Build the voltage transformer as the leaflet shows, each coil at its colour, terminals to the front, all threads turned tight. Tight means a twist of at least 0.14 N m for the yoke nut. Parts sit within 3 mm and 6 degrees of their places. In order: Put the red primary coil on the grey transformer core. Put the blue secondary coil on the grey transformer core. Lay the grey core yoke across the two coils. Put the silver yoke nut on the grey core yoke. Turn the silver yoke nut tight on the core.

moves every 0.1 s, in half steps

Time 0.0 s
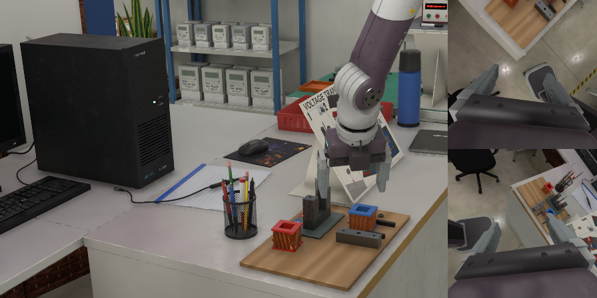C519 R634616605430570489450463578094e680514581 L552628556500592539600497506094e583516517

R501498498 L501498498
B500500497
B501501487
B503503475
B505504463
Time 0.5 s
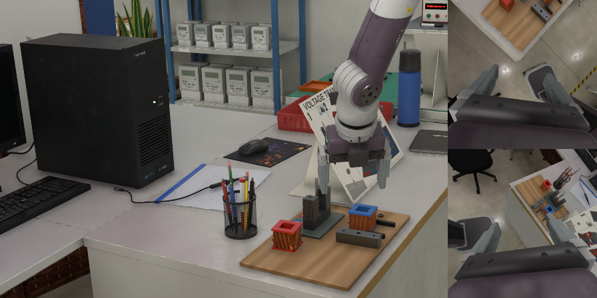C519 R638616606429570493455463581094e682514580 L553628561502592539600497500094e582516520

B506504452
R499500502 L499500502 B507505443
B508506435
B509506429
B509507426
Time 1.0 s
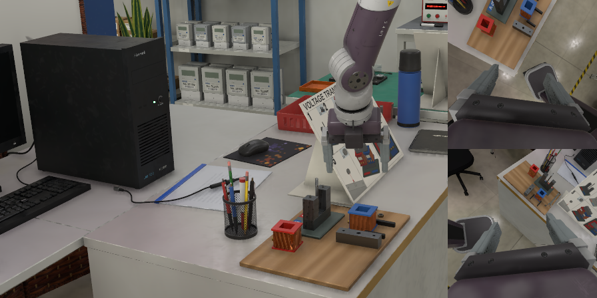C519 R654616610430570510475463589094e689514574 L560628587512592537597497477094e579516538

B509507425
B510507425
B509506427
B508506432
B508506440
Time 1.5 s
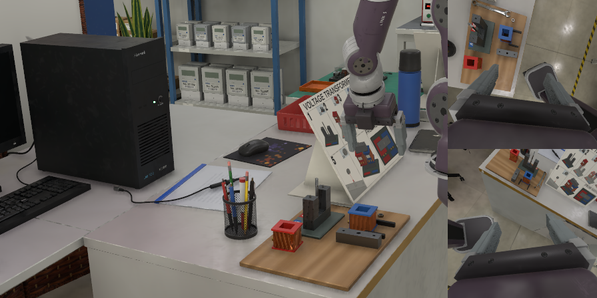C519 R672616609435570528500463593094e697514565 L575628612521592533587497451094e580516561

B507505448
B505504458
B503503470
B502501482
hold
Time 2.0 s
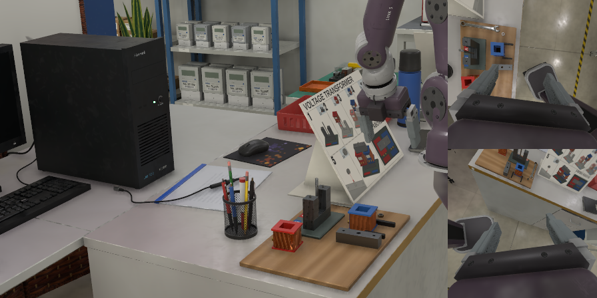C519 R680616607439571536511463592094e699514559 L584628622525592530581497441094e584516572

hold
hold
hold
L481506497499488502500
L460514494500474504495
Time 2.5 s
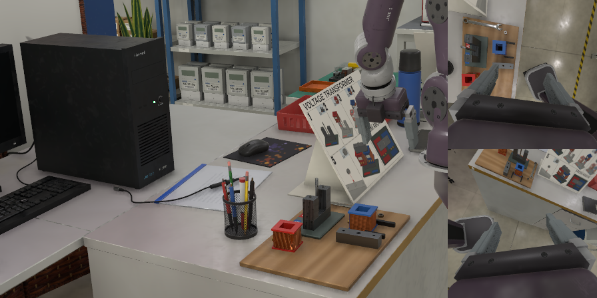C519 R680616607439570536511463592094e699514559 L581629621522592531584498446094e583516572

L432526490501450507500
L407534487501428510493
L395538483506416510500
L396536481510414510496
L413530484512430507500
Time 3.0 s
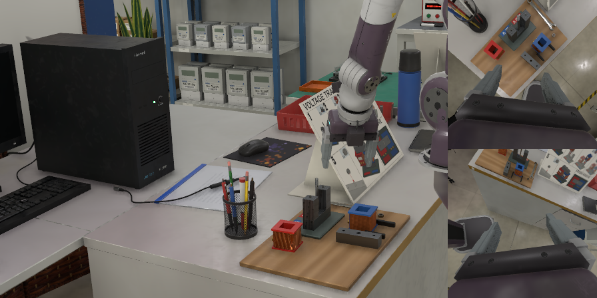C519 R680616607439571536511463592094e699514559 L556639618491591541599504512082e580525567

L432522487511450504500e498538483
Re500500500 L440520489510458506500e490528497
Re502500501 L435522489510458506495e488530498
L414530487514456503500
L393538482516458504497
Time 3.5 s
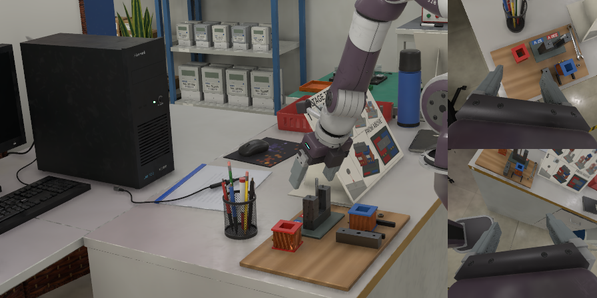C519 R680616607439570536511463592094e699514559 L536647615472585544586502551073e576535566

L388540479513468505500
L400536479510480503500
L424526485505488503500
L450516491
L475504495
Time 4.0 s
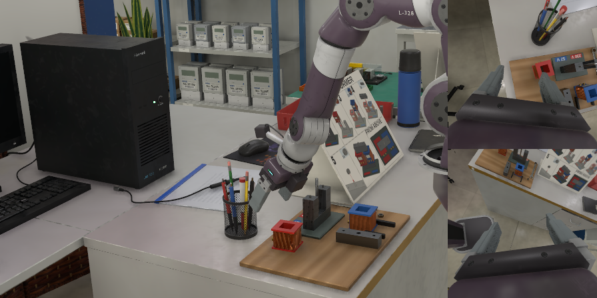C519 R679616607439571536511463592094e699514559 L516655611465582545578499562074e562546568

hold
hold
hold
hold
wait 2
L503496499
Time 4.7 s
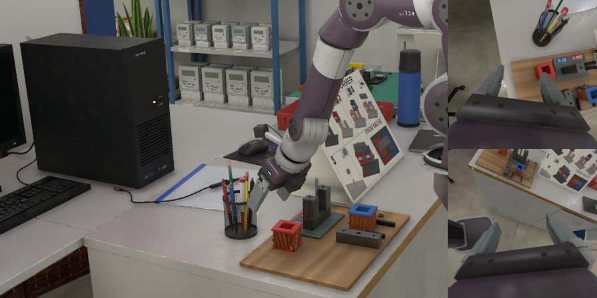C519 R680616607439571536511463592094e699514559 L515654611464582545578500562074e562546568

hold
hold
hold
L505504507498512499500
L509510516495530497500
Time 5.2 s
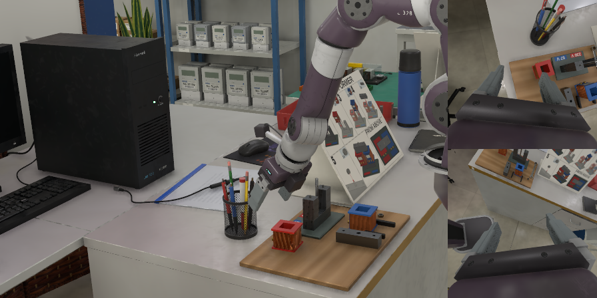C519 R680616607439570536511463592094e699514559 L516655612468583546582500557074e561546568

L514518524490552497500
L519522531491572495500
L524524536496586495500
L525528537500590496500
L529534543506586497500
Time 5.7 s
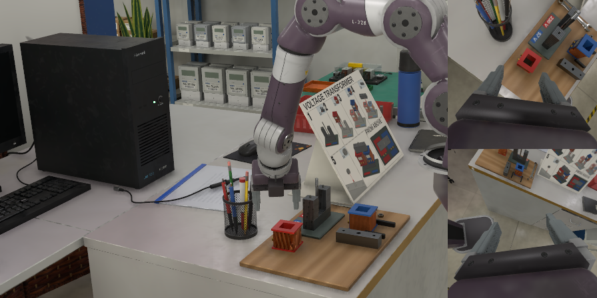C519 R680616607439570536511463592094e699514559 L521662622507586551599500488074e544549576

L532538550511576497500
L528532545511552497500
L518522533507526499500
L510510519504510500500
hold
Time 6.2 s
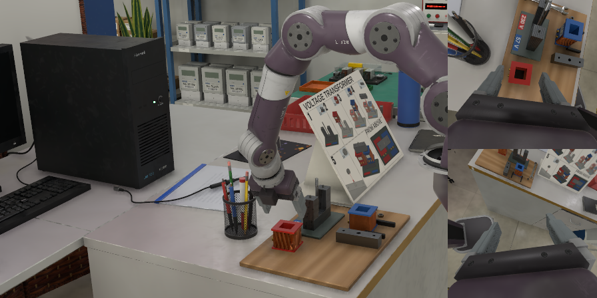C519 R680616607439571536511463592094e699514559 L526669631525583550589500455074e538561584

hold
hold
L503510504
L503524506
L505534507502500501500
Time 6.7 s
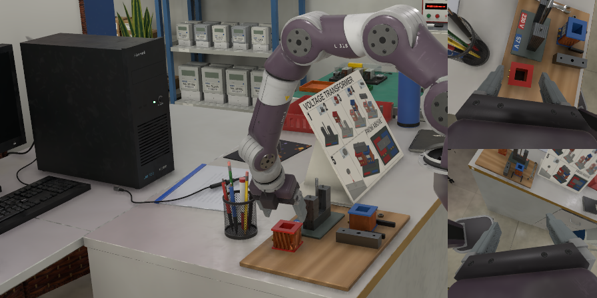C519 R680616607439571536511463592094e699514559 L526673632525582551589500455074e538563585

L507540508
L507538508
L506532506500500500494
L503518502
L503506499
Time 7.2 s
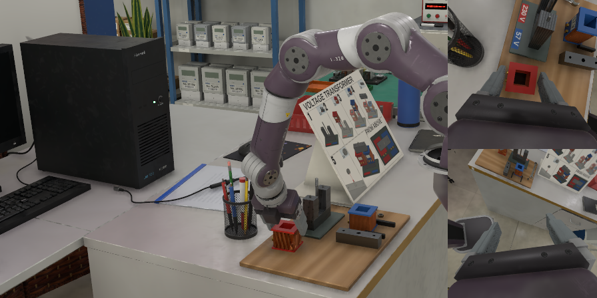C519 R679616607439571536511463592094e699514559 L527681634526582551589500455068e537572587

hold
hold
hold
L500498500502500501478
hold
hold
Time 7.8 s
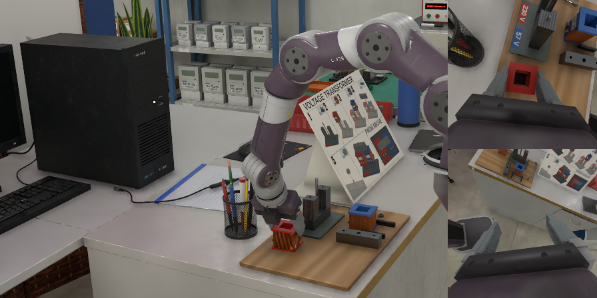C519 R680616607439571536511463592094e699514559 L527681634525582551589501455056e537572587

hold
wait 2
L501482498
L501462498
L500428500
L504400500500502500500
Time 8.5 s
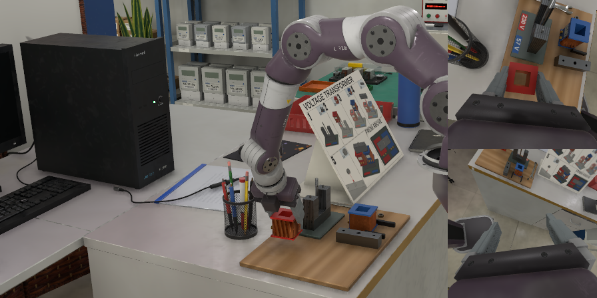C519 R679616607439571536511463592094e699514559 L527674634525582551589501455056e538565586

L510384508500504500500
L518386521500506500500
L534406546500506500500
L552430568499506497500
L564458583501506498500
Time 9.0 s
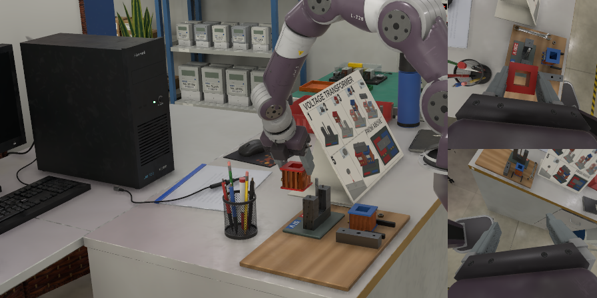C519 R679616607439571536511463592094e699514559 L536647646528583549587500451056e549546588

L567482590502504501500
L568494588500504500500
L561496580500504500500
L545494559
L528494536
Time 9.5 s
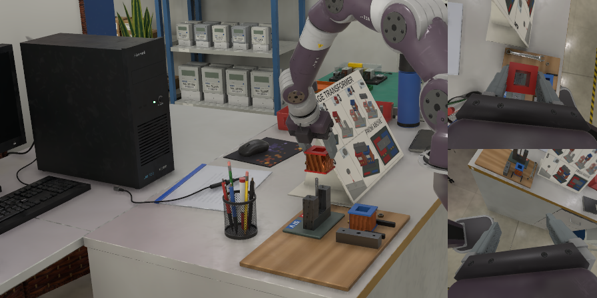C519 R680616607439571536511463592094e699514559 L551647667529583548586500448056e559548600

L515494515503500499500
hold
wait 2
L501496498
hold
hold
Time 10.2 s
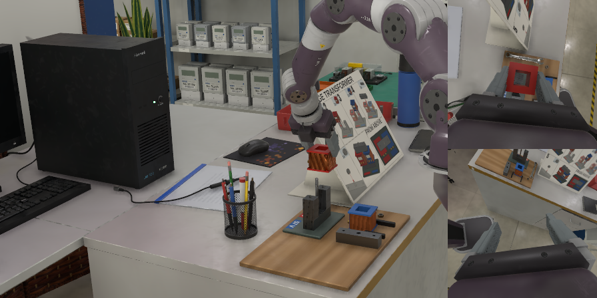C519 R680616607439571536511463592094e699514559 L552647668529583548586500448056e560548601

L502494497
hold
L502496497
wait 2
L502512497
L504530497
L504546497
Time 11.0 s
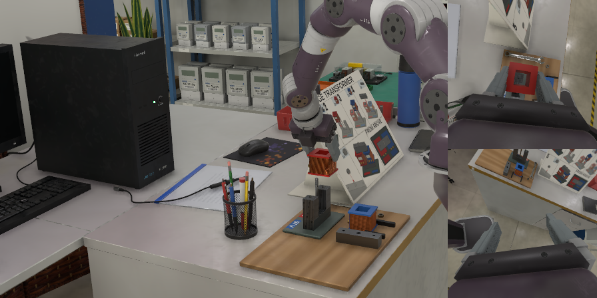C519 R680616607439571536511463592094e699514559 L553651668529583548586500448056e559551602

L501552498
L500542496
L500528496502500501500
L502530497
L503542495
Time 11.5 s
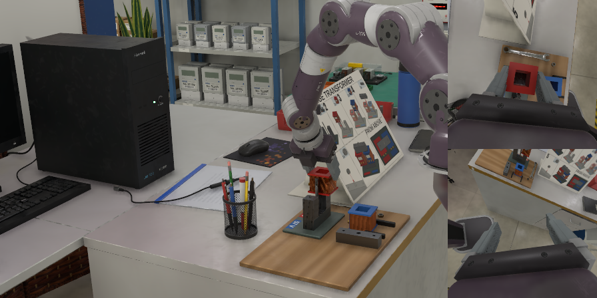C519 R680616607439571536511463592094e699514559 L552663668529582549586500448056e558560605

L502544497
L502538497
L502526497
L502514497
hold
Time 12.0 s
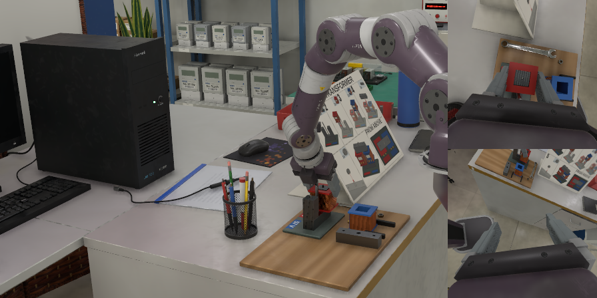C519 R679616607439571536511463592094e699514559 L552673668529582549586501448056e556569607

hold
L502498497
hold
L501496498
hold
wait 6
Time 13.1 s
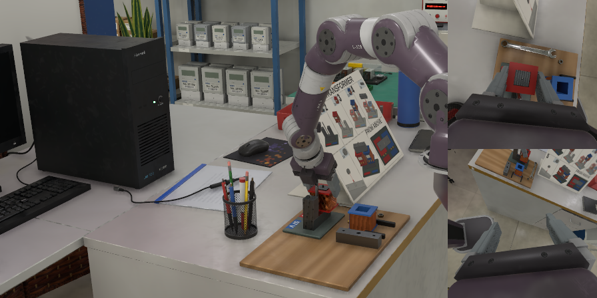C519 R680616607439571536511463592094e699514559 L552673668529582549586500448056e556569607

L501496498500500500514
L501498498
hold
hold
hold
L500488496
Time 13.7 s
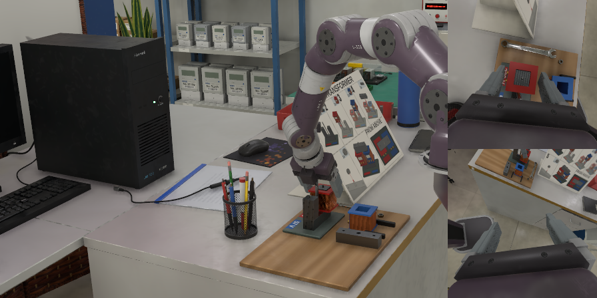C519 R680616607439571536511463592094e699514559 L552673668529582549586500448070e556569607

L499472493
L500450488
L501428482
L523444467
L558486450498498499503
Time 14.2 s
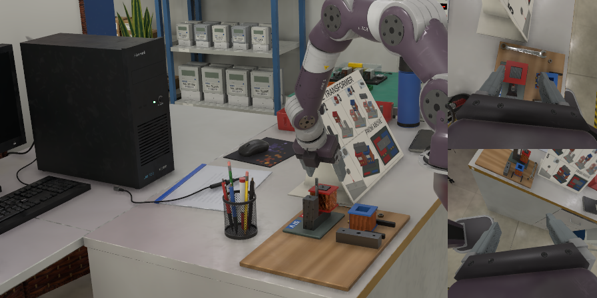C519 R680616607439571536511463592094e699514559 L555660662529582549586501449071e558557602

L578520442498494499500
L581536444498494499500
L567534453
L547522464500498500500
L525512480
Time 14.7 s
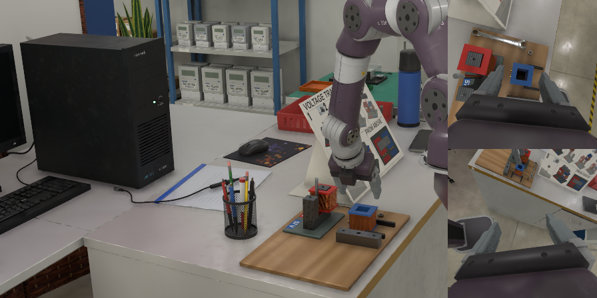C519 R680616607439571536511463592094e699514559 L572668651526583550588501453073e568557599

L509504491
hold
hold
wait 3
L499498497
hold
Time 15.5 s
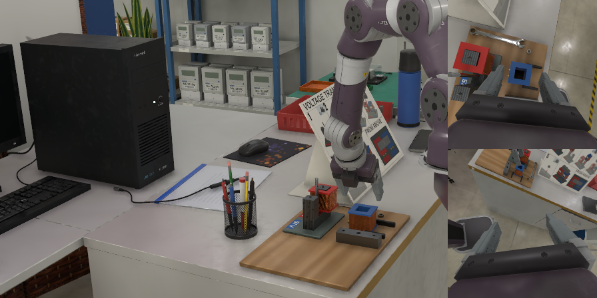C519 R680616607439571536511463592094e699514559 L573669650527583550588500452073e569557599

hold
L501500498
L502510501
L504522505
L505536507
L505542507
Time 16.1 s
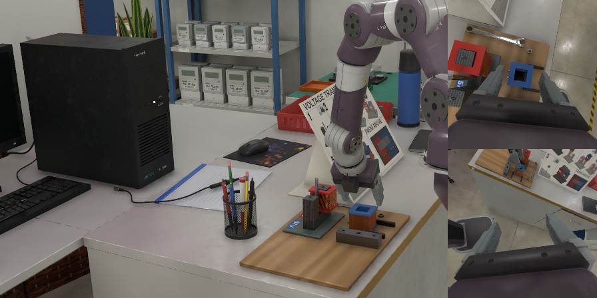C519 R680616607439571536511463592094e699514559 L573674651527583549588500452073e568562601

L506540506
L504532505500500500495
L501518503
L500506500
L501500498
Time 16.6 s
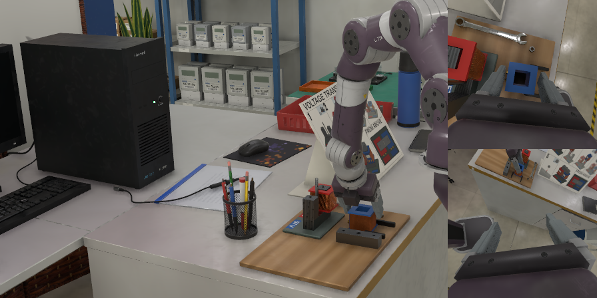C519 R680616607439571536511463592094e699514559 L574681653527583549588500452068e568569603

hold
hold
L501498498500500500478
hold
hold
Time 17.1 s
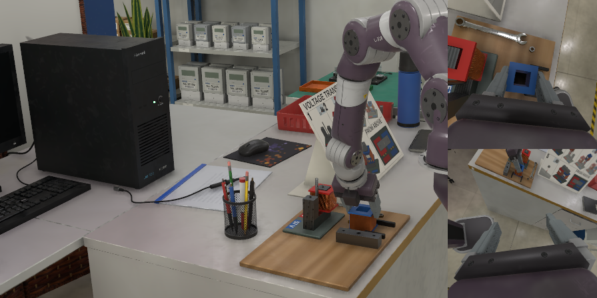C519 R680616607439571536511463592094e699514559 L574681653527583549588500452056e568569603

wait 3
L501482498
L501460498
L499424502
L498396499502502501500
L487382499502504501500
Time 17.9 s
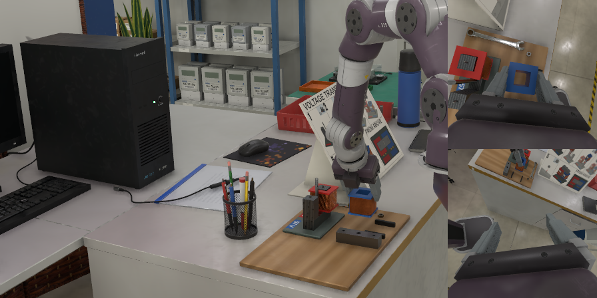C519 R680616607439571536511463592094e699514559 L574667653527583549588500452056e570556600

L470386501
L436408504501504498500
L408434502501504498500
L393466500500504500500
L394486501
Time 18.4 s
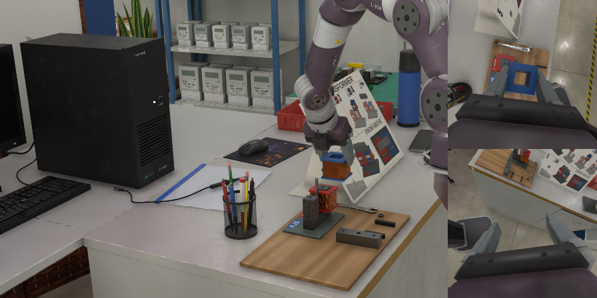C519 R680616607439570536511463592094e699514559 L556647652529583548586499449056e561542594

L420494499
L448496499502500501500
L476494498
hold
hold
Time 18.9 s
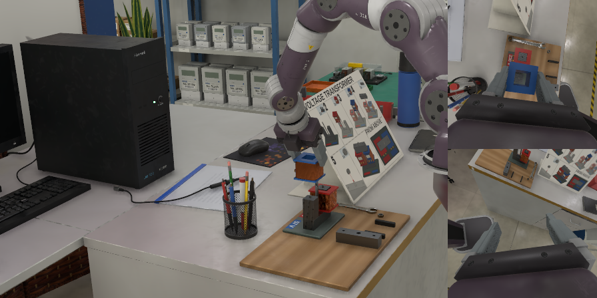C519 R680616607439571536511463592094e699514559 L543647653529583548586500448056e554545593

hold
L502512497
L503532495
L503548495502502501500
L501550498
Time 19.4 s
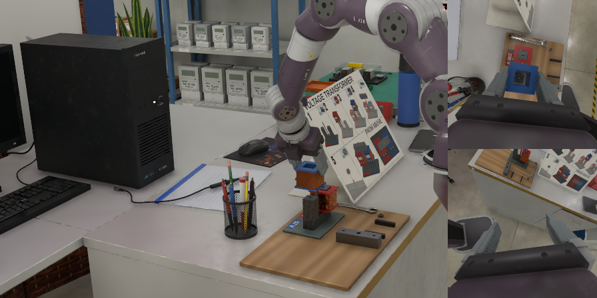C519 R680616607439571536511463592094e699514559 L543654653529583548585500448056e552550595

L502542497
L503528495
L501532494
L502540497
L502542497
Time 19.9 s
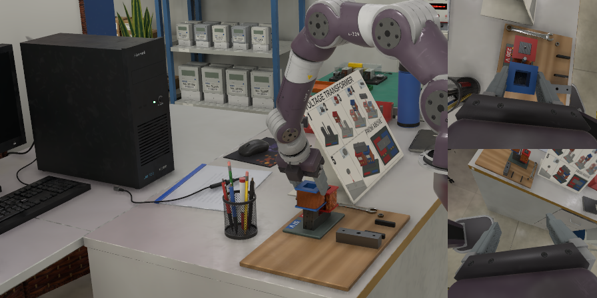C519 R680616607439571536511463592094e699514559 L543666652529583548585501448056e550560597

L502538497
L502526497
L502512497
L504502497
hold
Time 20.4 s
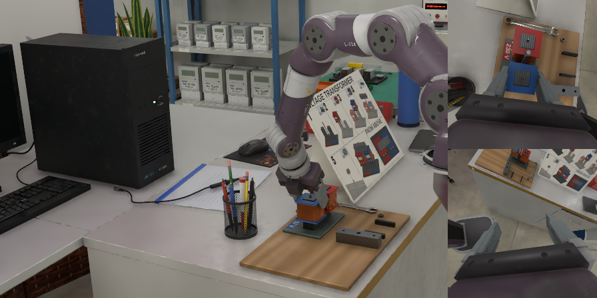C519 R680616607439571536511463592094e699514559 L543673652529583548585500448056e549566599

hold
L501496498
hold
hold
hold
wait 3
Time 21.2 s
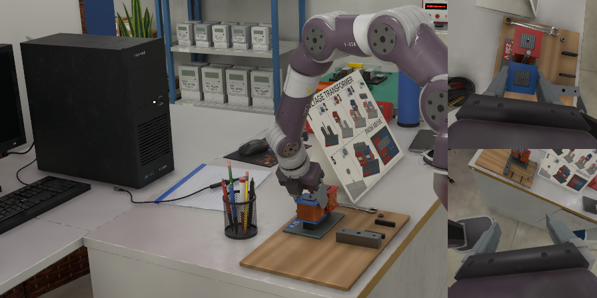C519 R680616607439571536511463592094e699514559 L543673653529583548585500448056e549566599

hold
L502496497500500500514
L501498498
L501498498
L502490497
L501476494
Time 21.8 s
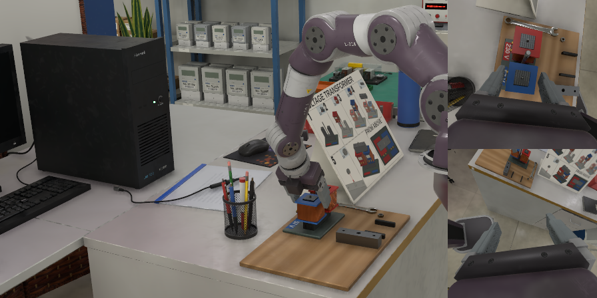C519 R680616607439571536511463592094e699514559 L543672652529583548585500448070e549565598

L500454488500498500500
L498430483500496500494
L511442476493480501500
L534476468482452499495
L546506466478432502500
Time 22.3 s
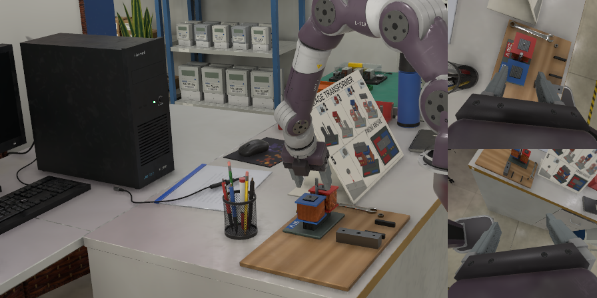C519 R679616607439571536511463592094e699514559 L546661647520585548593498465059e555551594

L546522466478422502496
L539526467483424502500
L530522471488430505500
L528518474492436507495
L523514479495452504500
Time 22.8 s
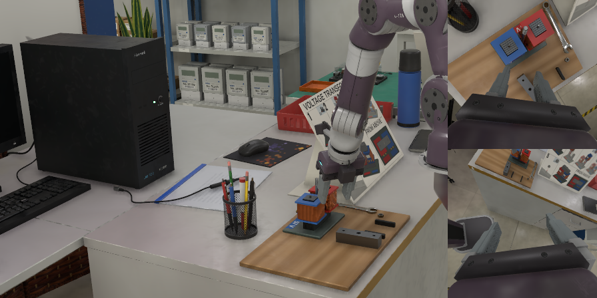C519 R680616607439571536511463592094e699514559 L555667640487591539595500532050e576554588

Re502500501 L520510481499468502500e544532458
L514508487501474503500e527516481
L510508490501476503500e519506499
L511508492501476503500e515502506
L512506491503474504500e514504508
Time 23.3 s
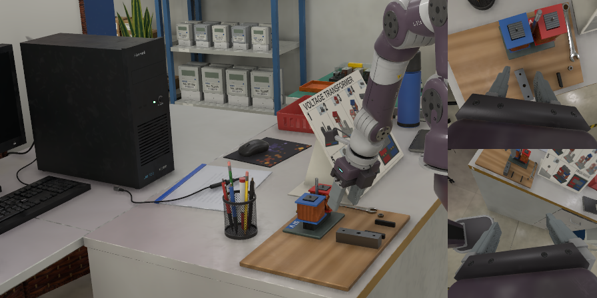C519 R680616607439571536511463592094e699514559 L559670637476591534583501556050e584558583

L517508486504468505495e520504509
L530518478508450507500e534512517
L539524471511440509497e545518525
L534520475510452508500
L523512483506470506500
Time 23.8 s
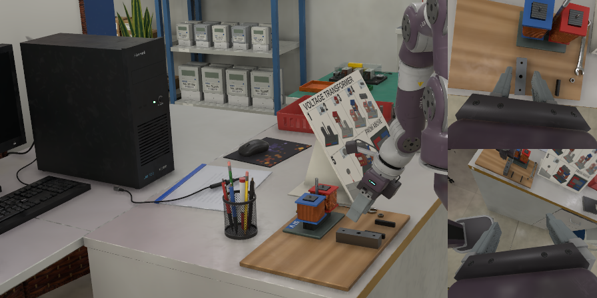C519 R680616607439571536511463592094e700514559 L567674632458587526553500585042e593562587

L510506490503486502500
hold
L499498497500500500500
hold
hold
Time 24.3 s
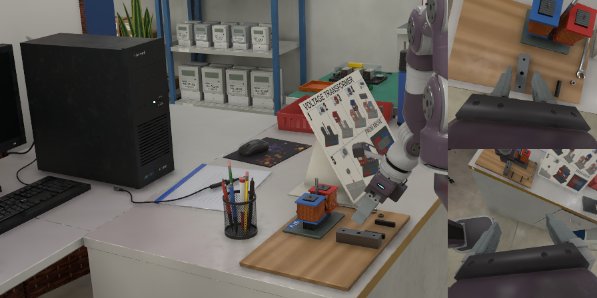C519 R680616607439571536511463592094e700514559 L568675630455586524547500588042e595563588

L499512502e498506517
L495526504e496518528
L493538505e493528528
Re499502497 L491544504e494536524
Re502500501 L492540502e496536520
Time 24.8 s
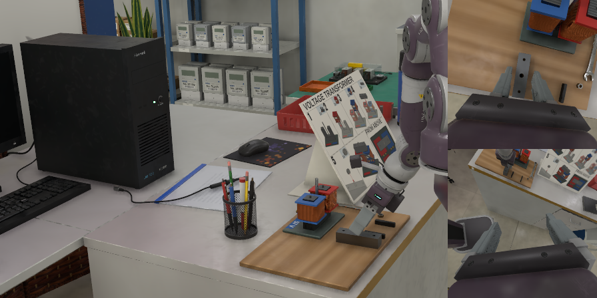C519 R680616607439571536511463592094e699514559 L567683632455586524547500588042e594569594

L495532502500500500496e495528518
L498520499
L500506500
hold
hold
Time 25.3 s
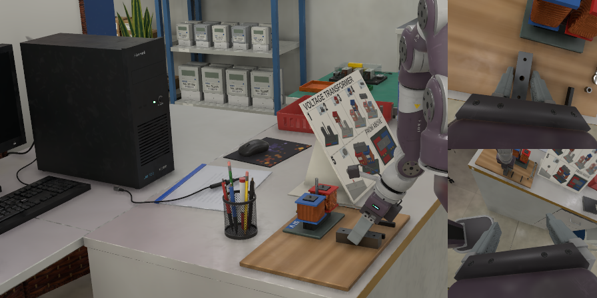C519 R680616607439571536511463592094e699514559 L566688632455586523547500588038e594573596

L499500497500500500480
hold
hold
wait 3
L500484500500500500500
L500464500
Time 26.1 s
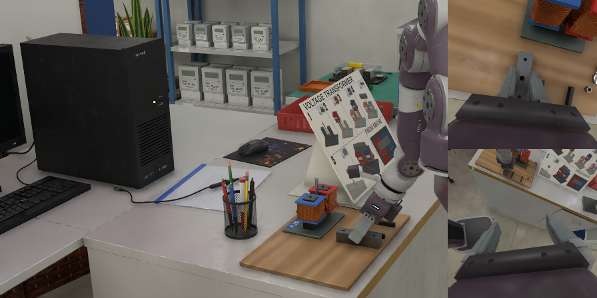C519 R680616607439571536511463592094e699514559 L566688632455586523547500588028e593572596

L499430502500506500500
L499402502502514501500
L495388513502532501500
L488390525500552500500
L477410542500568500500
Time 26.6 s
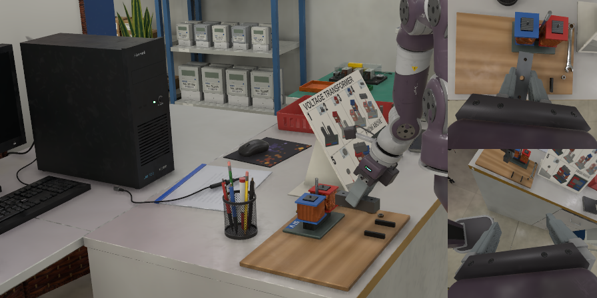C519 R680616607439570536511463592094e699514559 L565663635463586534567500574028e591551586

L468436553502576501500
L466460550502572501500
L470476538500564500500
L473484536500564500500
L471488541502572501500e454526518
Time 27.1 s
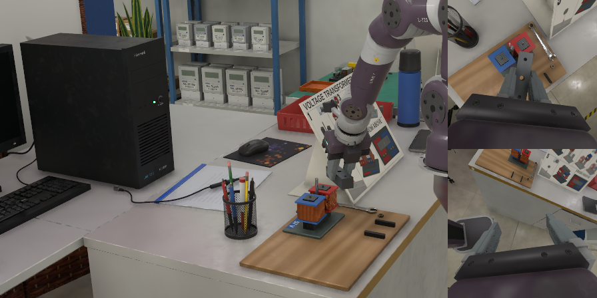C519 R680616607439571536511463592094e699514559 L557654647492587549599499517028e581554576

L467492548503580502500e433516550
L464494553504580500500e429524559
L464496544504570500500
L471494532504550500500
L480492519503530502500
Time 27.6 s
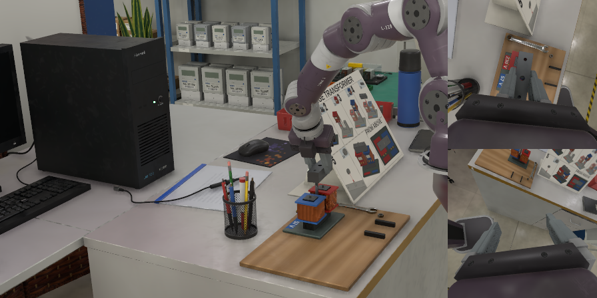C519 R679616607439571536511463592094e700514560 L549655659525586544588499453028e565561589

L492492507
L499492502502502501500
hold
hold
L502496497
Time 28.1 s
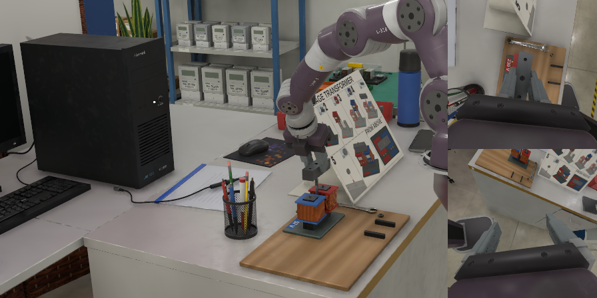C519 R680616607439571536511463592094e700514560 L548654660526586543586500448028e564562591

L502498497
L500500496
L500502496
L502504497
L501506498
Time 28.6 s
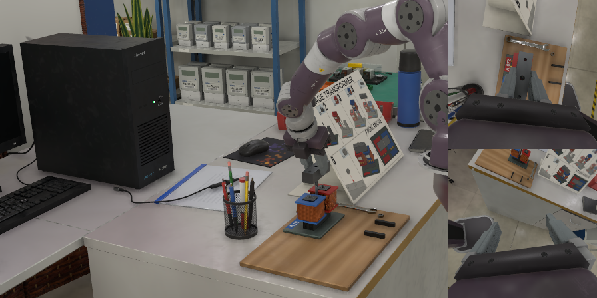C519 R680616607439571536511463592094e700514560 L548656660526586543586500448028e563563591

L501506498
L501504498
L502504497
L502506497
L501506498
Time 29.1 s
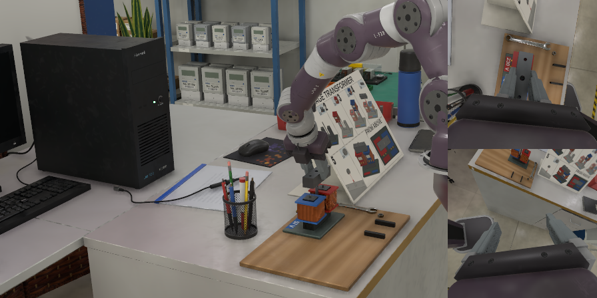C519 R680616607439571536511463592094e700514560 L548659660526586543586500448028e563566591

L501504498
L502504497
L502506497
L502506497
L501504498
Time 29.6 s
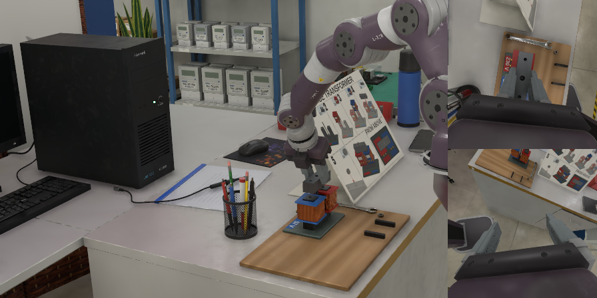C519 R680616607439571536511463592094e700514560 L548662660526586543585500448028e563568592

L501504498
L500506496
L500504496
L501504498
L501504498502502501500
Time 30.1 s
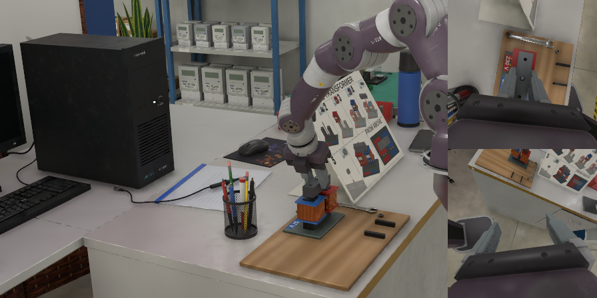C519 R680616607439571536511463592094e700514560 L548665660526586543586500448028e562570593

L502504497
L502502497
hold
hold
L501500498498500499514
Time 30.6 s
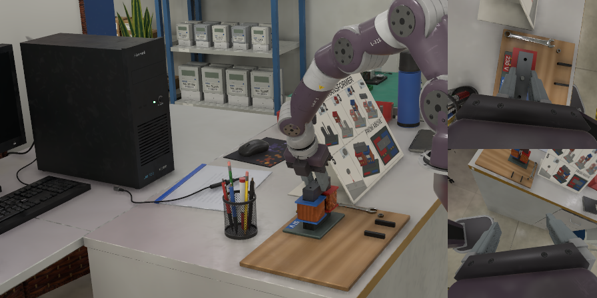C519 R680616607439571536511463592094e700514560 L548666660526586544585501448028e562571593

hold
hold
hold
hold
L502486497
L501468494502500501496
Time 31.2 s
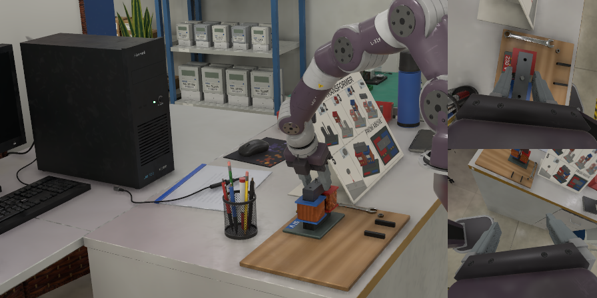C519 R680616607439571536511463592094e700514560 L548664660527586544585500448042e562570593

L524458497502508505500
L556458506500520512496
L576474512501542523500
L582496513501564535500
Re502500501 L571512512500576541500e547504519
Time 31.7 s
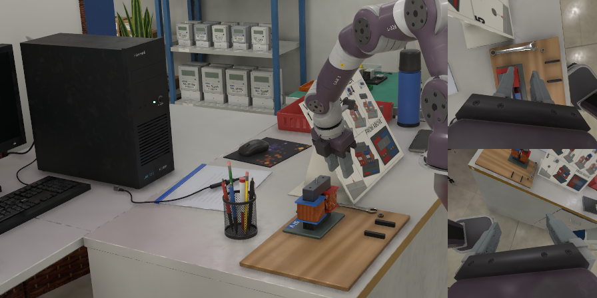C519 R680616607439571536511463592094e700514560 L564659662522591535558517420035e572562594

L554518509501580539496
L543522505499582536500
L537528502498582533500
L535532503497582530500
L535536503493584528500
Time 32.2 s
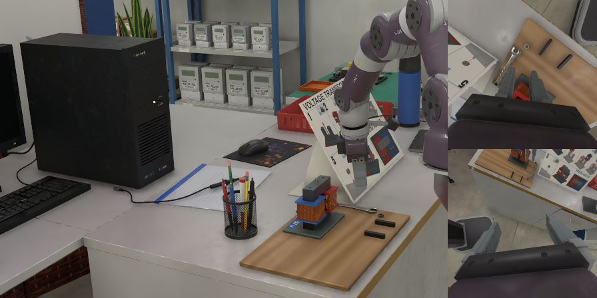C519 R680616607439571536511463592094e700514560 L575667664512597519477522405031e581567600

L535540503491586525500
L535544503490584522496
L536552501489582519500
L536556501489580517500
L530548503490564510500
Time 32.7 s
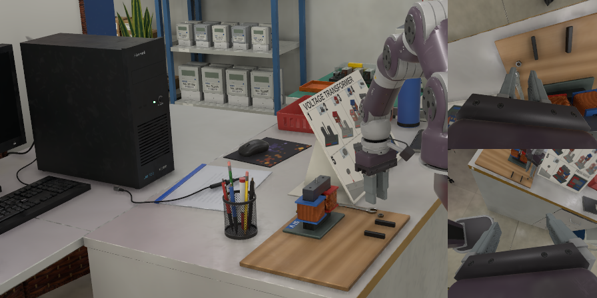C519 R680616607439571536511463592094e700514560 L585681666502600503414503449027e589580610

Re503500502 L522534501493542505500e518544512
L512518500498522503500
Re497504496 L504506497
L501500498500500500500
hold
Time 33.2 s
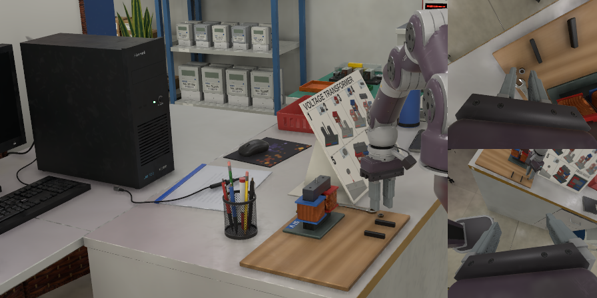C519 R680616607439571536511463592094e699514559 L587685666500600500407500462027e591586611

hold
hold
L498500499
L498504499500498500500
L500506500500496500500
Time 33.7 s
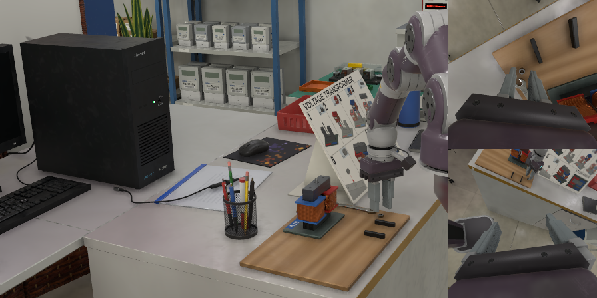C519 R680616607439571536511463592094e699514559 L587686666500600499408500461027e591587612

L500508500502494501500
L501508498
L501508498501496498500
L500506500501496498500
L498506499500496500500
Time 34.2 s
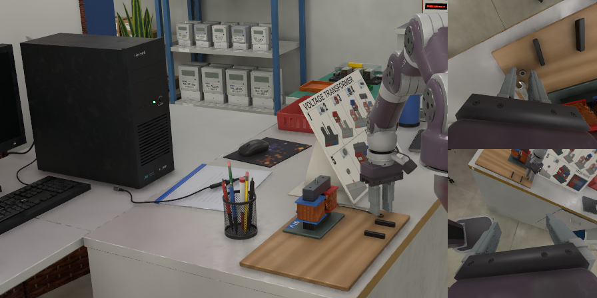C519 R680616607439571536511463592094e699514559 L587688667500600500410500457027e591589612

L499508497
L501508498
L500506500
L499504497
L499504497
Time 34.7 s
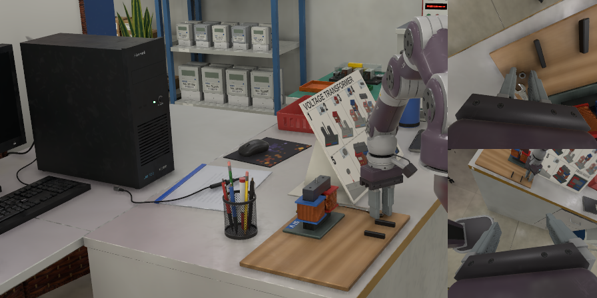C519 R680616607439571536511463592094e699514559 L587691666500600500410500457027e591591612

L501504498
L500504500
hold
L499498497
hold
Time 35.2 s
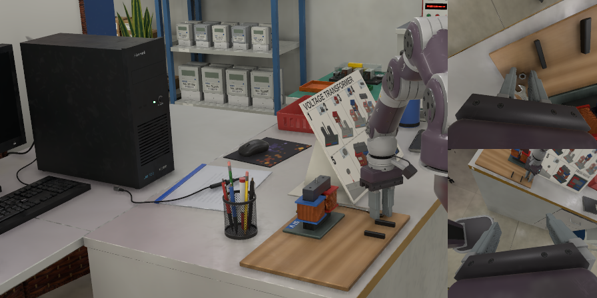C519 R680616607439571536511463592094e699514559 L587691667500600500410500457027e591591612

hold
hold
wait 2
L500498500500500500494
hold
hold
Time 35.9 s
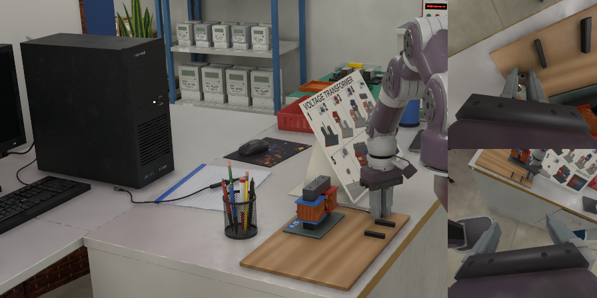C519 R680616607439571536511463592094e699514559 L587691667500600500410500457021e591591613

hold
L499498497500498500485
hold
hold
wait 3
L501482498
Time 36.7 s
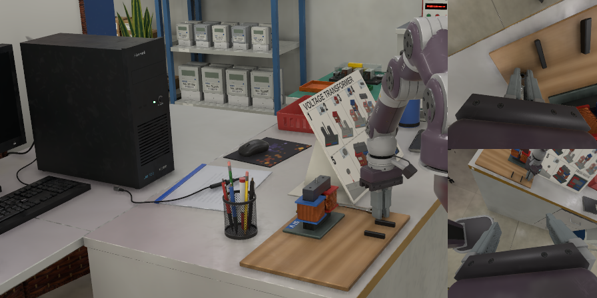C519 R680616607439571536511463592094e699514559 L587691667500600500410500456012e591591613

L501460498500496500500
Re498500499 L500430500500474500500e500436500
Re497502498 L498410499500448500500e499414502
Re497502498 L495406497500430500500e497416498
Re497502498 L489414496498418499500e495428497
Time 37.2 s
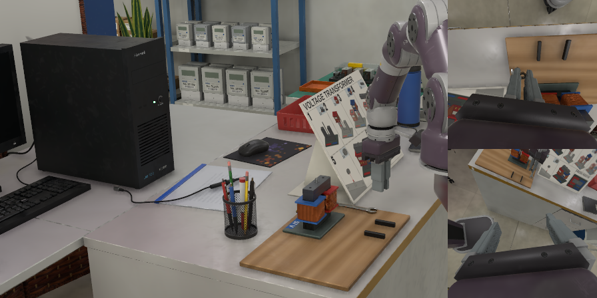C519 R680616607439570536511463592094e699515559 L587673667500600501430501428012e591574611

Re497502498 L478426495498412499500e489440496
L467438493499412502500
Re498500499 L455452491499412502500e478460495
Re498500499 L445464488500412500500e470468497
L441476488500412500500
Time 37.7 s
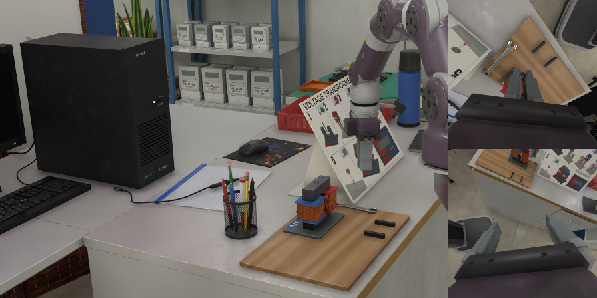C519 R680616607439570536511463592094e699515558 L575657664500600501515500401012e585560609

L436486487500412500500
L433494486500414500500
L429498484499414502500
L423500482499416502500
L422500484501424503500
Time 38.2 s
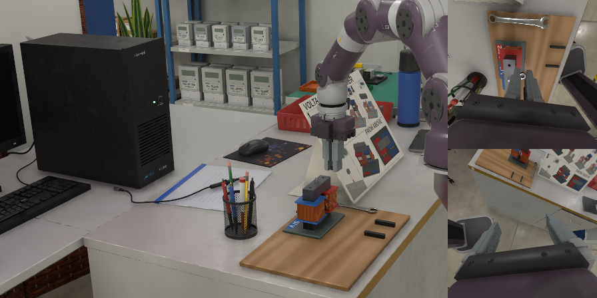C519 R680616607439570536511463592094e699515558 L555657660501600500582499443012e575560607

Re498500499 L437500486501446503500e464502499
Re497500498 L456500489500468500500e474500502
L479500493500484500500
hold
hold
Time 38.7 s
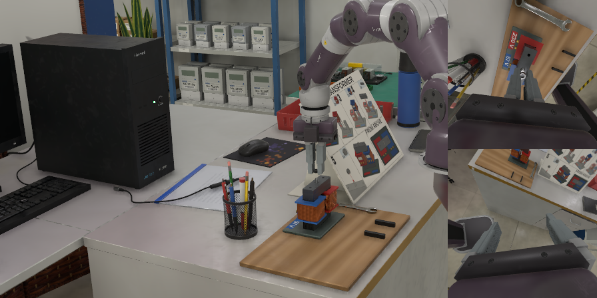C519 R680616607439571536511463592094e699515558 L547657659500600500593500463012e569560607

hold
hold
L501502498
L502508497
L502510497
L502508497502502501500
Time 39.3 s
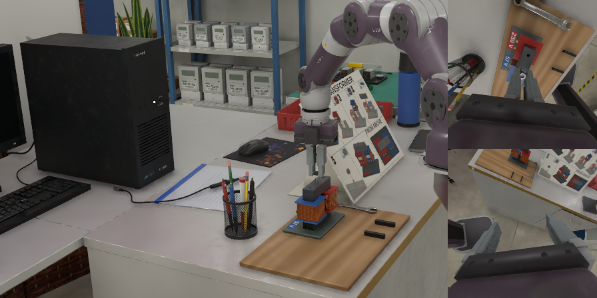C519 R680616607439571536511463592094e699515558 L547659658500600500593500463012e569561607

L501506498
L501506498
L501506498
L501506498
L501506498
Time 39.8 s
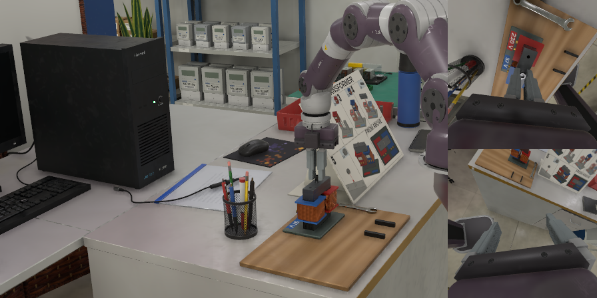C519 R680616607439571536511463592094e699515558 L547661659500600501593500462012e569562608

L502506497
L502506497
L502504497
L501498498
hold
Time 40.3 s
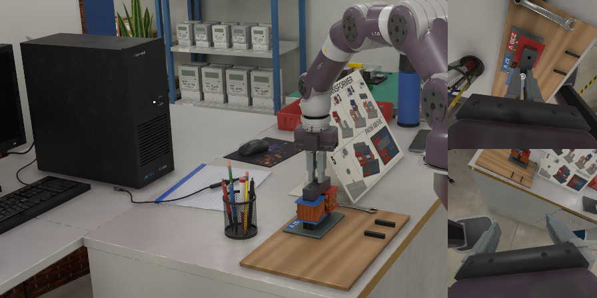C519 R680616607439571536511463592094e699515558 L547662659500600501593500462012e569563608

hold
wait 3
L504498497500546500500
L502498497500594500500
L502498497500610500500
L502498497498610499500
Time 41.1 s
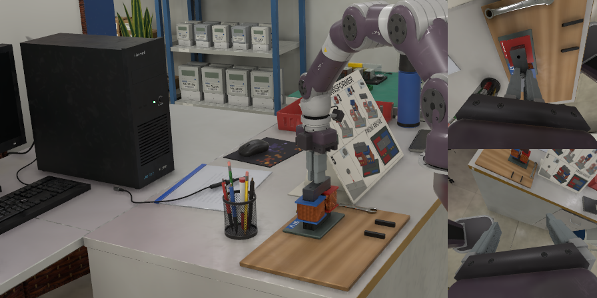C519 R680616607439571536511463592094e699515558 L547662659500600501549501413012e569563608

L504498497498610499500
L504498497500610500500
L504498497500610500500
L504498497498610499500
L504498497498612499500
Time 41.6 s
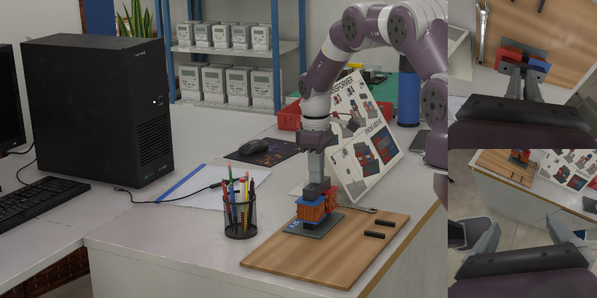C519 R680616607439571536511463592094e699515558 L547662659500600500449500414012e569563608

L504498497500612500500
L504498497500610500500
L504498497500610500500
L504498497498610499500
L504498497498610499500
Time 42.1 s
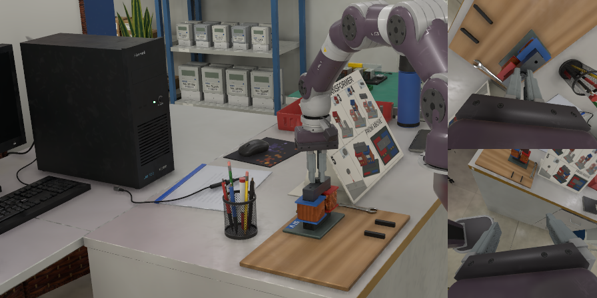C519 R680616607439571536511463592094e699515558 L547662659500600500400500502012e569563609

L504498497500612500500
L504498497500612500500
L504498497500610500500
Re502500501 L504498497500610500500e502506497
L504498497500610500500
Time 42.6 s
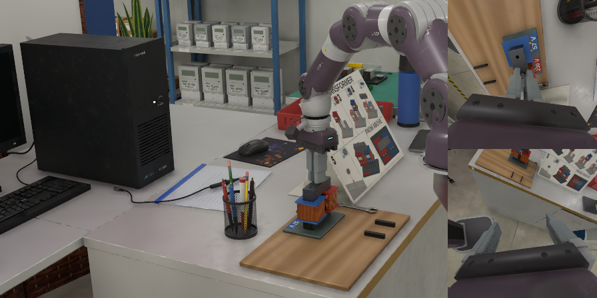C519 R680616607439571536511463592094e699515558 L547662659500600500453499588012e569563608

L504498497500610500500
L504498497500610500500
L502498497500604500500
L502498497500564500500
L504498497500522500500
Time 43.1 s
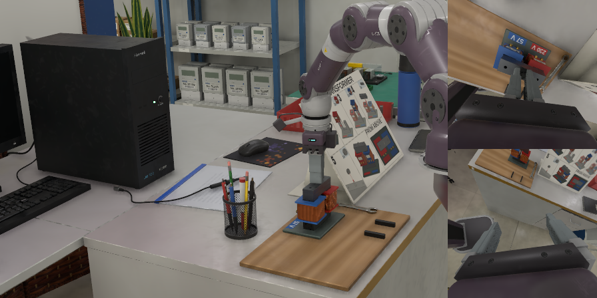C519 R680616607439571536511463592094e699515558 L547662659500600501532499595012e569563608

hold
hold
L504498497500498500510
hold
hold
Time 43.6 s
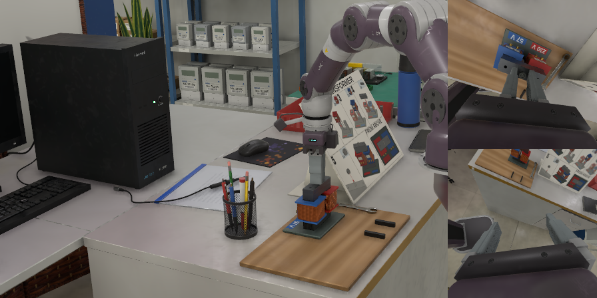C519 R680616607439571536511463592094e699515558 L547663658500600501532500595022e569563608

hold
L499496497500492500500
L498494499500452500500
L500490500500408500500
L501492498500388500500
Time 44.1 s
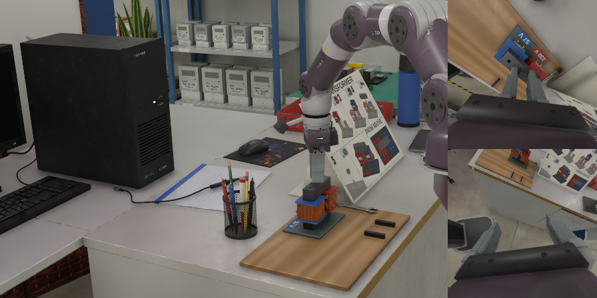C519 R680616607439571536511463592094e699515558 L547661659500600500485500599022e569562608

L501496498500384500500
L501498498500384500500
L501498498500384500500
L501498498500384500500
L501498498500384500500
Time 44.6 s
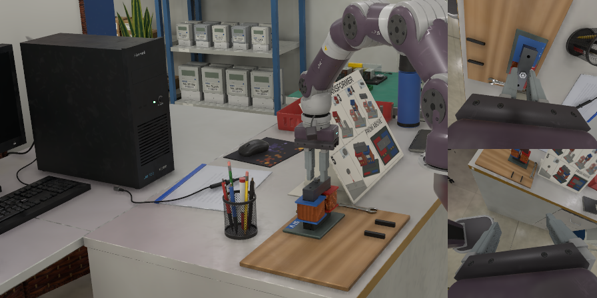C519 R680616607439571536511463592094e699515558 L547661659500600500405500531022e569562608

L501498498500384500500
L501498498502384501500
L501498498502384501500
L501498498500384500500
L501498498500384500500
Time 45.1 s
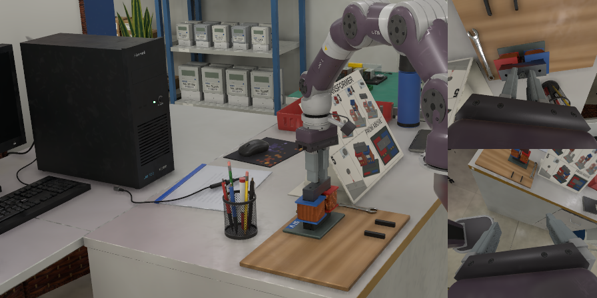C519 R680616607439571536511463592094e699515558 L547661659500600500430500429022e569562608

L501498498500384500500
Re502500501 L501498498500386500500e500506496
L499498497500386500500
L501498498502384501500
L501502498502388501500
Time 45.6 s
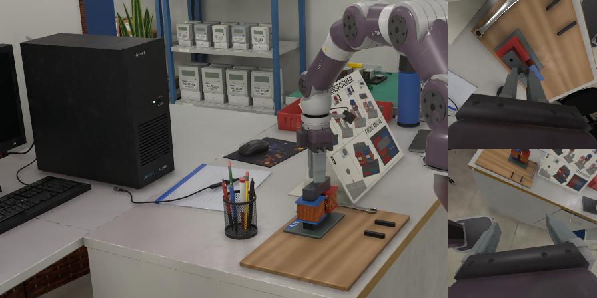C519 R680616607439571536511463592094e699515558 L547662659500600500531500405022e569563608

L501502498500416500500
L501500498500446500500
L501498498502468501500
L501498498502484501484
L501498498500494500500
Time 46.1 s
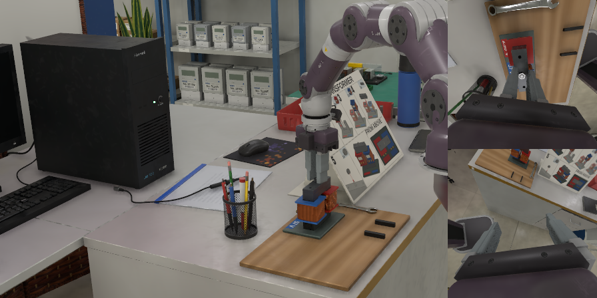C519 R680616607439571536511463592094e699515558 L547662659500600501566501425012e569563608

hold
L502498497500500500500
L502498497500508500500
L502498497500546500500
L502498497500588500500
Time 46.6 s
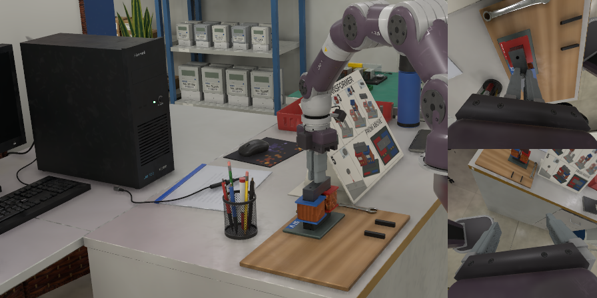C519 R680616607439571536511463592094e699515558 L547662659500600501546501411012e569563608

L502498497498606499500
L502498497498608499500
L502498497500610500500
L501498498500610500500
L501498498498608499500
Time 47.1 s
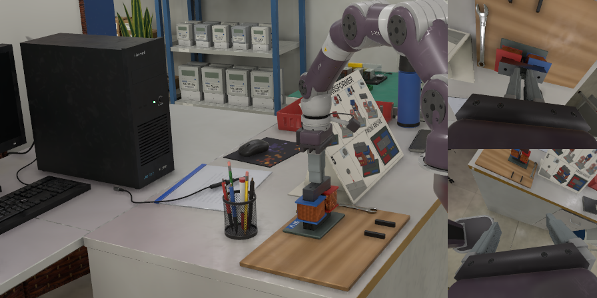C519 R680616607439571536511463592094e699515558 L547662659500600501455501411012e569562608

L501498498500608500500
L501498498500610500500
L501498498500610500500
L501498498500610500500
L503498499500610500500
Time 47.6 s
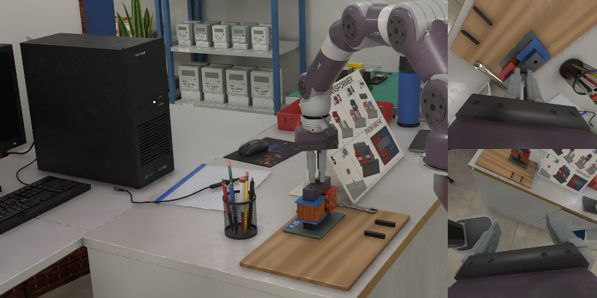C519 R680616607439571536511463592094e699515558 L547662658500600500400500504012e568562608

L503498499500610500500
Re502500501 L503498499500608500500e504506497
L503498499500608500500
L504498497500610500500
L504498497500610500500
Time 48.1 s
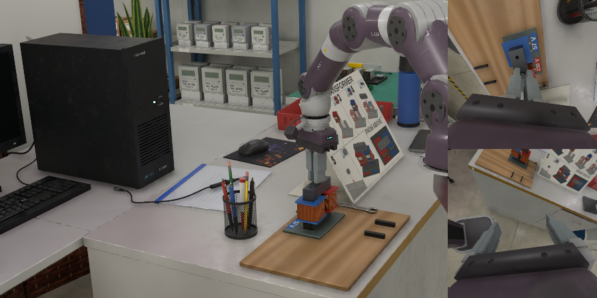C519 R679616607439571536511463592094e699515558 L547662659500600500454500589012e569563608

L504498497500610500500
L504498497500610500500
L504498497500602500500
L504498497500562500500
L504498497500522500500
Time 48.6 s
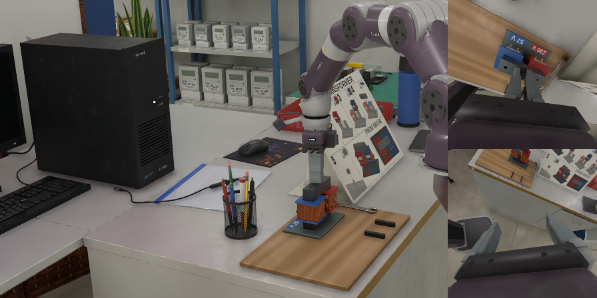C519 R680616607439571536511463592094e699515558 L547662659499600500531500595012e569563608

hold
hold
L504498497501498498510
hold
L502496497500500500500
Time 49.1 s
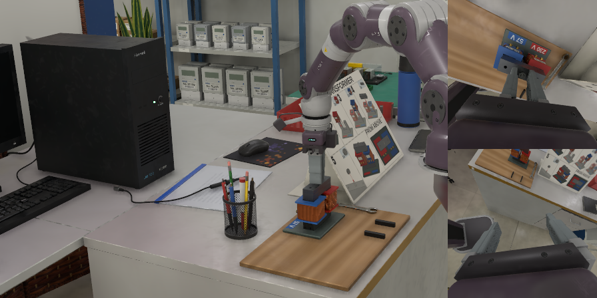C519 R680616607439571536511463592094e699515558 L547662659500600501532499595022e569563608

hold
L501498498500492500500
L500496500500450500500
L501494498500406500500
L501494498500388500500
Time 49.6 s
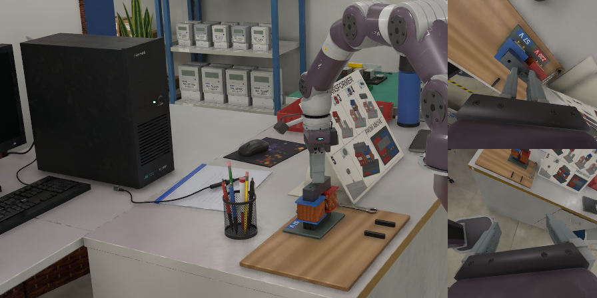C519 R680616607439571536511463592094e699515558 L547662658500600500485500599022e569562608

L501496498500384500500
L501498498500384500500
L501498498500384500500
L501498498500384500500
L501498498500384500500
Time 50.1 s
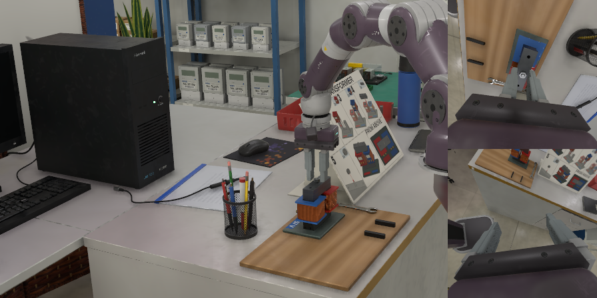C519 R680616607439571536511463592094e699515558 L547662659500600500405500530022e569562608

L501498498500386500500
L501498498500386500500
Re502500501 L501498498500384500500e502506497
L501498498500384500500
L501498498500384500500
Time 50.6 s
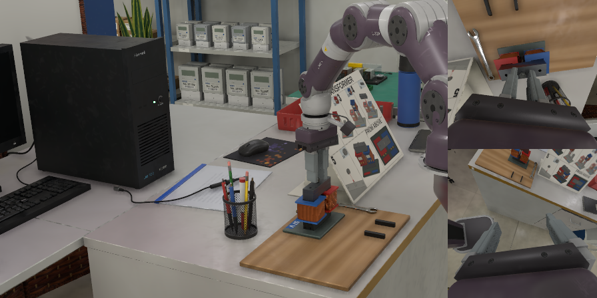C519 R680616607439571536511463592094e699515558 L547661659500600500430500429022e569563608

L501498498500384500500
L501498498500386500500
L501498498500386500500
L501500498501384503500
L501502498501388503500
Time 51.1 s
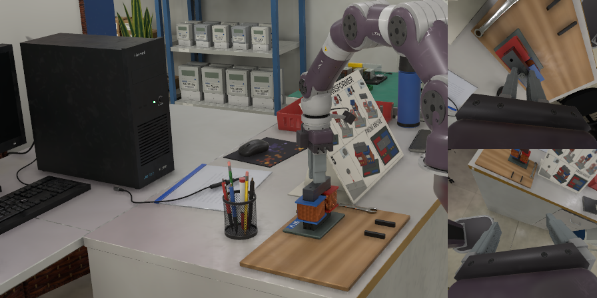C519 R680616607439571536511463592094e699515558 L547662659499600500532500405022e569563608

L501500498500416500500
L499498497500446500500
L499498497502468501500
L501498498502484501484
L501498498500494500500
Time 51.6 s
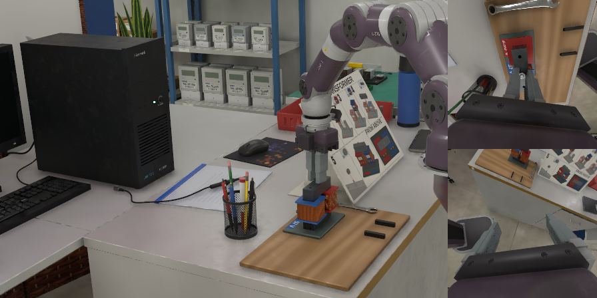C519 R680616607439571536511463592094e699515558 L547662659499600500566501425012e569563608

L501498498500498500500
hold
L502498497500508500500
L502498497500546500500
L502498497500588500500
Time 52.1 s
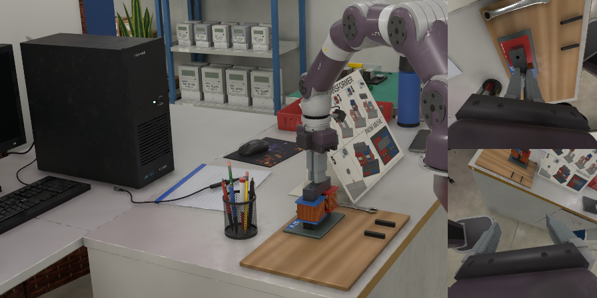C519 R680616607439571536511463592094e699515558 L547662659499600501546501411012e569563608

L502498497498608499500
L502498497498610499500
L502498497498608499500
L502498497500610500500
L502498497500610500500
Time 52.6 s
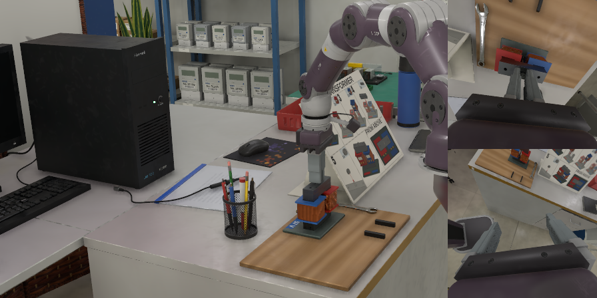C519 R680616607439571536511463592094e699515558 L547662659500600501446501416012e569562608

L502498497498610499500
L502498497498610499500
L502498497500608500500
L502498497500608500500
L502498497500610500500
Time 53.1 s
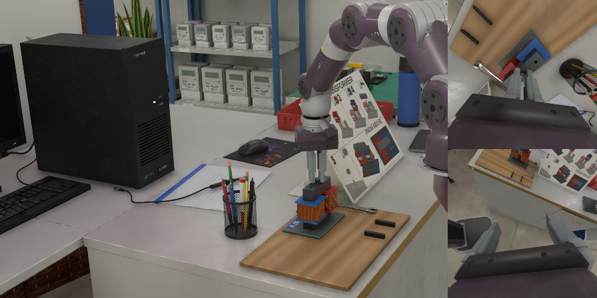C519 R680616607439571536511463592094e699515558 L547662659500600501400500504012e568562608

L502498497500610500500
L502498497499610502500
L502498497499610502500
L502498497498608499500
L502498497498608499500
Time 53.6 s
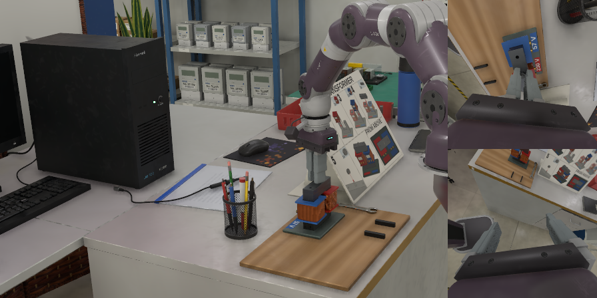C519 R680616607439571536511463592094e699515558 L547662659500600500453500588012e568562609

L502498497500610500500
L502498497500610500500
L502498497500602500500
L502498497500564500500
hold
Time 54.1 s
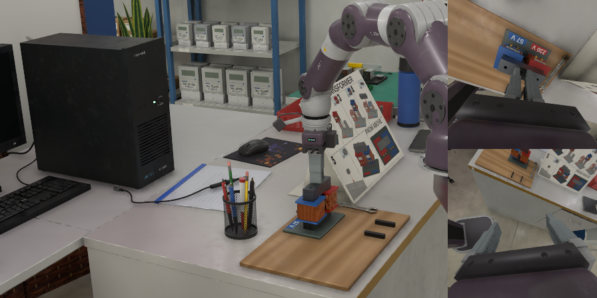C519 R680616607439571536511463592094e699515558 L547662659500600500532500595012e568562609

hold
hold
L502498497500500500510
hold
hold
hold
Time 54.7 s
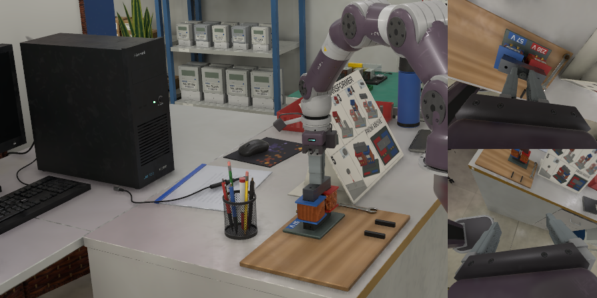C519 R680616607439571536511463592094e699515558 L547662658500600500532500595022e568562609

L500496500500472500500
L500494500500426500500
L501494498500394500500
L502496497500386500500
L501498498500384500500
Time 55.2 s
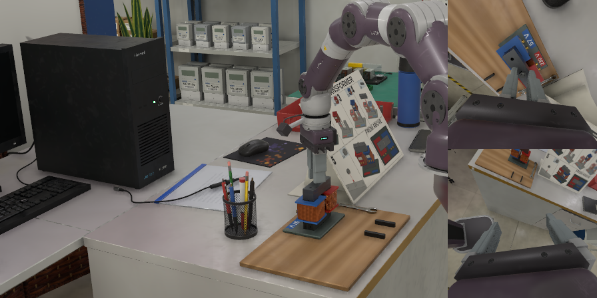C519 R680616607439571536511463592094e699515558 L547662658500600500464500593022e568562609

L501498498500384500500
L501498498500384500500
L501498498499384502500
L501498498499384502500
L501498498502384501500
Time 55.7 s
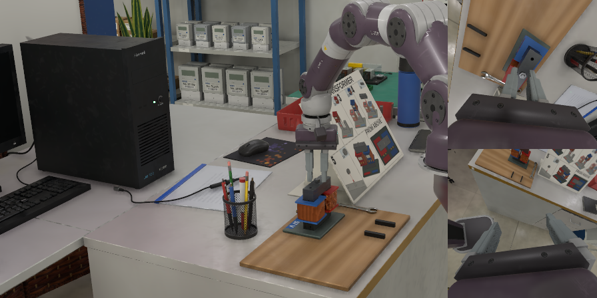C519 R680616607439571536511463592094e699515558 L547662658500600500400500509022e568562609

L501498498502384501500
L501496498500386500500
L501498498500386500500
L500498500502384501500
L501498498502384501500
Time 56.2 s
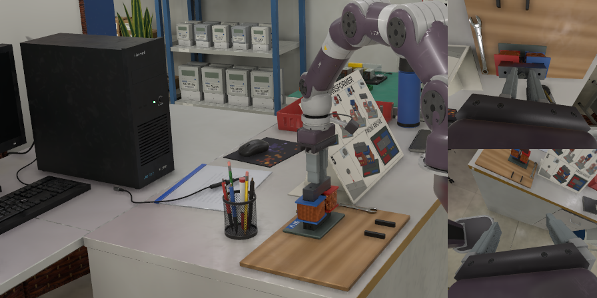C519 R680616607439571536511463592094e699515558 L547662659499600500447500415022e569561609

L501498498500384500500
L501500498501384498500
L501502498502384501500
L501500498502402501500
L501498498500432500500
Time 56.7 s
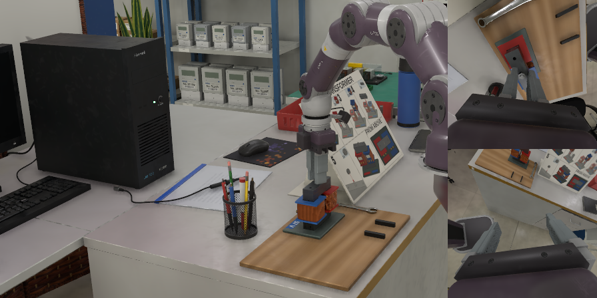C519 R680616607439571536511463592094e699515558 L547662659500600500548500412022e568562609

L501498498500458500500
L501498498500476500500
L501498498500488500484
hold
hold
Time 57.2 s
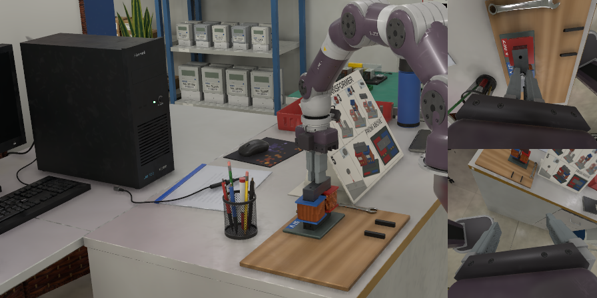C519 R680616607439571536511463592094e699515558 L547662659500600500567500425012e568562609

hold
L502498497500526500500
L502498497500570500500
L502498497500600500500
L502498497500608500500
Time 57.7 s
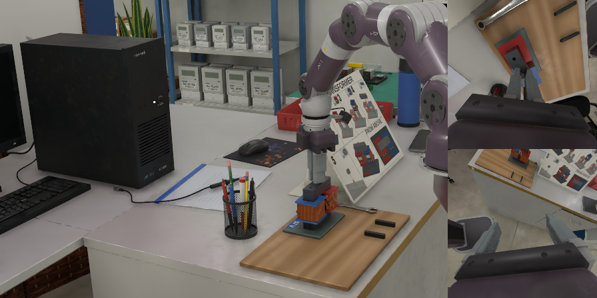C519 R680616607439571536511463592094e699515558 L547662659500600500527500404012e568562609

L502498497500610500500
L501498498498610499500
L501498498498610499500
L501498498500610500500
L501498498500610500500
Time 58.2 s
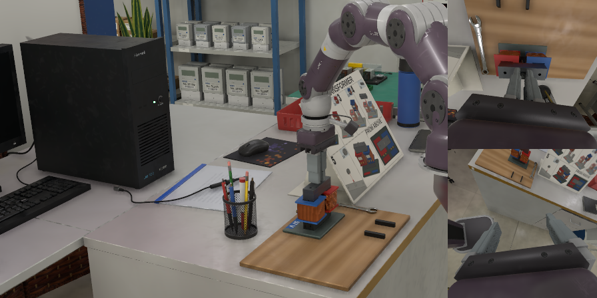C519 R680616607439571536511463592094e699515558 L547662659500600500430500429012e568562609

L501498498500608500500
L501498498500608500500
L501498498500610500500
L503498499500610500500
L503498499500610500500
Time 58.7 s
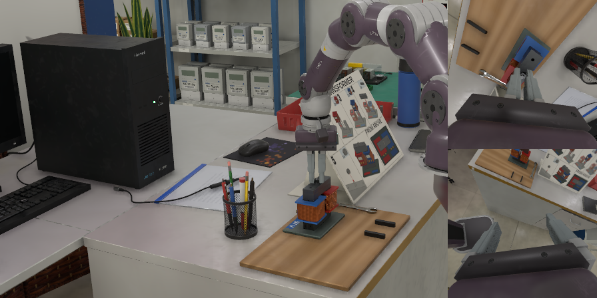C519 R680616607439571536511463592094e699515558 L547662658500600500403500525012e568561609

L503498499500610500500
L503498499500610500500
L504498497500610500500
L504498497500608500500
L504498497500608500500
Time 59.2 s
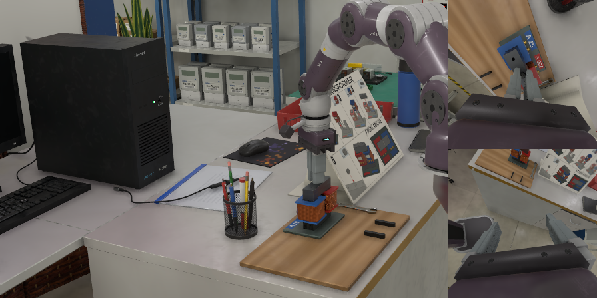C519 R679616607439571536511463592094e699515558 L547663659500600500473500596012e568561610

L504498497500610500500
L504498497500586500500
L504498497500540500500
hold
hold
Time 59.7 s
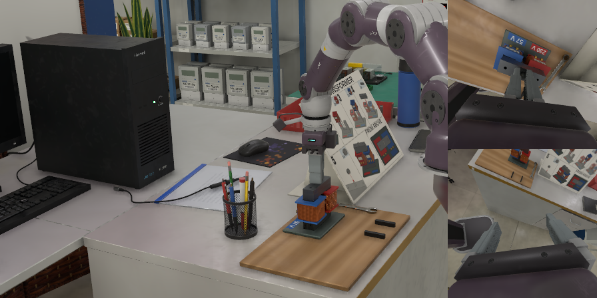C519 R680616607439571536511463592094e699515558 L547663659499600501532500595012e568561610

L504498497500500500510
hold
hold
hold
L499498497500490500500
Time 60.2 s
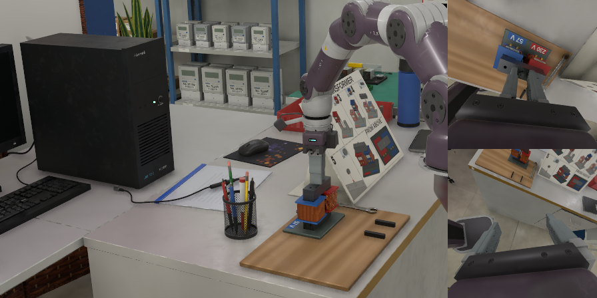C519 R680616607439571536511463592094e699515558 L547663659499600501532500595022e568561610

L499496497500450500500
L501494498500408500500
L501494498500388500500
L501496498500384500500
L501498498500384500500
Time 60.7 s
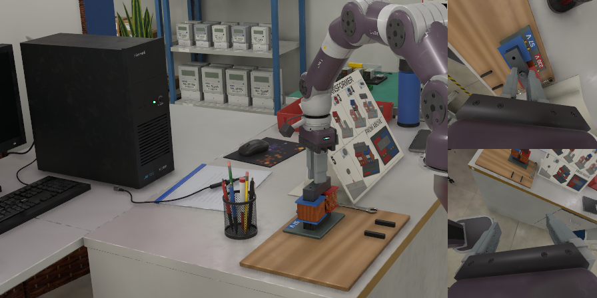C519 R680616607439571536511463592094e699515558 L547662659500600500454500589022e568561610

L501498498500384500500
L501498498500384500500
L501498498502384501500
L501498498502384501500
L501498498500386500500
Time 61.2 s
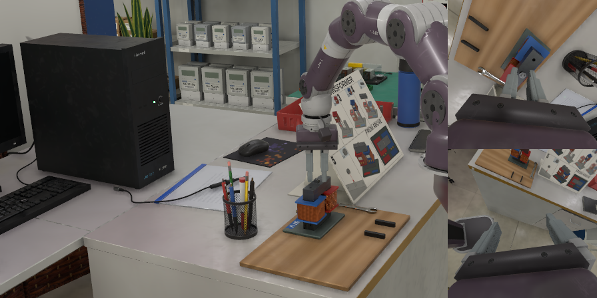C519 R680616607439571536511463592094e699515558 L547662659500600501400500498022e568561610

L501498498500386500500
L501498498500384500500
L501498498500384500500
L501498498502384501500
L501498498502384501500
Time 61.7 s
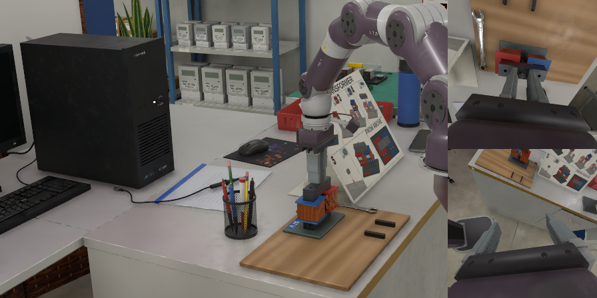C519 R680616607439571536511463592094e699515558 L547662659500600500457500410022e568561610

L501498498500384500500
L501500498500384500500
L501502498502390501500
L501500498502416501500
L501498498500446500500
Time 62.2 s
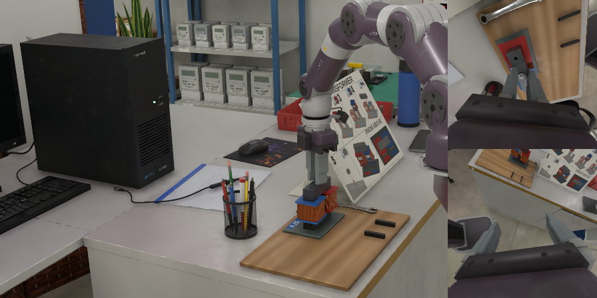C519 R680616607439571536511463592094e699515558 L547663659500600500553500415022e568561610

L501498498500470500500
L501498498502482501484
hold
hold
hold
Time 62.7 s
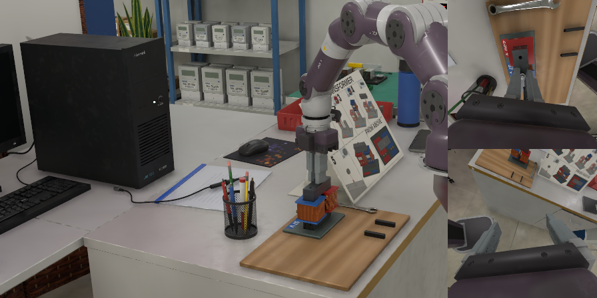C519 R680616607439571536511463592094e699515558 L547663659499600501566501425012e568561610

L502498497498508499500
L502498497498546499500
L502498497500588500500
L502498497500606500500
L502498497500610500500
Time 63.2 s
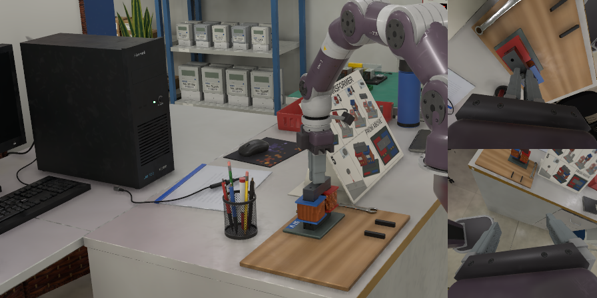C519 R680616607439571536511463592094e699515558 L547663659499600501517501401012e568561610

L501498498498610499500
L501498498498608499500
L501498498500608500500
L501498498500610500500
L501498498500610500500
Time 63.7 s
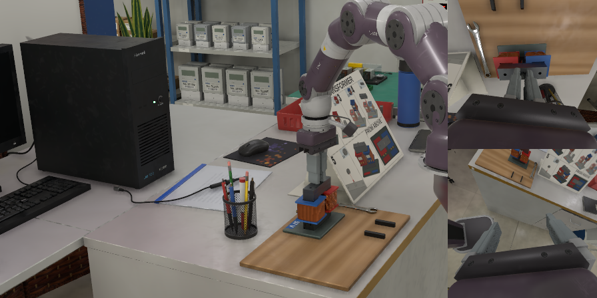C519 R680616607439571536511463592094e699515558 L547663658500600500423500436012e568561610

L501498498500610500500
L501498498500610500500
L501498498500610500500
L503498499500608500500
L503498499500608500500
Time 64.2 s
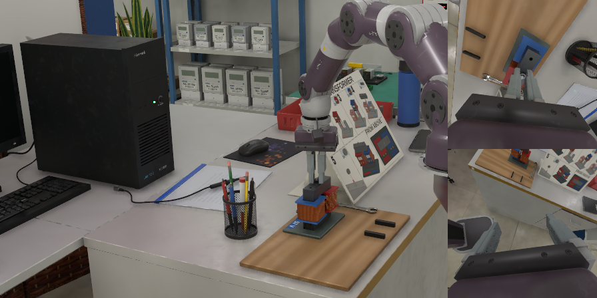C519 R680616607439571536511463592094e699515558 L547663658500600500406500535012e568561610

L503498499500610500500
L503498499500610500500
L504498497500610500500
L504498497500610500500
L504498497500610500500
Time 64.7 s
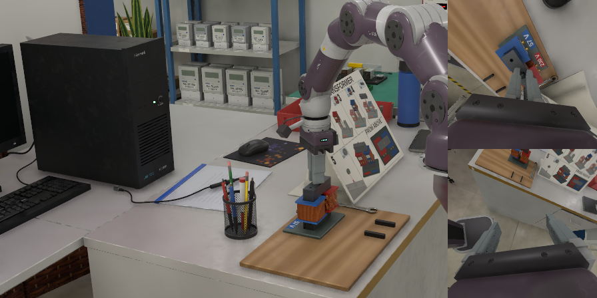C519 R679616607439571536511463592094e699515558 L547663659500600500484500599012e568561610

L504498497500602500500
L504498497500562500500
L504498497500522500500
hold
hold
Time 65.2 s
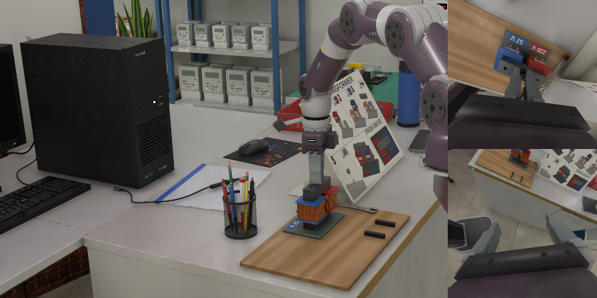C519 R680616607439571536511463592094e699515558 L547663659499600500533500595012e568561610

L504498497500498500510
hold
hold
hold
L499496497501492498500
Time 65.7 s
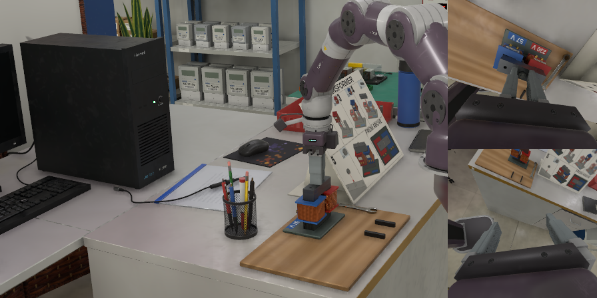C519 R680616607439571536511463592094e699515558 L547663659499600500532500595022e568561610

L499494497501452498500
L501494498500408500500
L501496498500388500500
L501498498500384500500
L501498498500384500500
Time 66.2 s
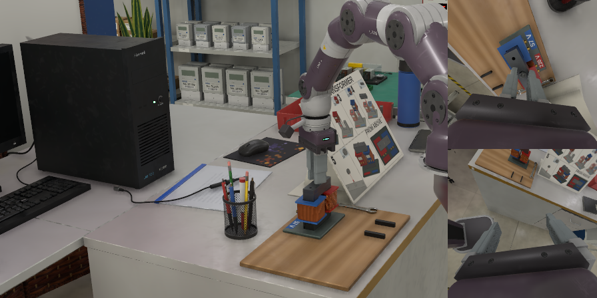C519 R680616607439571536511463592094e699515558 L547662658500600501454500589022e568560610

L501498498500384500500
L501496498500384500500
L501496498500384500500
L501498498500384500500
L501498498500384500500
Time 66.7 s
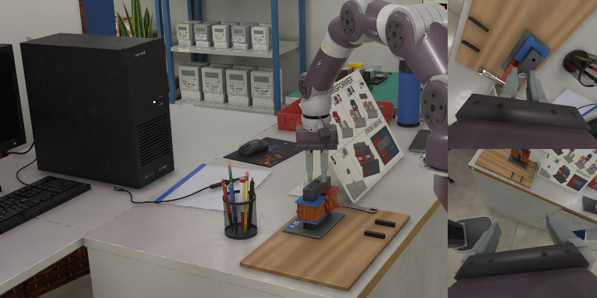C519 R680616607439571536511463592094e699515558 L547662658500600500400500499022e568560610

L501498498500384500500
L501498498500384500500
L501498498500384500500
L501498498500386500500
L501498498500386500500
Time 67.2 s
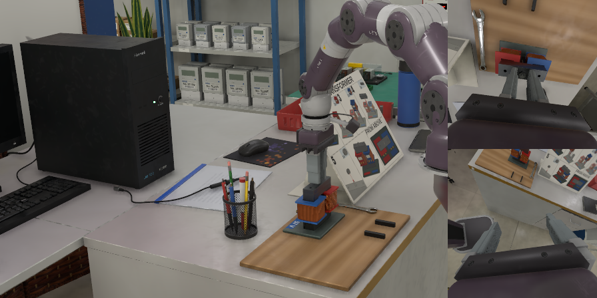C519 R680616607439571536511463592094e699515558 L547662659500600500456500410022e568560610

L501498498502384501500
L501500498502384501500
L501502498500390500500
L501500498500416500500
L501500498500446500500
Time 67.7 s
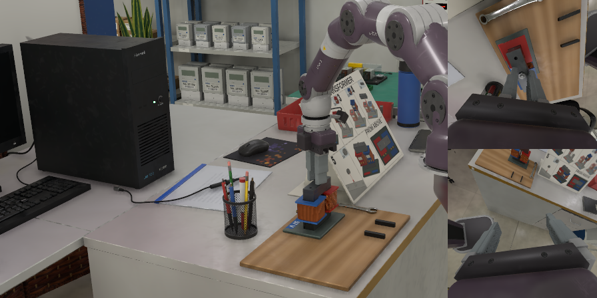C519 R680616607439571536511463592094e699515558 L547663659500600500552500415022e568561610

L501498498500468500500
L501498498502482501484
hold
L502498497500498500500
hold
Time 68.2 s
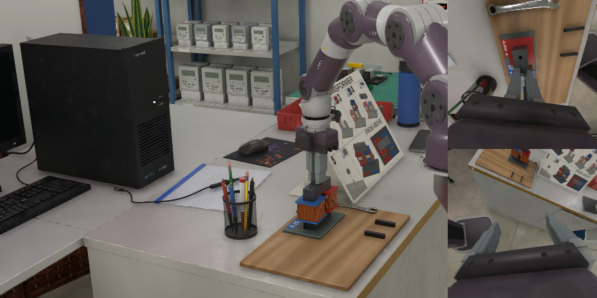C519 R680616607439571536511463592094e699515558 L547663659500600501566501425012e568561610

L502498497500508500500
L502498497500548500500
L502498497500590500500
Re502500501 L502498497498610499500e502508497
L502498497498612499500
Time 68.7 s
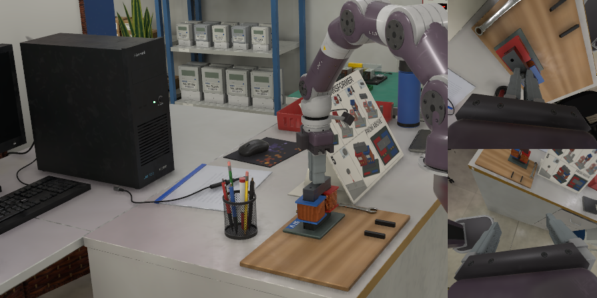C519 R680616607439571536511463592094e699515558 L547663659500600501515501401012e568561610

L501498498500612500500
L501498498500612500500
L501498498500612500500
L501498498500612500500
L501498498500612500500
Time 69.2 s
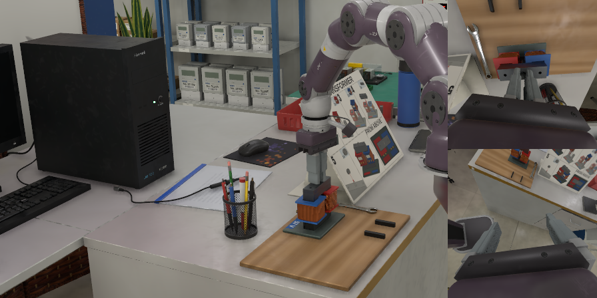C519 R680616607439571536511463592094e699515558 L547663659500600501421500439012e568561610

L501498498500612500500
L501498498500612500500
L501498498500612500500
L501498498500612500500
L503498499500612500500
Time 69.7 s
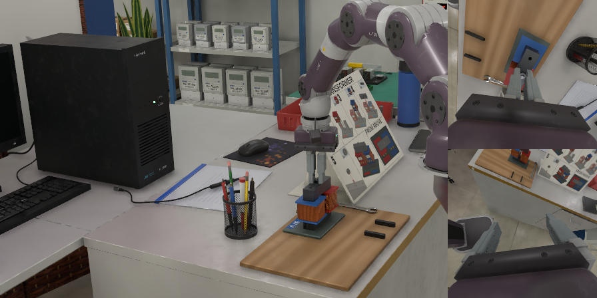C519 R680616607439571536511463592094e699515558 L547663658500600500409500541012e568561610

L503498499500612500500
L503498499500610500500
L504498497500604500500
L504498497500592500500
L504498497500574500500
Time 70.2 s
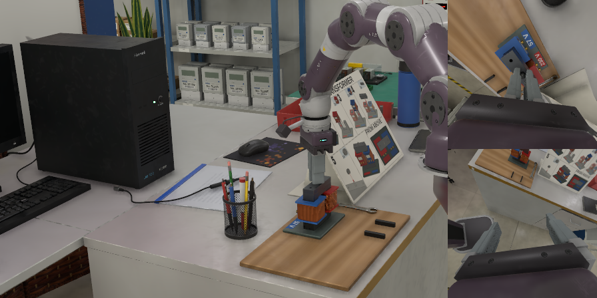C519 R680616607439571536511463592094e699515558 L547663659500600500484500599012e568561610

L504498497500556500500
L504498497500540500500
L502498497500528500500
L502498497500516500500
hold
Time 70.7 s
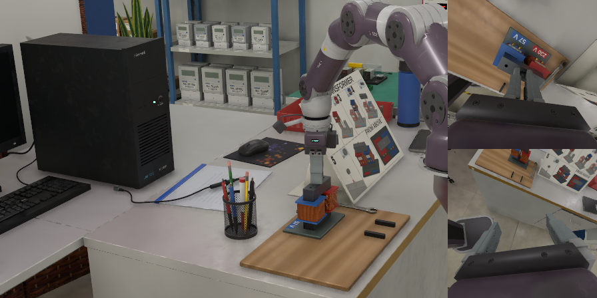C519 R680616607439571536511463592094e699515558 L547663659499600500519500598013e568561610

hold
L501498498500506500500
L501498498500514500500
L501498498500516500500
L501498498500516500500
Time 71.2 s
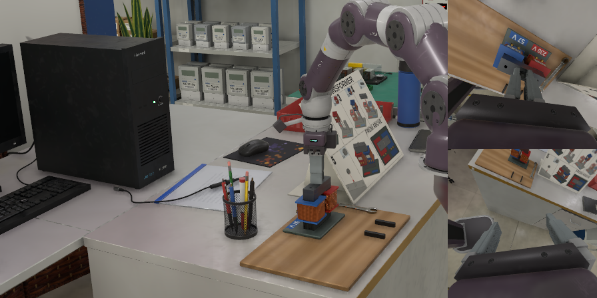C519 R680616607439571536511463592094e699515558 L547663659500600500526500597013e568561610

hold
hold
L501498498500510500500
L501498498500518500500
L501498498500522500500
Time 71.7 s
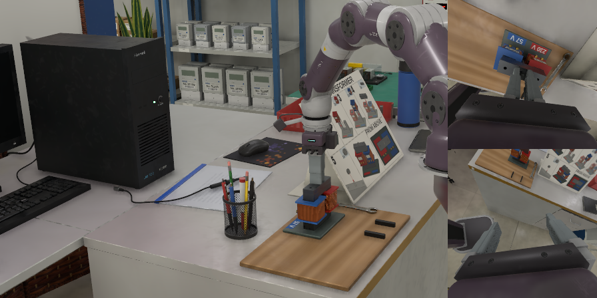C519 R680616607439571536511463592094e699515558 L547663659500600500536500593014e568561610

L501498498500520500500
L501498498500514500500
hold
hold
L501498498501512498500
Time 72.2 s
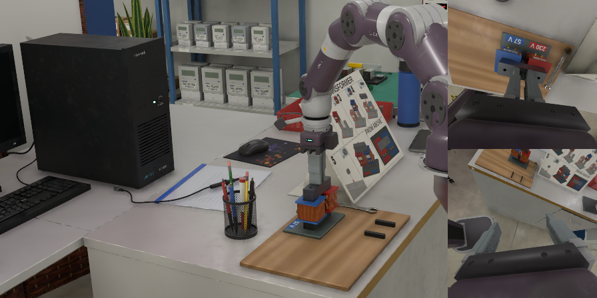C519 R680616607439571536511463592094e699515558 L547663659500600500545500589014e568561610

L501498498501526498500
L501498498500530500500
L501498498500528500500
L501498498502518501500
hold
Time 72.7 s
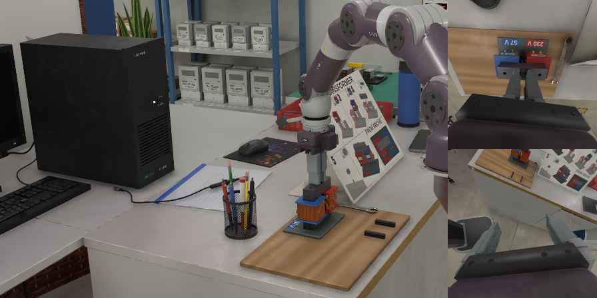C519 R680616607439571536511463592094e699515558 L547663658500600500564500577014e568561610

hold
L501498498500500500514
hold
hold
hold
L501496498
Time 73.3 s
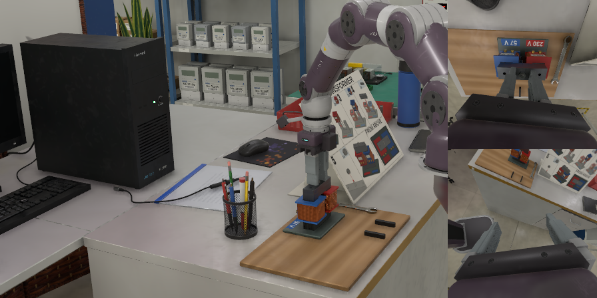C519 R680616607439571536511463592094e699515558 L547663659500600501564500576028e568561610

L500482500505500503500
L499470502515500506500
L497470505537500516500
L493476508559500526503
L491472504572502531500
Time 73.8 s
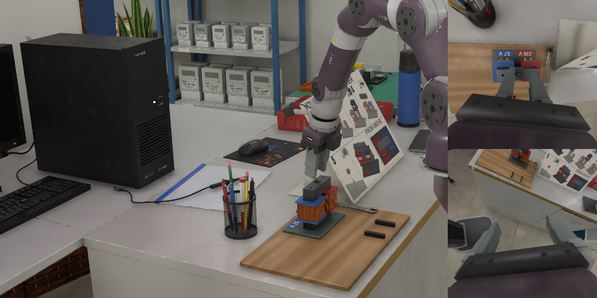C519 R680616607439571536511463592094e699515558 L546658660488596527565487575031e571551602

Re502500501 L485460494576502533509e516478438
L480440471570502530500
L480424450557502520508
L486430442515502497500
L492448441471504477500
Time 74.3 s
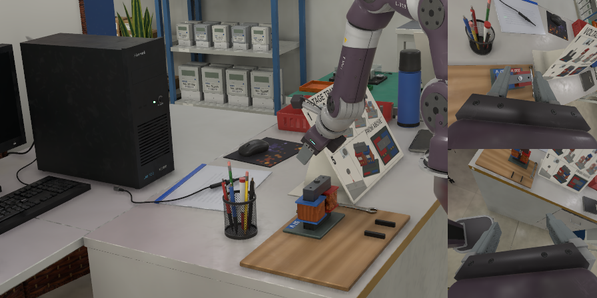C519 R680616607439571536511463592094e699515558 L542641650476571567570465562048e573542585

L489464450460500482500
L487478465466496495500
L493490484479496500500
L497496494493498501503
hold
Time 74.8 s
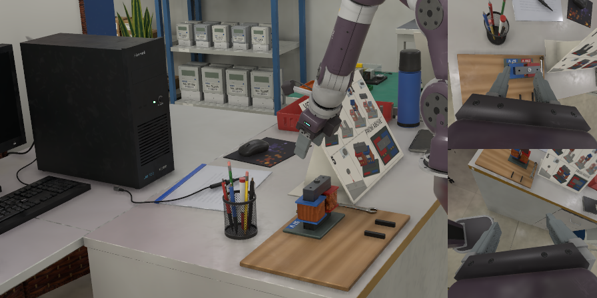C519 R680616607439571536511463592094e699515558 L540637644479583551568475569051e572531582

L499498497
hold
hold
hold
hold
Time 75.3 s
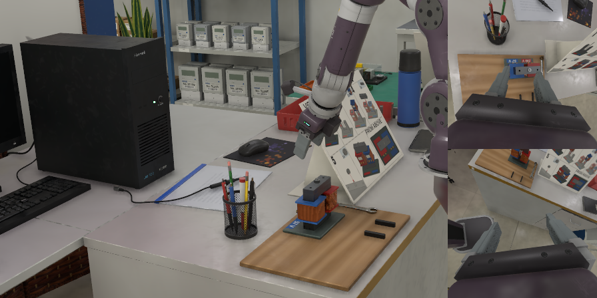C519 R680616607439571536511463592094e699515558 L540637644479583551567475569051e572531582

hold
hold
hold
hold
hold
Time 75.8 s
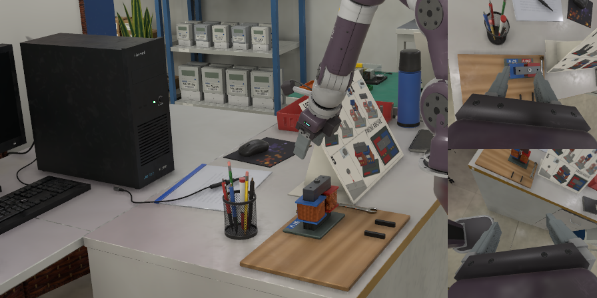C519 R680616607439571536511463592094e699515558 L540637644479583551567475569051e572531582

done
